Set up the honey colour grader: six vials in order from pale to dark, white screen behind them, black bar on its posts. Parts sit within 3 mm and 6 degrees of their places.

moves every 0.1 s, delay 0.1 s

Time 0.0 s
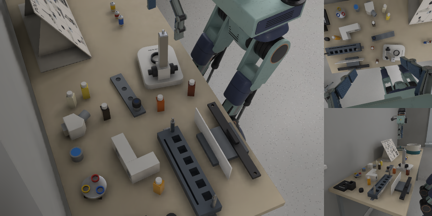C553 R501692473500600499450500587138e557592534

hold
B501503500
B503510500
B505517500
B506520500
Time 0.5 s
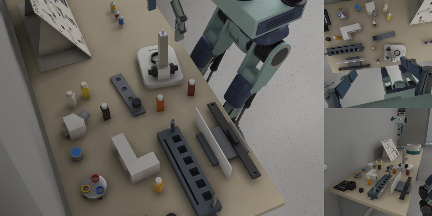C553 R501692470500600499450501587138e557592532

B505517500
B503509500
hold
hold
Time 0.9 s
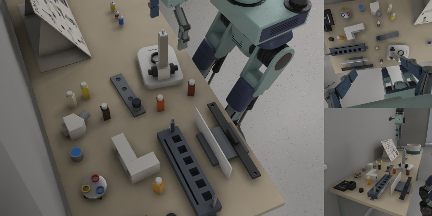C553 R503692464500600500450500587138e559592525

hold
hold
hold
R493504500500500500460
R485508500500499500460
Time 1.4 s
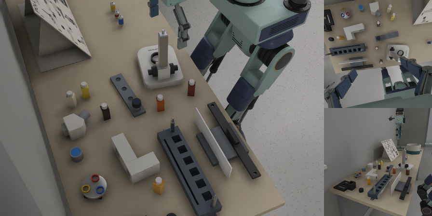C553 R502692464500600499450500587138e558592524

R474513500500497500460
R465518500500494500460
R460522500500489500460
R456524500500485500460
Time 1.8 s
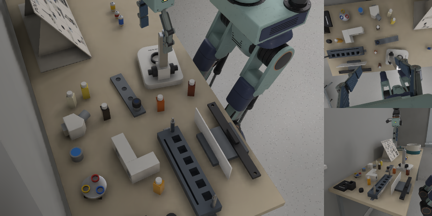C553 R490699464500600500444500583097e549596516

R455523501500483500460
R455524501499483500466
R456524500499484501500
R456523500500484501500
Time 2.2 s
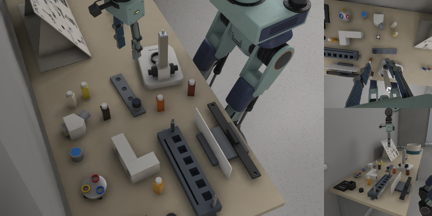C553 R472708464501600500427501568046e537602510

R455524500500483501500
R455524500499483501500
R456525500499483501500
R457526500500483501500
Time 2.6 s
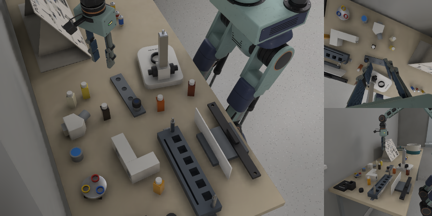C553 R450720464501600500411501545042e517617504

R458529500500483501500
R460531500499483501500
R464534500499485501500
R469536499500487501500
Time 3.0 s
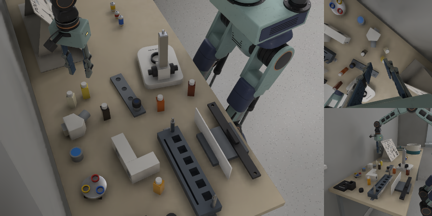C553 R434731464501600500403501523042e505630503

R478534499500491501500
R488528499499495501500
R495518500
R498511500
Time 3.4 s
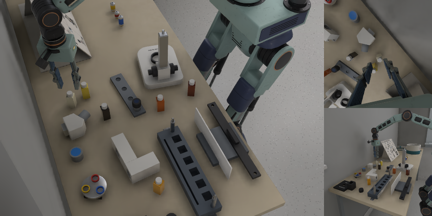C553 R424746464501600500400501509042e496645502

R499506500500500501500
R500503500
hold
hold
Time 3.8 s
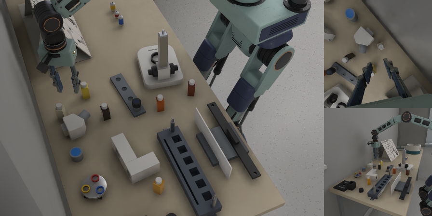C553 R423749464500600500400500508042e495647501

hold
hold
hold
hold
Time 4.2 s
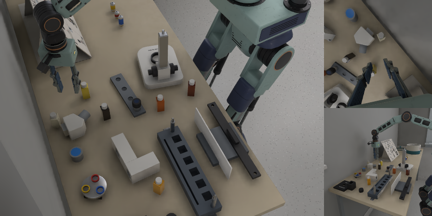C553 R423749464500600500400500508042e495647501

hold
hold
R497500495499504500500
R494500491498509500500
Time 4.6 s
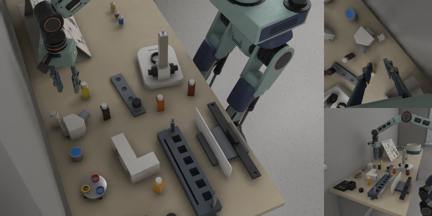C553 R423749464500600500400500508042e495647501

R495500491497513501500
R496500493496516501500
R496499494496517501500
R496501494496517502500
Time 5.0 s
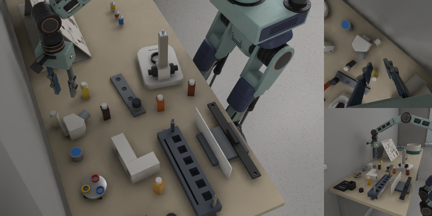C553 R421749460499600495404500530042e495649501

R496500493496516502500
R496499493496516502500
R496500494496516502500
R497500493497516503500
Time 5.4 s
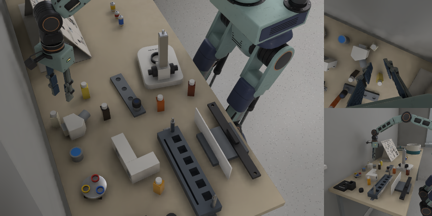C553 R419749457495599490413500550042e496647500

R497499493497516503500
R497499493497517503500
R497500494497517503500
R497500493497517504500
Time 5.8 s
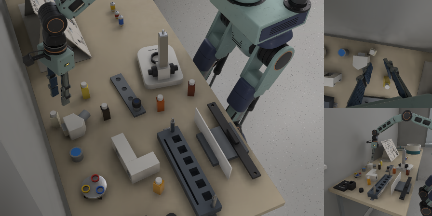C553 R418749454488598488429500570042e498644498

R497500493498516504500
R496499493498516504500
R496500493498516504500
R497500493498516504500
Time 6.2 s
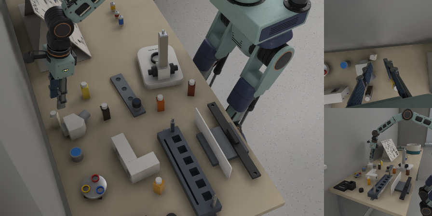C553 R416749451479597488449500586042e502642494

R497500492499516504500
R496499492499517504500
R496501491499517504500
R496504491499515504500
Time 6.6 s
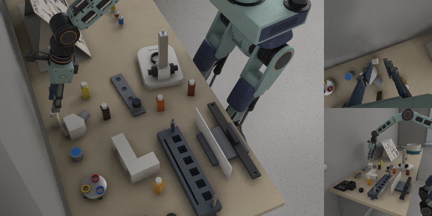C553 R415748447470595492475500597042e507644486

R496513491500510503500
R495522492500505502500
R497527496500502501500
R499524499
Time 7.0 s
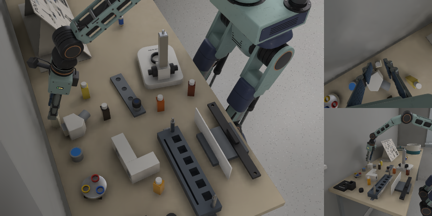C553 R413755444466594496488500599042e507652481

R500516500500500500500
R500510500
R500504500
hold
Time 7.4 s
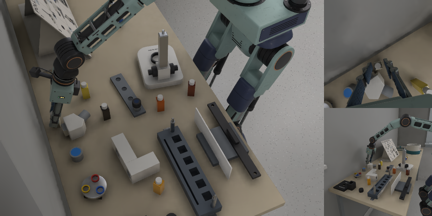C553 R413762443466594496489500599042e506656481

hold
R500500500500500500460
R500500500500500500460
R500500500500500500460
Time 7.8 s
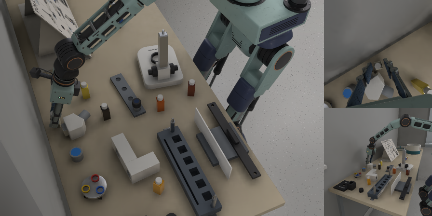C553 R413762443466594496489500599035e506656481

R500500501500500500465
hold
R500500500
hold
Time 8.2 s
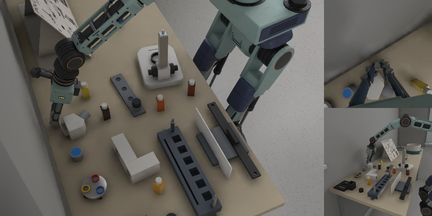C553 R413762444466594496489500599022e506656481

hold
hold
R500492500
R501481499
R504467498
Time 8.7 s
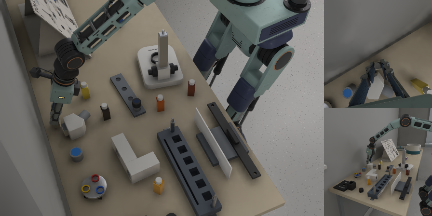C553 R413760444466594496489500599022e507653481

R507458496
R515454491500498500500
R523455486500496500500e524467497
R531463482501491499500
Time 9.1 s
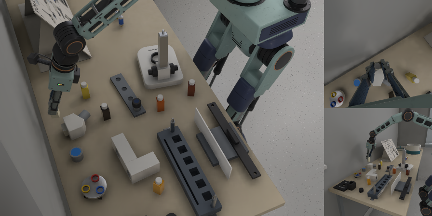C553 R417744442466594495487500599022e512643482

R536474478501487499500
R537486478500484500500
R535493480500483500500
R534497480500482499500
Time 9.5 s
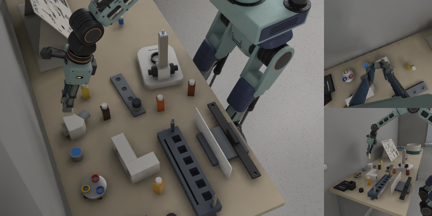C553 R434732432467594488466500594022e524627483

R534499479500482499500
R534500480500482499500
R534500480500482500500
R534500481500482500500
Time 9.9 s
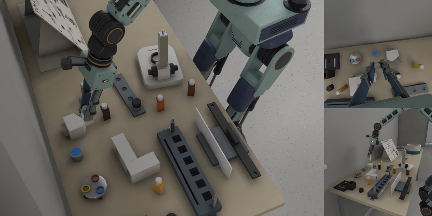C553 R449731423472594480442500581022e528622485

R534499480500482499500
R534500480500482499500
R534500480500482499500
R535500480500482500500
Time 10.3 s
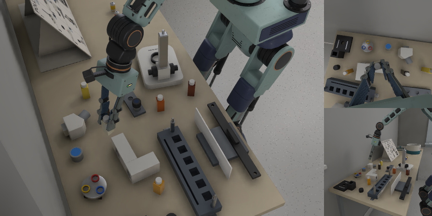C553 R464731414478594474422499562022e530619487

R535500481500483500500
R534500480499483499500
R533500481500482499500
R534500480500482499500
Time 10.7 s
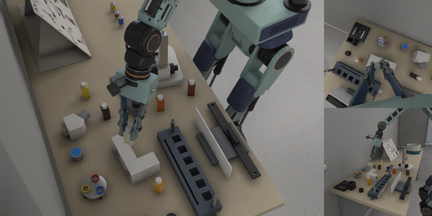C553 R480731406486594469408500539022e532618488

R535499480500482499500
R535500481500482500500
R533500481499483500500
R534501480499482499500
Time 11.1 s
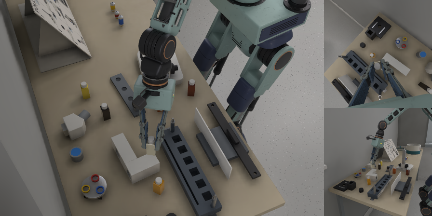C553 R495731397495594466401499512022e532618486

R534501480500482499500
R534502481500483500500
R534504481499483500500
R536508479499482500500
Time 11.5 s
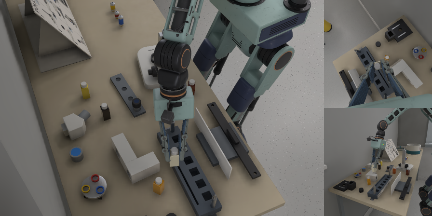C553 R510732389505594466401500485022e532622483

R537513479500483499500
R537521479500486500500
R532528482499491500500
R522530488499496500500
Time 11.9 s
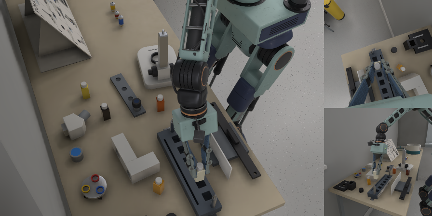C553 R525738381512594469407500464022e533628477

R510527494
R503519498
R501513500
R500507501
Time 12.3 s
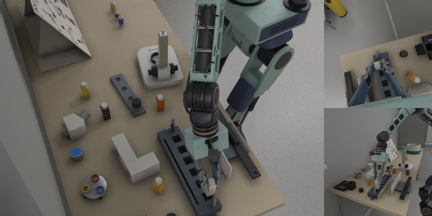C553 R531750377513594468408500461022e533635471

R500504500
hold
R500501500500499500500
hold
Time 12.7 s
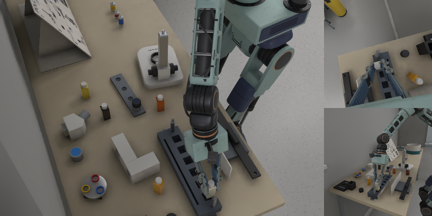C553 R531752377513594468408500461022e533636470

hold
hold
R498502500
R497505500
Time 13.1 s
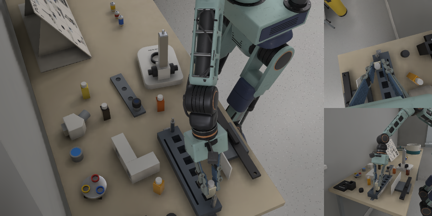C553 R531752377513594468408500460022e533636470

R497507500
R499508499
R500509500
R501510500
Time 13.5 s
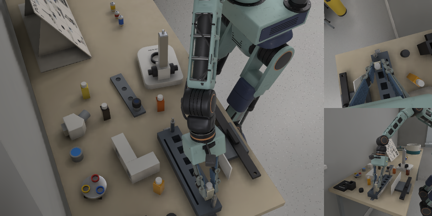C553 R530756377514594468408500460022e532639469

R501509500
R500507500
R500505501
R500504500
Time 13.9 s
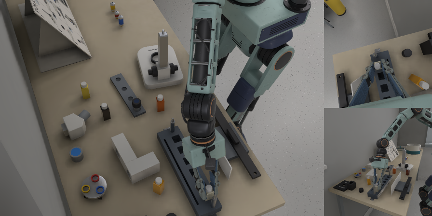C553 R530759377514594468408500460022e531640468

R500502500
hold
hold
R500501500500500500519
R500500500
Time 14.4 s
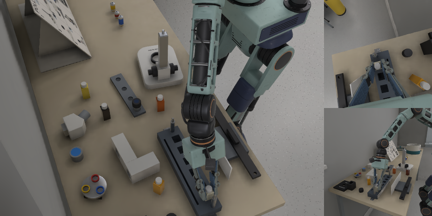C553 R530760377513594468408500460022e531641468

R500499500
R500497500
R500490500
R499482501
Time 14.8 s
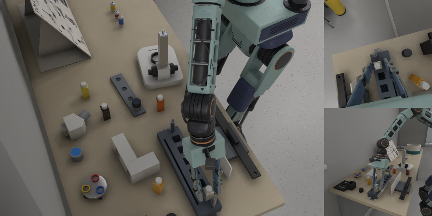C553 R530759377513594468408500460041e531641468

R493471507
R484464515501500500500e499474518
R474470526502501500500
R467480534503501501500
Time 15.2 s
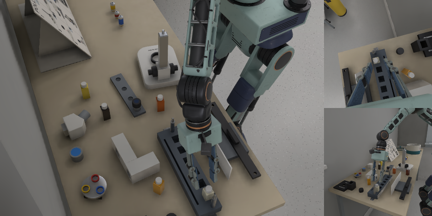C553 R525746382513594469408499460041e531632474

R463490538503501501500
R461495539504501501500
R461498540505502501500
R461500540505502502500
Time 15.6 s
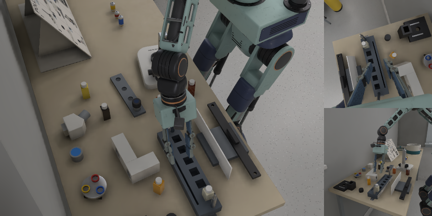C553 R506742401510596474407500463041e524624486

R460500540505502502500
R460501541505502502500
R461500540505502501500
R461500540505502501500
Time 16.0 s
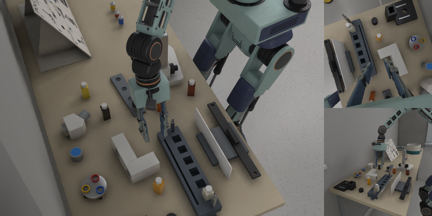C553 R488742419507598480406500466041e519622494

R462500538505501502500
R460500540505501502500
R461500540505502502500
R461501540505502502500
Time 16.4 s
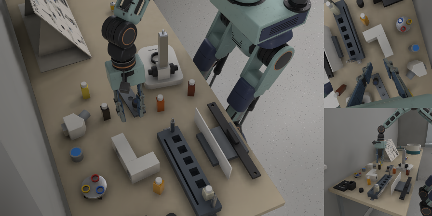C553 R473741434504599486405500467041e515622499

R461501539505502501500
R461500539505502501500
R460501540505502502500
R462502539505502502500
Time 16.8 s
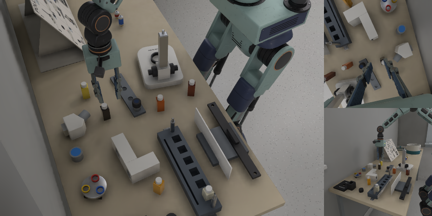C553 R456742451502600493405500470041e509624504

R461504540504502501500
R462506538503501501500
R467509533503501501500
R475511525
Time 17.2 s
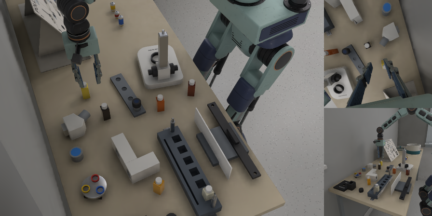C553 R437744470501600499404501473041e501630510

R485512515
R494510506
R499507501
R500504500
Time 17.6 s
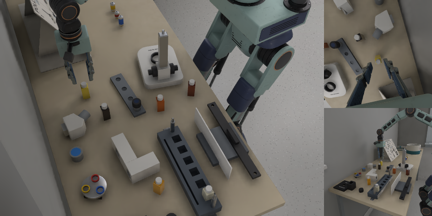C553 R433749474501600500404500473041e498634512

hold
R500500500
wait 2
R500505500
R500512500
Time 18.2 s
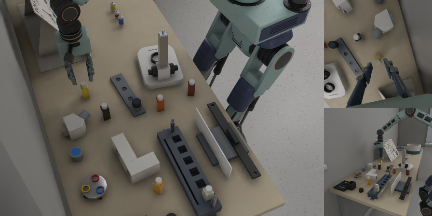C553 R433750474500600500404500473042e498634511

R500519501
R500523501
R501521500
R500517500
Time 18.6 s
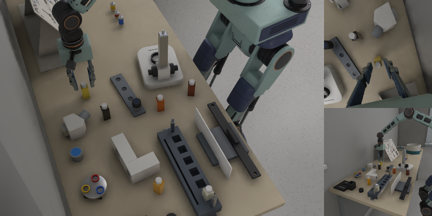C553 R433759474501600500404500473041e495639510

R500511500
R500506500
hold
hold
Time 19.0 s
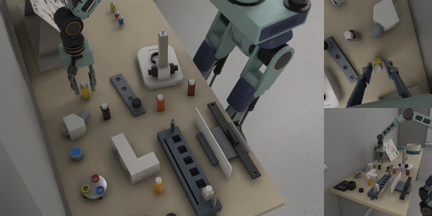C553 R433762474500600500404500473041e494641510

R500500500500500501460
R500500500500500501460
R500500500500500500460
hold
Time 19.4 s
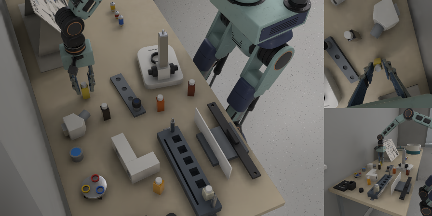C553 R433762474499600500404499473027e495641510

hold
hold
hold
hold
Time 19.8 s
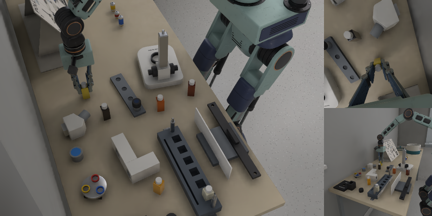C553 R433762474500600500404500473022e495641510

R500492500e504495497
R500481500
R502467498
R504458496
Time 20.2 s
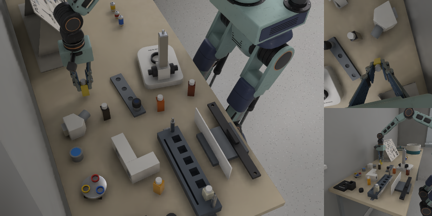C553 R433754474499600500404499473022e497636510

R511455489
R520457480
R529470472501499499500
R535482466
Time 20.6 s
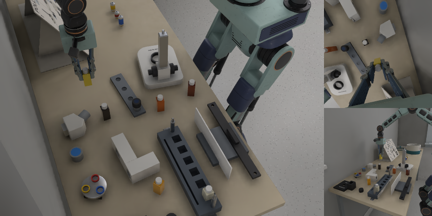C553 R440738468499600499404499473022e504627510

R538493464500499500500
R539497463500498500500
R539499463500498499500
R539501463500498499500
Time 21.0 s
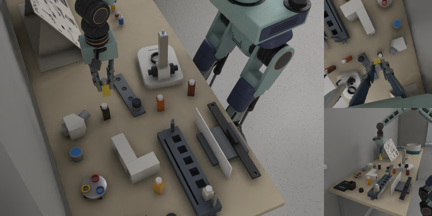C553 R457734452499600500404499471022e513621503

R540500462500498500500
R540499462500498500500
R539500463500498500500
R539501463499498499500
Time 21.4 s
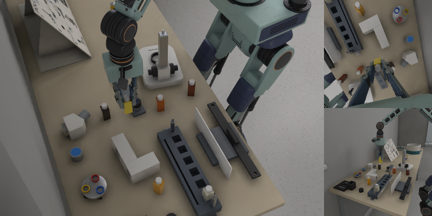C553 R477735433500600500405500467022e522620493

R539500462499498499500
R539500462500498500500
R539500463500498500500
R539500462499498500500
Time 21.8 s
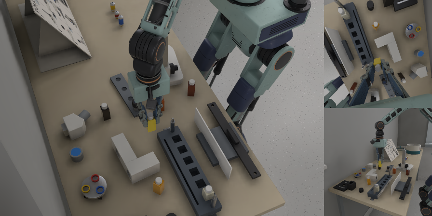C553 R495735417500600500407500465022e529622485

R539501462499498500500
R539502463500498500500
R539505462500498500500
R538509464
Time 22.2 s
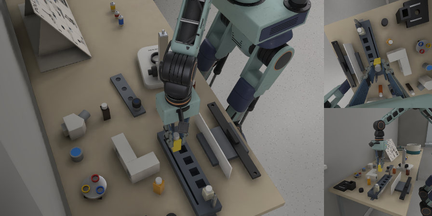C553 R512736400500600500408500462022e536627475

R536516466499499500500
R532522470
R522526479
R511525489
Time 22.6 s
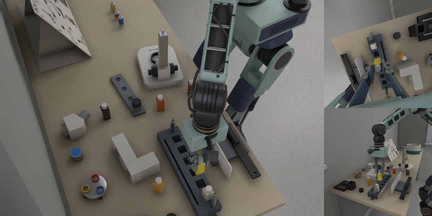C553 R526745388500600500408500461022e542638465

R503518496
R500512499
R500507500
R500504501
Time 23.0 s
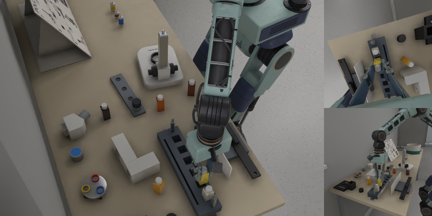C553 R527751386500600500408500461022e542641463

R500502501
hold
hold
hold
R499503499
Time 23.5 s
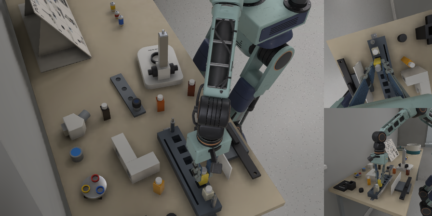C553 R527752387500600500408500461022e542641463

R498506499
R498508499
R499508500
R500510500
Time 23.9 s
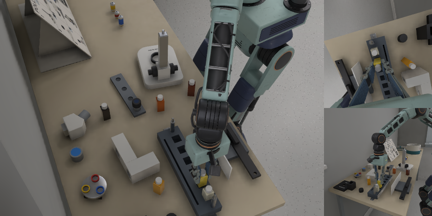C553 R526755386500600500408500461022e541644462

R500510500
R500509500
R500507500
R500505500
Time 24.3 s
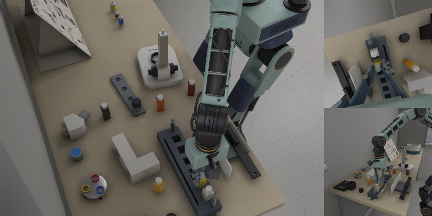C553 R526759386500600500408500461022e541645462

R500503500
R500502500
hold
hold
R500501500500500500519
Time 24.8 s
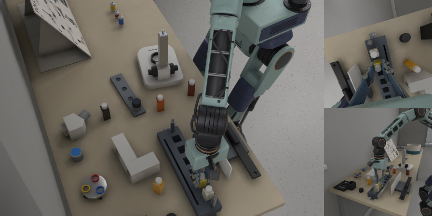C553 R526759386500600499408500461022e541646461

hold
R500499500
R500497500
R499491500
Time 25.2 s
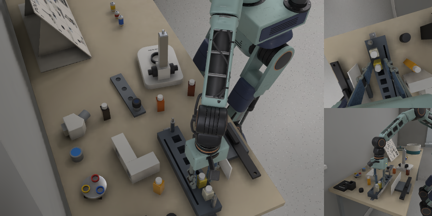C553 R526759386500600499408500461042e541646461

R499484500
R496473500500498500500
R492465500501496500500
R486466499501491500500
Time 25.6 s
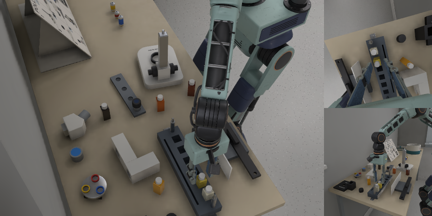C553 R524748386500600500409500458042e541641464

R481473499500485500500
R475482499500483500500
R472488499500483500500
R469495499500483500500
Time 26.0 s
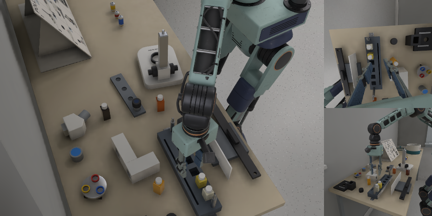C553 R514739386499600500422499438042e536641466

R468500499500483499500
R469506499500484500500
R471511499500484500500
R477517499500486500500
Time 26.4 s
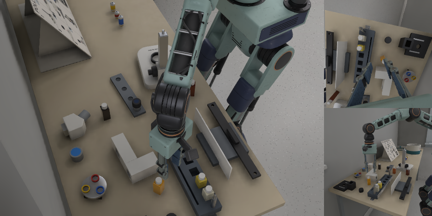C553 R501741385500600500440500420042e529650465

R483521499500489500500
R492518499500494501500
R498512499500498501500
R500506500
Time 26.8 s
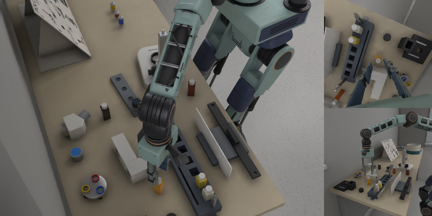C553 R496748385500600500449500414042e527657464

R500503500
hold
hold
R500505499
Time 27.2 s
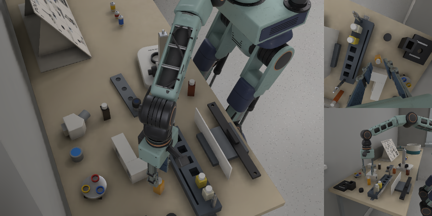C553 R496749385500600500449500414042e527657464

R500512499
R500520500
R500524500
R500522500
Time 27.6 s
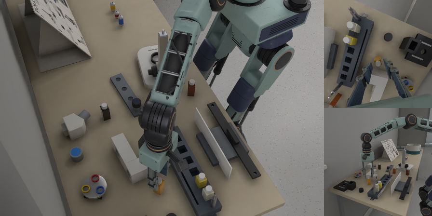C553 R496757385500600500449500414042e526662463

R500517500
R500511500
R500506500
hold
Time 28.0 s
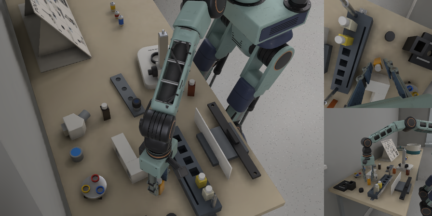C553 R496762385500600500449500414042e526665462

hold
R499500500500500500460
R500500500500500500460
R500500500500500500460
R500499499500500500466
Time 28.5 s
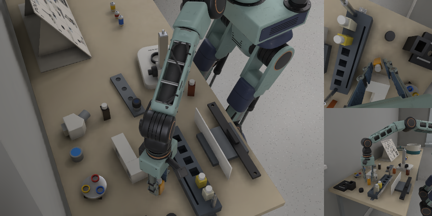C553 R496762385500600500449500414028e526665462

R500500500
hold
hold
hold
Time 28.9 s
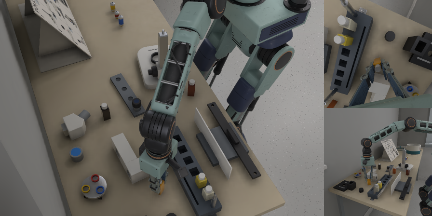C553 R496762385500600500449500414022e526665462

R500492500
R500483500
R501470500
R503461501
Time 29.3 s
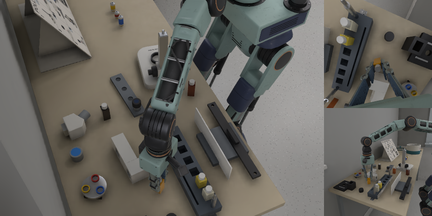C553 R496757385500600500449500414022e526660463

R507455503500502500500
R511457505500505500500
R513464506500510499500
R516472507501514499500
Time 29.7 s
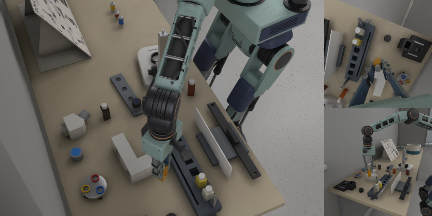C553 R500739386499600499444499417022e529646467

R520481509501516500500
R525488510500516500500
R527495511500517500500
R527503512501517500500
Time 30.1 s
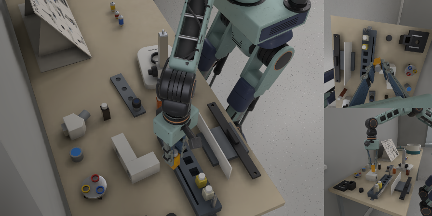C553 R508732390500600500428499431022e533636470

R526511511501517500500
R522518509500516500500
R517526507500514499500
R512530505500511499500
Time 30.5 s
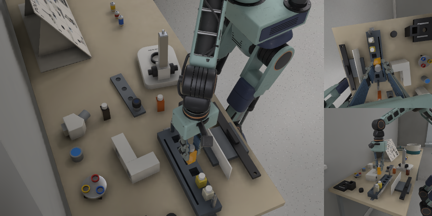C553 R519736395499600500412499452022e538630472

R507530503500506500500
R503524501
R500516500
R500509500
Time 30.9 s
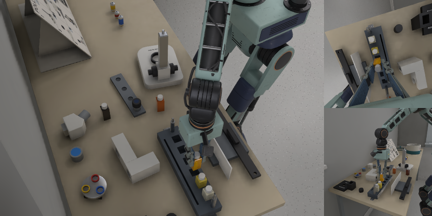C553 R522749396500600500408500461022e539634469

R500505500
R500503500
hold
R500501500
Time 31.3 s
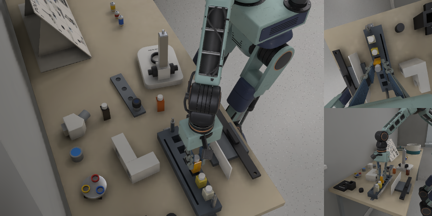C553 R522751396500600500408500461022e539635468

hold
hold
hold
R500503500
R500508501
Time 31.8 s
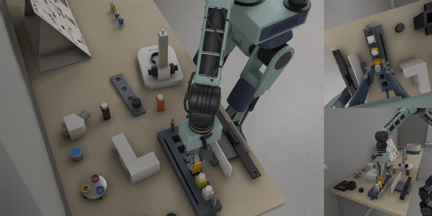C553 R522752396500600500408500461022e539635468

R500509501
R500509500
R500509499
R500510500
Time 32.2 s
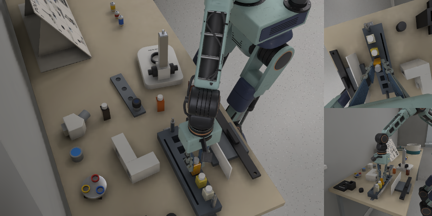C553 R522756396500600500408500461022e538638467

R500509500
R500507500
R500505500
R500503500
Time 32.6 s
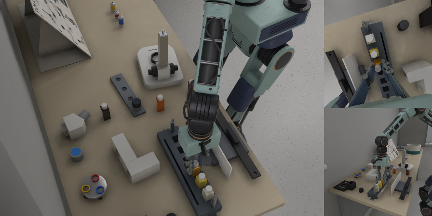C553 R522760396500600500408500461022e538639466

R500502500
hold
hold
R500501500500500500519
R500500500
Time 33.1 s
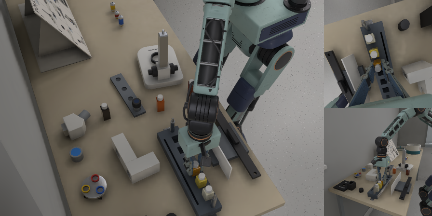C553 R522760396500600500408500461022e538640466

R500499500
R500497500
R500490501
R499482503
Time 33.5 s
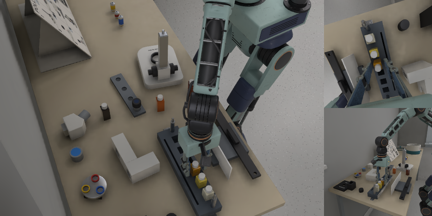C553 R522759396500600500408500461042e538638466

R496471509500498500500
R493465517500495500500
R491468523500490500500
R490478526500485500500
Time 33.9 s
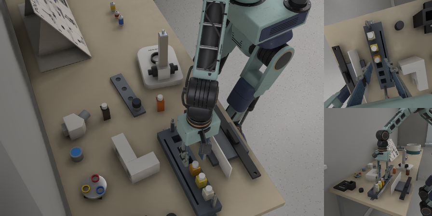C553 R521748400499600499409499457042e538630472

R490486526501482500500
R490490526501482499500
R491492526501482499500
R490494526501482500500
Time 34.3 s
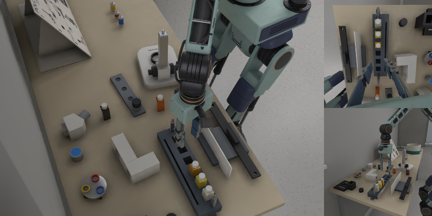C553 R515740413500600499425499434042e533619484

R490496527500482500500e496488518
R490498528500482499500
R490498527500482500500
R489499526501482500500
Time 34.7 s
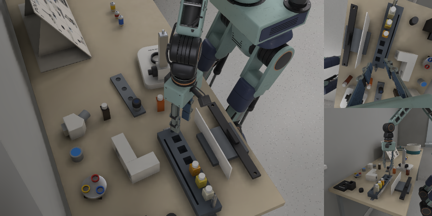C553 R511739425500600499447499416042e531614493

R489500527501482500500
R490501527500482500500
R490501528500482500500
R489502528500482499500
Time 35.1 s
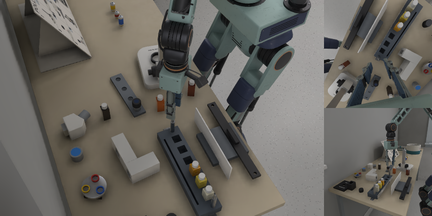C553 R506739437499600499472499404042e528611501

R490503527501482499500
R489503527501482500500
R490505526500482500500
R490508527500483500500
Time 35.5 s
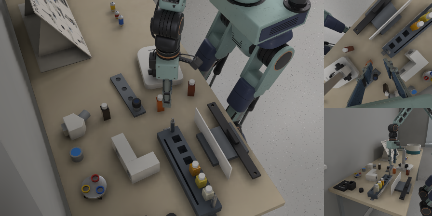C553 R502740447500600500496500400042e525610507

R490513526500485500500
R491517523500488500500
R495516515
R498512506500498500500
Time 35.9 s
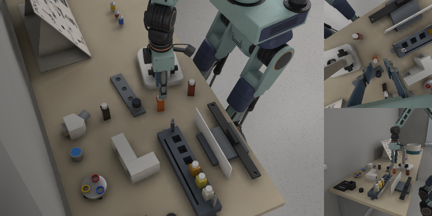C553 R497746460500600500520500402042e519611513

R499507501
R500504500
R500502500
hold
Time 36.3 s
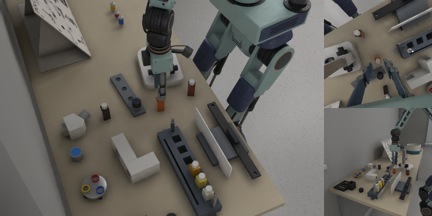C553 R497749460500600500521500402042e518612512

hold
hold
R501505500
R501512500
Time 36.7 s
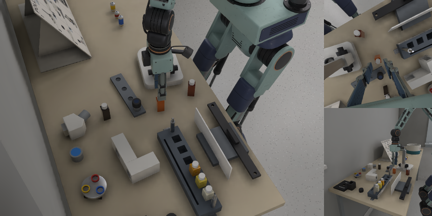C553 R497750460500600500521500402042e518612512

R501520500
R500524500
R500522501
R500517500
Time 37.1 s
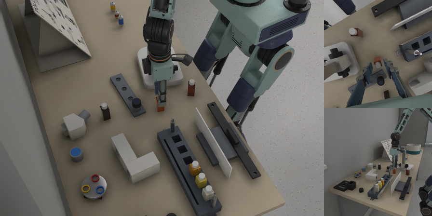C553 R497759460500600500521500402042e515617507

R500511500
R500505500
R500502500
R500501500
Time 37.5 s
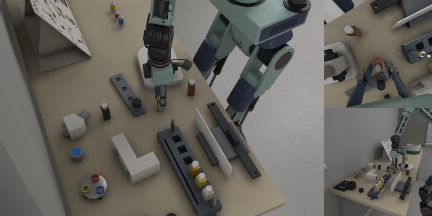C553 R497763460500600500521500402042e513619505

hold
R500500500501500500460
R500500500501500500460
R500500500500500500460
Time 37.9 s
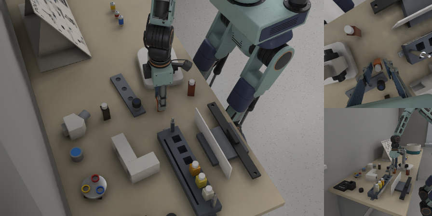C553 R497763460500600500521500402033e513619505

hold
hold
hold
hold
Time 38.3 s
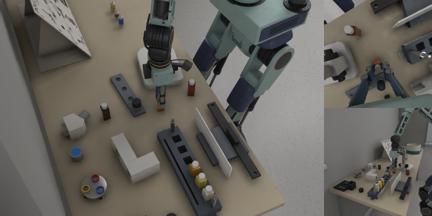C553 R497763460500600500521500402022e513619505

hold
R500492500
R500481500
R500468499
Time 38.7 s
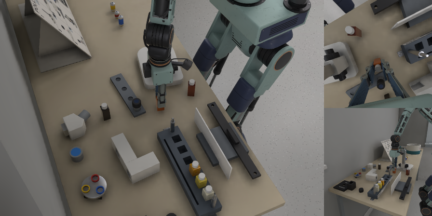C553 R497760460500600500521500402022e514619506

R502459495
R504456489500503500500
R506458483500506500500
R507468480501511499500
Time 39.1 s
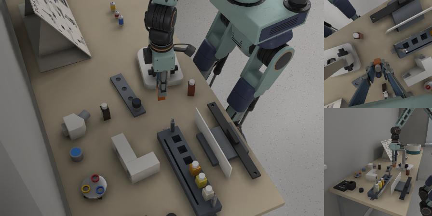C553 R499740456499600500516500401022e523608513

R507479479501515499500
R508487479500517500500
R508490479500518500500
R508492478500518500500
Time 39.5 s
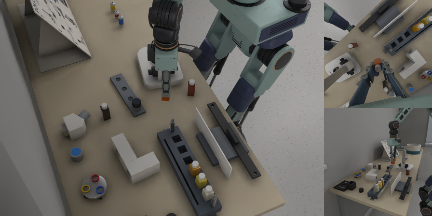C553 R502733447500600500491500400022e527607509

R508494477500517500500
R508496478500517500500
R508498477499518500500
R508500477499518501500
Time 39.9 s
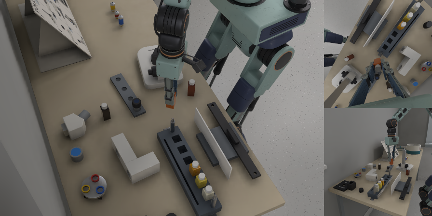C553 R506731438500600500468500405022e529608505

R509500477500517501500
R509500477500517500500
R508501477500517500500
R508503477500517500500
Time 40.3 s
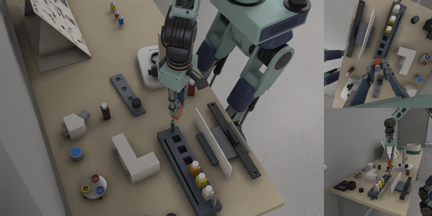C553 R510731426500600500441500419022e532612495

R509504477500518500500
R508505478499518501500
R508506478499518501500
R508509478500517500500
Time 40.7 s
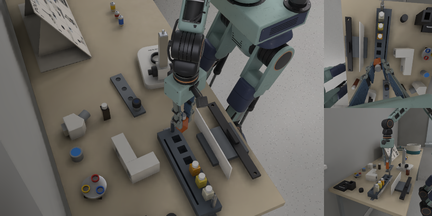C553 R513733418500600500423500436022e533615489

R508512479500517500500
R507519479499516500500
R507525480499514500500
R506529486500508500500
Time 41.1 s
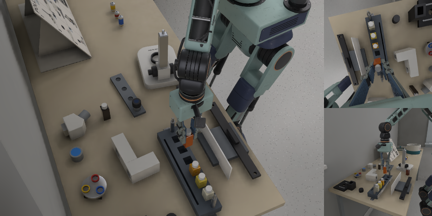C553 R517741407500600500409500459022e536624478

R503527493
R501519498
R500511500
R500506500
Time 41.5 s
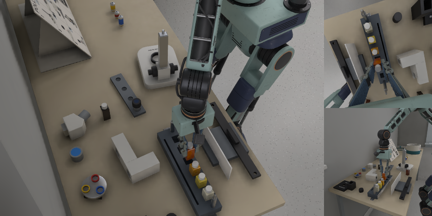C553 R518750405500600500408500461022e535629474

R500504500
R500502500
hold
R500500500
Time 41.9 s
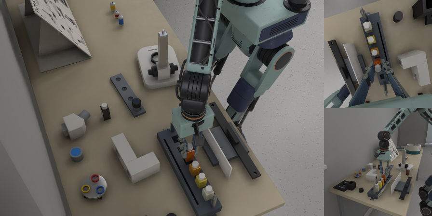C553 R518752405500600500408500461022e535630474

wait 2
R500503500
R500507500500501500500
R500509500
R500509500
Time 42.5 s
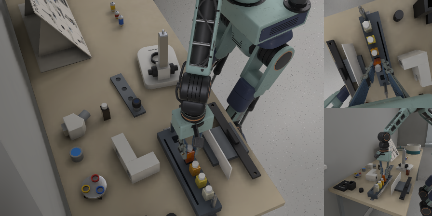C553 R518754405500600500408500462022e535631473

R500509500
R500510500
R500509500
R500507500
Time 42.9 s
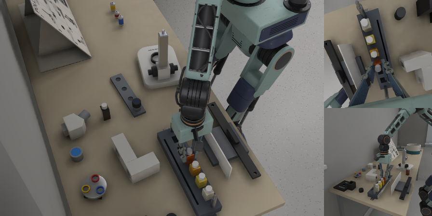C553 R518758405500600500408500462022e534633471

R500505500
R500504500
hold
hold
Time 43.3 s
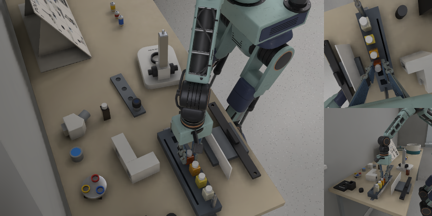C553 R518760405500600500408500462022e534634471

R500500500500500500519
hold
R500499500
R500497500
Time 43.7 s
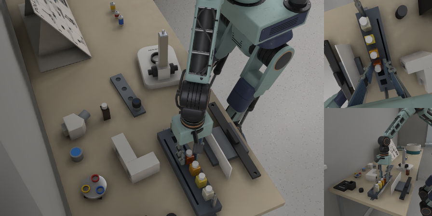C553 R518760405500600500408500462042e534634471

R500490500
R500482502
R501473510
R502466520500502500500
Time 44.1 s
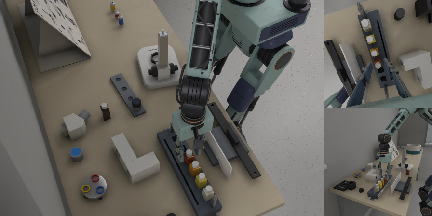C553 R518753407500600500408500462042e535629474

R503470535500505500500
R504479546501509500500
R505489552501511499500
R505495553501511499500
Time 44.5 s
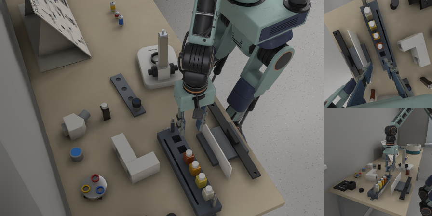C553 R520743422500600499404500471042e538617484

R504498555501511500500
R505499555501512500500
R505500554501512500500
R504502554501511500500
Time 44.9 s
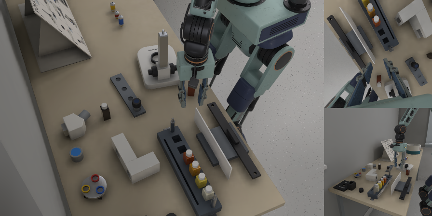C553 R522742450500600499400500490042e543604501

R505504552501511499500
R505505551501511499500
R504508543501507500500
R503511533501504500500
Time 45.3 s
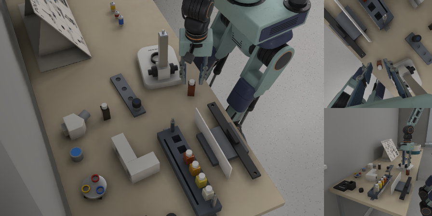C553 R523744470500600499400500504042e545600509

R502511520
R500509508
R500507502
R500504500
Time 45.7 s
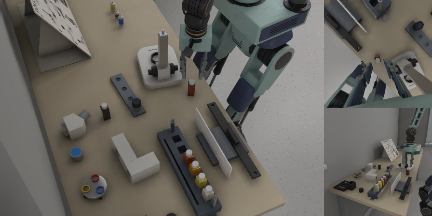C553 R524749477500600500400500507042e543600509

hold
R500500500
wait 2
R500506499500501500500
R500512498
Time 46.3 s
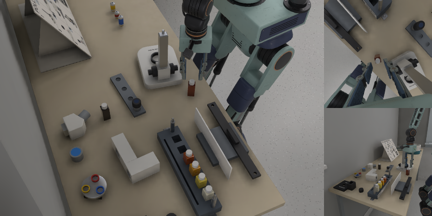C553 R524750477500600500400500507042e542601508

R500519498
R500523499
R500521499
R500516500
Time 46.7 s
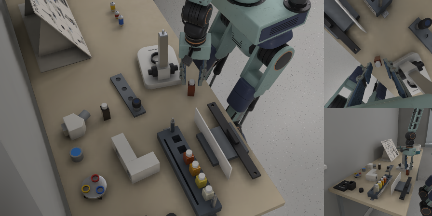C553 R524759476500600500400500507042e537606500

R500510500
R500506500
hold
hold
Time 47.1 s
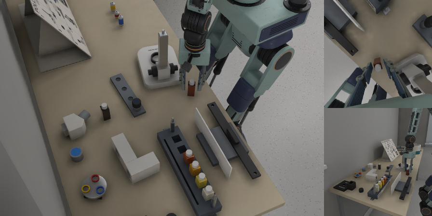C553 R524763476500600500400500507042e536608497

R500500500500501500460
R500500500500501500460
R500500500500500500460
hold
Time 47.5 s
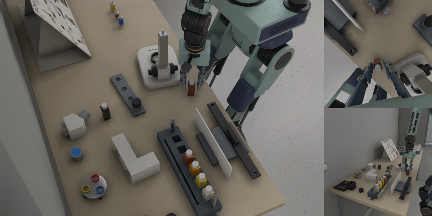C553 R524763476500600500400500508024e536609497

hold
hold
hold
hold
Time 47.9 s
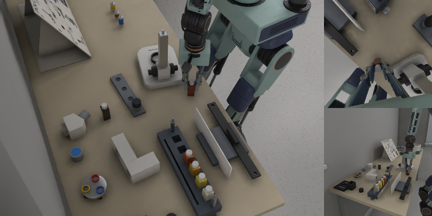C553 R524763476500600500400500508022e536609497

R500492500
R500482500
R500470498
R500461495e524477528
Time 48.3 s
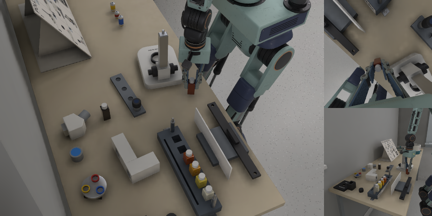C553 R524757476500600500400500508022e540603504

R498457487500499500500
R496458476500497500500
R493468464500493500500
R492480455500489500500
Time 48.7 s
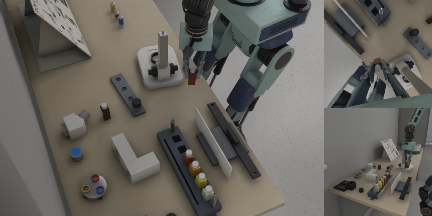C553 R522739469500600500400500505022e548597512

R491491450500487499500
R491498449500487500500
R491501448499487500500
R492503448499487500500
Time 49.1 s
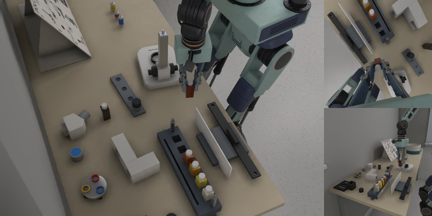C553 R519735447500600501401500485022e543604501

R491506447499487500500
R491510449499487501500
R492518456499489501500
R494525463498493500500
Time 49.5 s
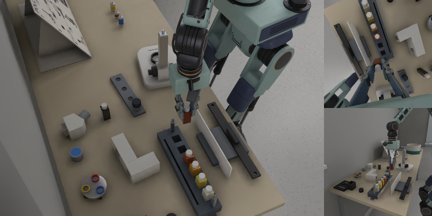C553 R516737426500600501405501468022e538612490

R496526476498496500500
R498523490
R500517497
R500511499
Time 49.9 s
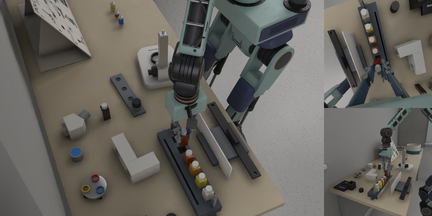C553 R514748415500600500408500461022e534623480

R500506501
R500503501
hold
R500501500
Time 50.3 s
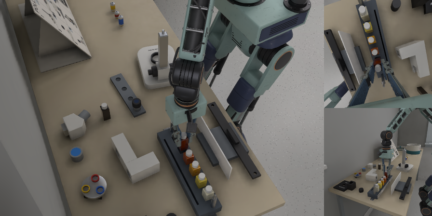C553 R514752415500600500408500461022e533625479

hold
hold
hold
R499503500
R499507500
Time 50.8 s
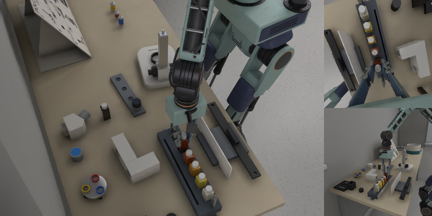C553 R514752415500600500408500461022e533625479

R500508500
R500508501
R500509501
R500510500
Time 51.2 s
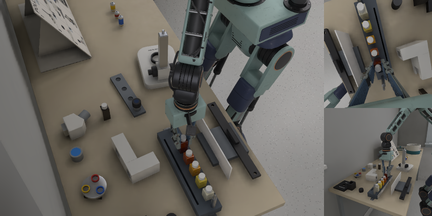C553 R514756415500600500408500461022e532627477

R500509500
R500507500
R500505500
R500504500
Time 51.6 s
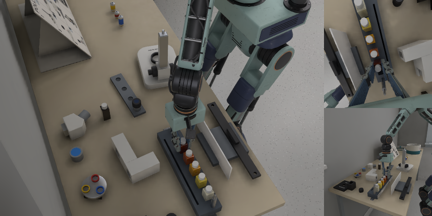C553 R514759415500600500408500461022e532629476

hold
hold
R500501500500501500519
R500500500
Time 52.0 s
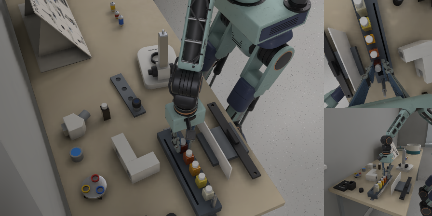C553 R514760415500600500408500461022e532629476

hold
R500497500
R500490500
R498483501
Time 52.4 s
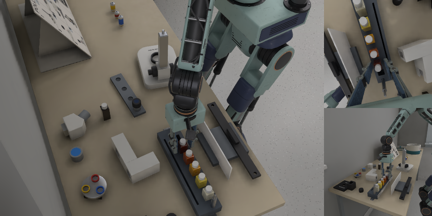C553 R514759415500600500408500462042e532628477

R493473504500501500500
R487466507500504500500
R483469511500509500500
R480477512501514499500
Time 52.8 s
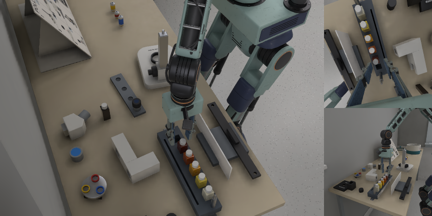C553 R510746417500600499406499466042e533621483

R478485513501517499500
R479490512500517500500
R479493512500517501500
R478494513500518500500
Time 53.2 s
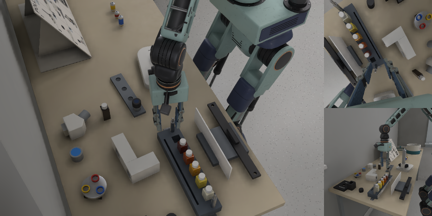C553 R501740423500600499400500491042e531618487

R478497513500517500500
R478498513501517500500
R479499512501517500500
R478500513500517500500
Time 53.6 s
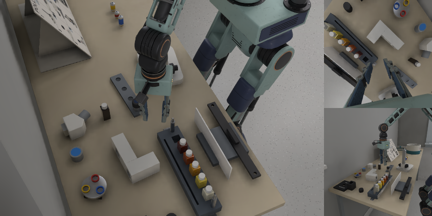C553 R492739428500600500401500514042e530618489

R478500513500517500500
R478500513500517501500
R478501513500517501500
R477501513500517500500
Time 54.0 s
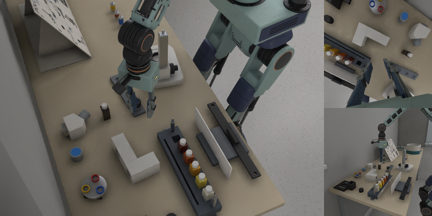C553 R482739433500600500408500539042e527619490

R478501513500517500500
R479502513501517500500
R478502513500517500500
R478502513500517500500
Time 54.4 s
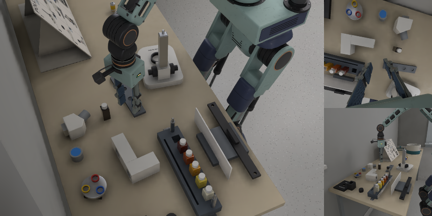C553 R471739440500600500424500565042e523621491

R478503513500517501500
R478504512500517501500
R478506513500517500500
R478508513500516500500
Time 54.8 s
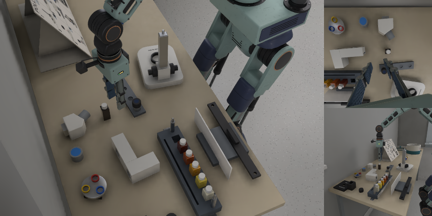C553 R461741445500600500444500583042e519624491

R479514513500514500500
R481518511500510500500
R489516507500505500500
R496511503
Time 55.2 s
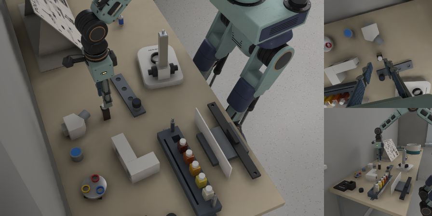C553 R453746450501600500459500591042e514629491

R499506500500500501500
R500504500
hold
R500500500
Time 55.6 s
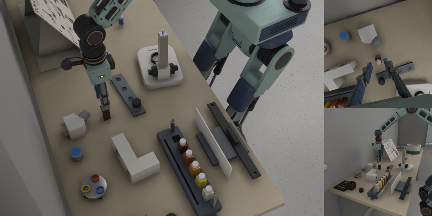C553 R452750451500600500461500592042e513631490

hold
hold
R500509501
R500518502
R500525501
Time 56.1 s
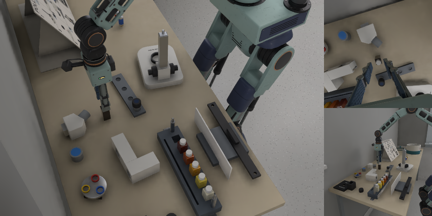C553 R452754451500600500460500592042e512633490

R499525500
R500519500
R500511500
hold
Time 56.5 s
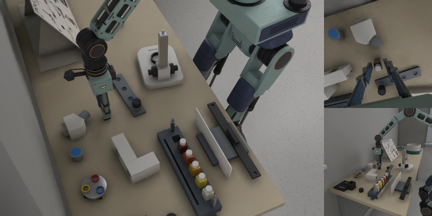C553 R452762451500600500460500592042e510637488

hold
R500500500500500500460
R500500500500500500460
R500500500500500500460
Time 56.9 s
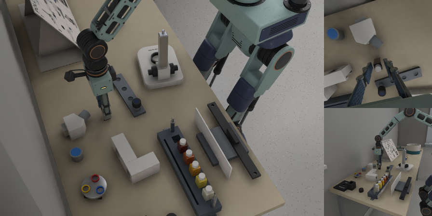C553 R452762451500600500460500592039e509638488

R500500500500500500465
hold
hold
hold
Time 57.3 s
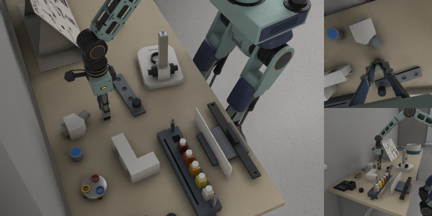C553 R452762451500600500460500592022e509638488

hold
R500491500
R501481499
R504468498
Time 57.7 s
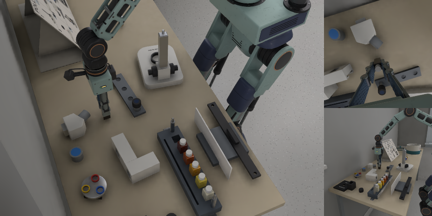C553 R452758451500600500460500592022e511635489

R508459497500499500500
R514455494500496500500
R519458491501493500500
R521470490501488499500
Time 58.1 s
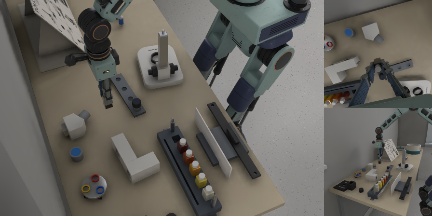C553 R458740449499600500455500589022e519623492

R520480490500484499500
R519487491500483499500
R519490490500482500500
R521493490500482500500
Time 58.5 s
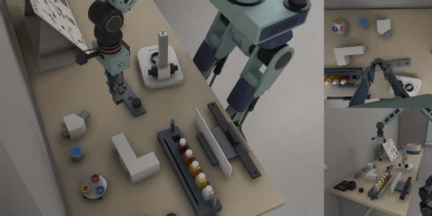C553 R466733445500600500437500577022e523619494

R521494490500482500500
R522497490500482499500
R522498489500482499500e510495497
R522499490500482500500e510495497
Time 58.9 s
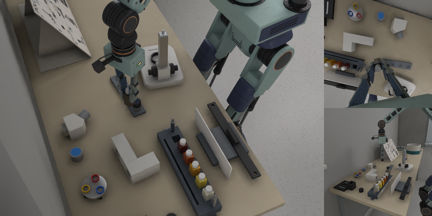C553 R476731440500600500416500554022e528615494

R522500490500483500500
R523500490500483499500
R522500489500482500500
R521500490500482500500
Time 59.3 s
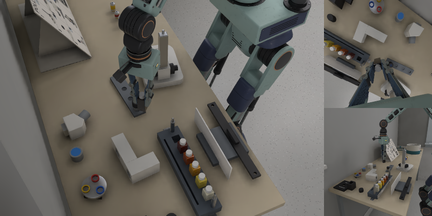C553 R486731436500600500404500529022e531613494

R522500490500482500500
R522500490500482499500
R522501489500483499500
R522502490500483500500
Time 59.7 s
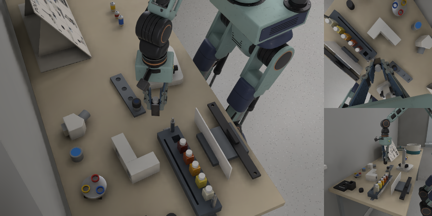C553 R496731431500600500400500502022e533612493

R522504490500482500500
R521507490499482500500
R519512491500483499500
R518520492500484499500
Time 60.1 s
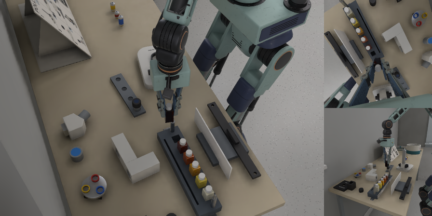C553 R506735427500600500403500475022e535613491

R516528493500486500500
R510531495499491500500
R503529498
R500521500
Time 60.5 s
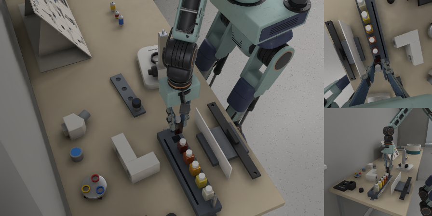C553 R510746425500600500408500461022e533617487

R500513501
R500507501
R500504500
hold
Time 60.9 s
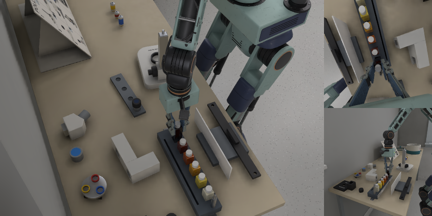C553 R510752425501600500408500461022e531621484

R500500500
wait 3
R499503500
R499506500
R499508500
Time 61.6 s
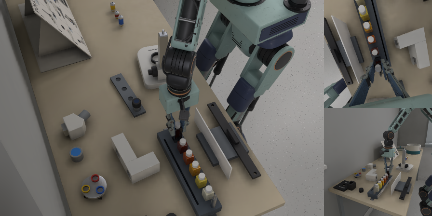C553 R510752425500600500408500461022e531621484

R500508500
R501509500
R500510500
R500509500
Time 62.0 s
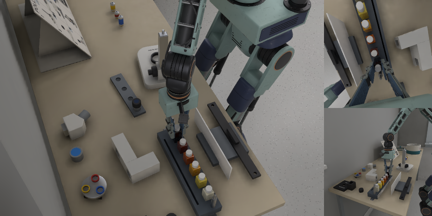C553 R510757425500600500408500461022e530624482

R500507500
R500505500
R500504500
hold
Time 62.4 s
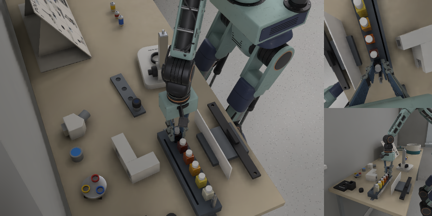C553 R510760425500600500408500461022e530625481

hold
R500500500500500500517
hold
R500499500
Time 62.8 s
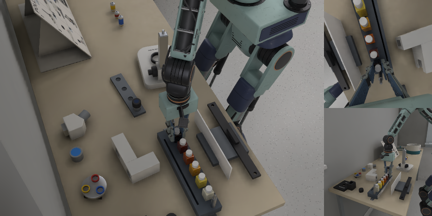C553 R510760425500600500408500461024e530625481

R500497500
R500491500
R500484500
R504474500
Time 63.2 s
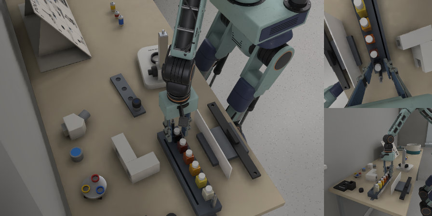C553 R510757425500600500408500461040e530623482

R510468498
R524469495
R536477493
R543489492
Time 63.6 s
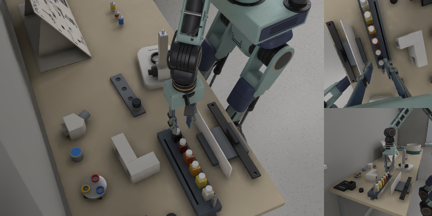C553 R517744424500600499408500462040e538615486

R543499492501500500490
R536507493
R525511495500500500500
R513511498
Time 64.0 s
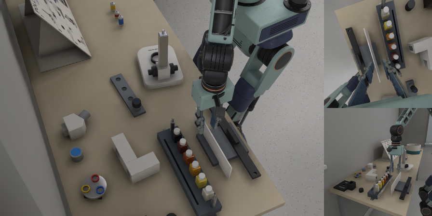C553 R534744421500600500408500462030e545615483

R504508499
R500505500
R500503500
hold
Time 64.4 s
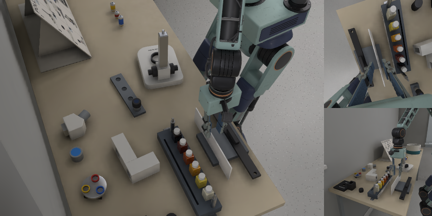C553 R536747420500600500408500462030e545616482

R500501500
hold
hold
R501506499
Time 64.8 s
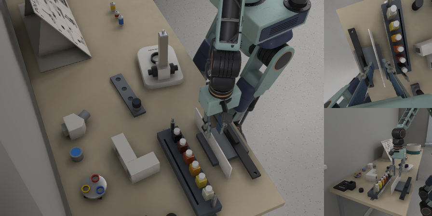C553 R536748420500600500408500462030e545616481

R501512499
R501516499
R500516500
R500512500
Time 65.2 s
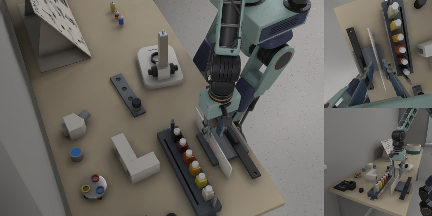C553 R537752420500600500408500462030e544619479

R501507500
R501503499
R500501500
hold
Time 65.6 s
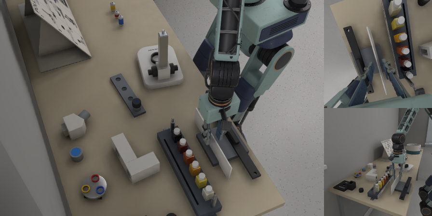C553 R537756420500600500408500462030e544621477

R500500500500500500470
hold
hold
hold
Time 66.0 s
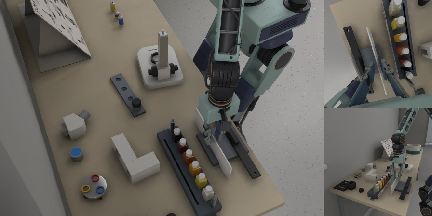C553 R537756420500600500408500462017e544621477

hold
hold
hold
hold
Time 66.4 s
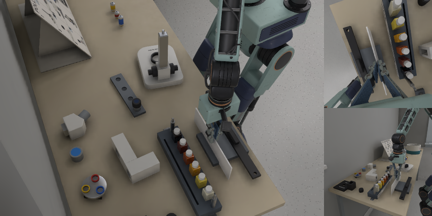C553 R537756420500600500408500462003e544621477

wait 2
R500492500
R499482500
R498470498
R495461496
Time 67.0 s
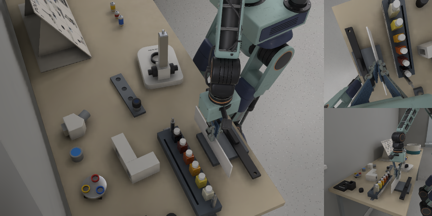C553 R537751420500600500408500461002e545617481

R490456492
R484457487
R475466478499500500500
R468479472
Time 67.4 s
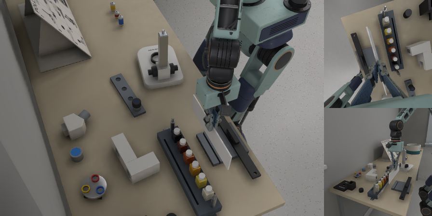C553 R531732415500600500408500461002e544613486

R463493468498500499500
R463506468
R470521475498500500500
R478532482
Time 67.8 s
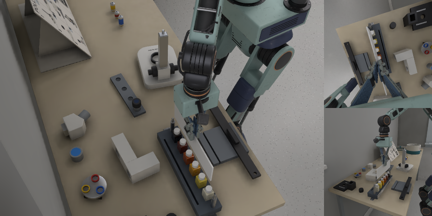C553 R518729403502600498408501461002e537621480

R489532490
R496525497
R500517499
R501511500499500500500
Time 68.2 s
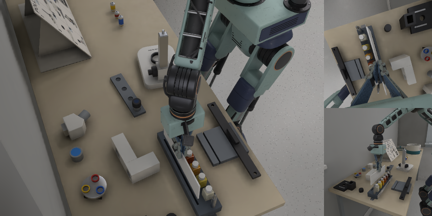C553 R511743398501600497408500462002e533632473

R501506500
R500503501
R500502500
hold
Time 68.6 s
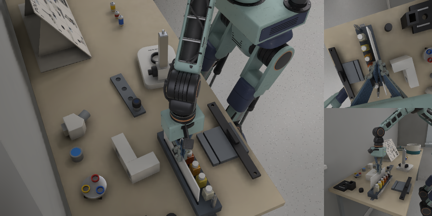C553 R511746398501600496408500462002e532632473

R500500500
hold
hold
R500502499
R501505499500499500500
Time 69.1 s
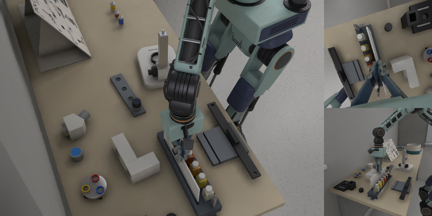C553 R511746398501600496408500462002e532633473

R501506499
R501506500
R502504501
R503503502
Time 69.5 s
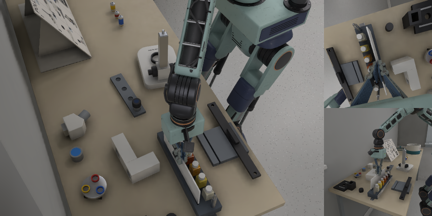C553 R512749397501600496408500461002e532634472

R501501502
R499502503
R498504502
R499506500502500500500
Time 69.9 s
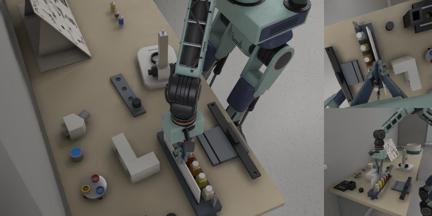C553 R512750398501600496408499461002e532633472

R500507499503500501500
R500508499503500501500
R500507499
R500505499
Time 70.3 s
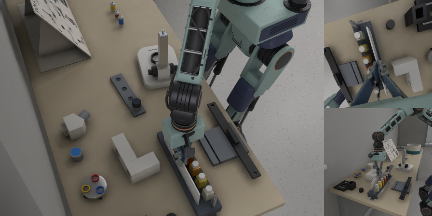C553 R512753397500600500408500461002e533637470

R500504500500500501500
R501503500
hold
R500500500
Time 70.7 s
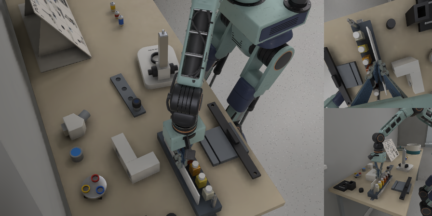C553 R512755397499600500408499461002e533638469

hold
hold
R500500500500500500510
R500500500500500500509
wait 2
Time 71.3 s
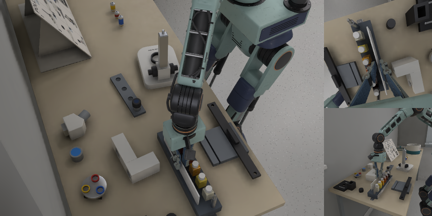C553 R512755397499600500408499461015e533638469

hold
R500499500
hold
R500498500
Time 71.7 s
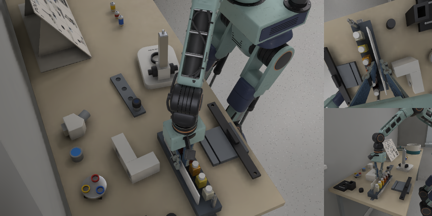C553 R512754397499600500408499461015e533638469

R500495500
R500488500
R503480502
R510472507
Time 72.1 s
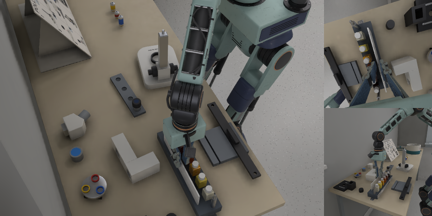C553 R513749398499600500408499461015e534635471

R521475515
R533487523
R541496527501500499519
R542499528e523475513
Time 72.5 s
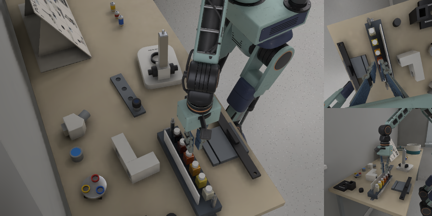C553 R526742407500600499408499461015e540622477

R542500529e524477512
R542502530e521480513
R541507528e518485510
R539513527501501500500e517491505
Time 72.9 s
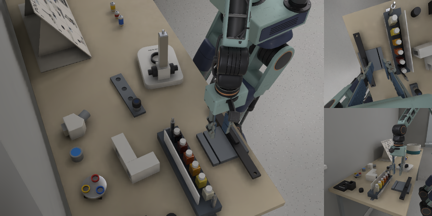C553 R544744420500600499408500461034e550613483

R532518522
R521521515
R510520507
R504514502
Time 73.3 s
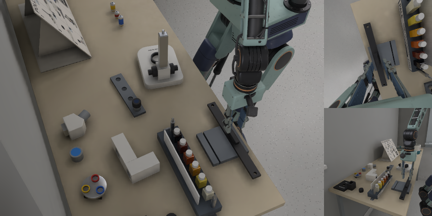C553 R554752427499600500408499462034e554614481

R501509501
hold
R499502500
hold
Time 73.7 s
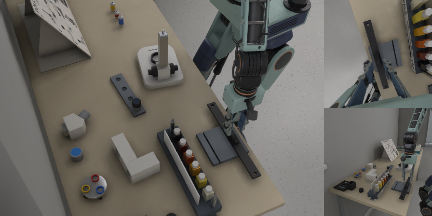C553 R554755427500600500408500462034e554615480

hold
hold
R500506500
R501512499
R501516499
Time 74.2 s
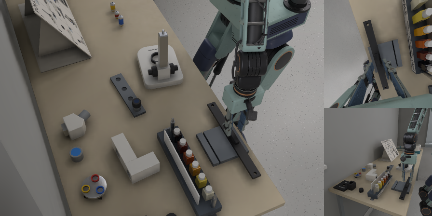C553 R554757427500600500408500462034e554617478

R500516500
R500513500
R500507499
R500503500
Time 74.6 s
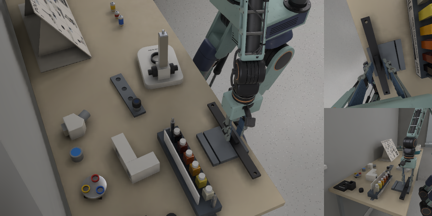C553 R554763427500600500408500462034e554620475

hold
hold
R500500500500500500466
hold
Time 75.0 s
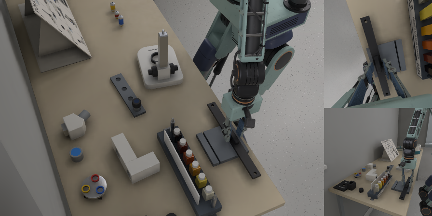C553 R554763427500600500408500462033e554620475

hold
hold
hold
hold
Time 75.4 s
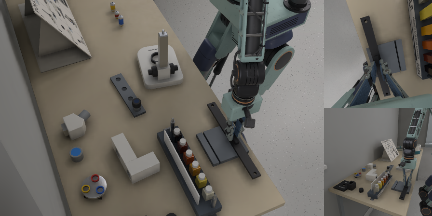C553 R554763427500600500408500462013e554620475

hold
hold
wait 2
R500492500
R500483499
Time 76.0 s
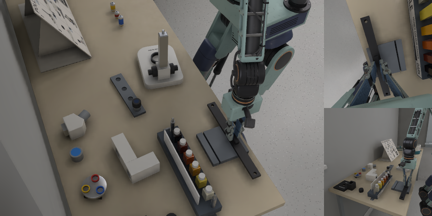C553 R554762427500600500408500462013e554619475

R497471497
R493463494
R484461487
R476464479
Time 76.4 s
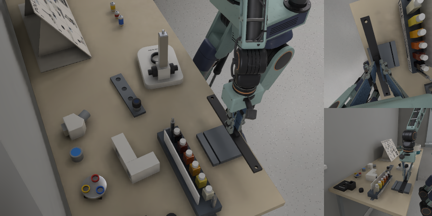C553 R551747424500600500408500462013e553613483

R468471473
R465480471
R464486469499499500500
R467491471
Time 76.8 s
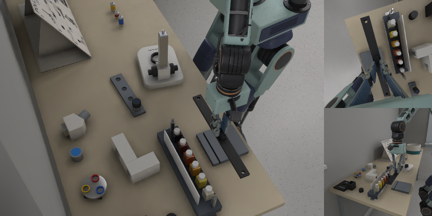C553 R536737411500600501408501461013e546616481

R473497478
R483504486
R492507493
R498507497
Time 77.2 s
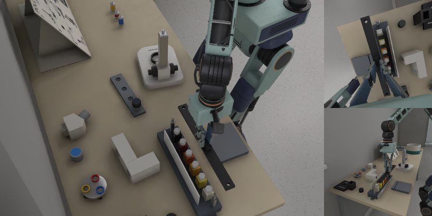C553 R528738404500600500408500461013e542622477

R500505500
R500504501
hold
R500501500
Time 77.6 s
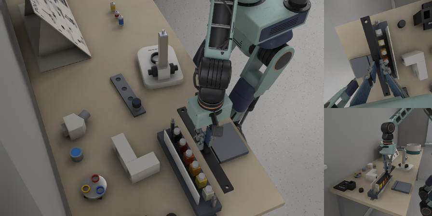C553 R528739404500600500408500461013e542622477

hold
hold
hold
R495500498
R490500496
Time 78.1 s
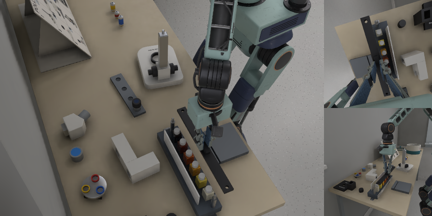C553 R527740404500600500408500461013e542623476

R485501494
R485502493
R488505495
R493506497
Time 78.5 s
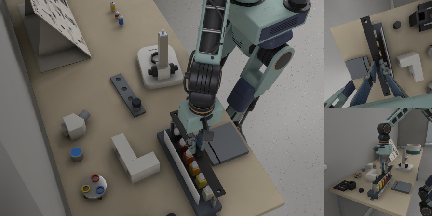C553 R521741401500600500408500461013e539626475

R497507499
R499507500
R500507500
R501508500
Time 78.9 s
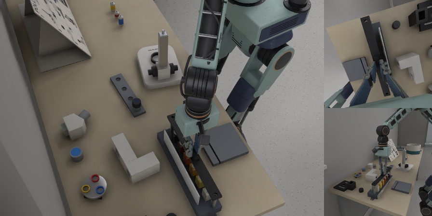C553 R520744401500600500408500461013e538628474

R501507500
R500506500
R500505500
R500503500
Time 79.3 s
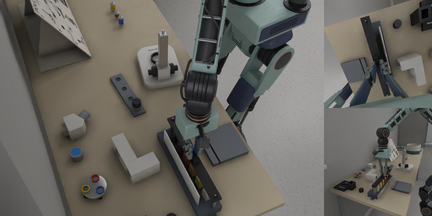C553 R520747401500600500408500461013e538630472

R500502500500500500500
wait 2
R500502500500500500521
R500501500
R500500500
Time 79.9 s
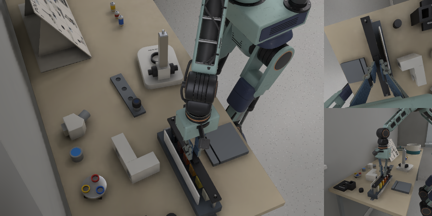C553 R520747401500600500408500461018e538630472

R500497500
R500491500
R500484500
R500473501
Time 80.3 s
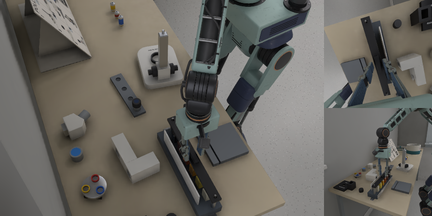C553 R520745401500600500408500461034e538628473

R501463503
R505458512
R509460522
R512469528
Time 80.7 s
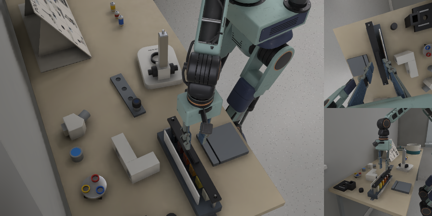C553 R522729404499600500408499461034e541617482

R513480530
R510489524
R506493516
R503497508
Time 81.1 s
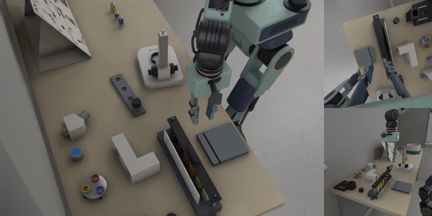C553 R526721415499600499408499461034e545609490

hold
hold
hold
hold
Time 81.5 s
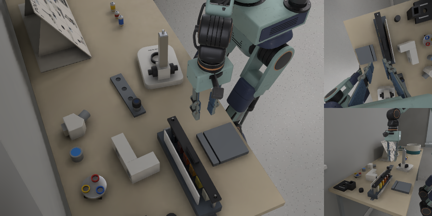C553 R527720417500600500408500461034e545608492

hold
hold
hold
hold
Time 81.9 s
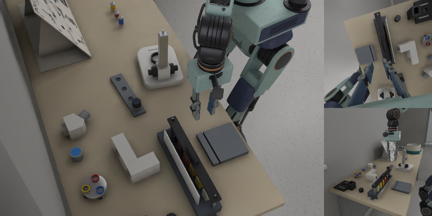C553 R527720417500600500408500461034e545608492

hold
hold
hold
hold
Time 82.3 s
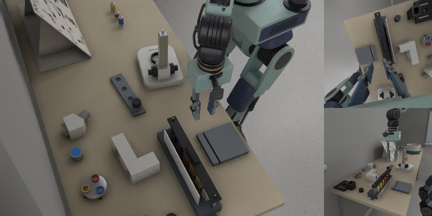C553 R527720417500600500408500461034e545608492

done
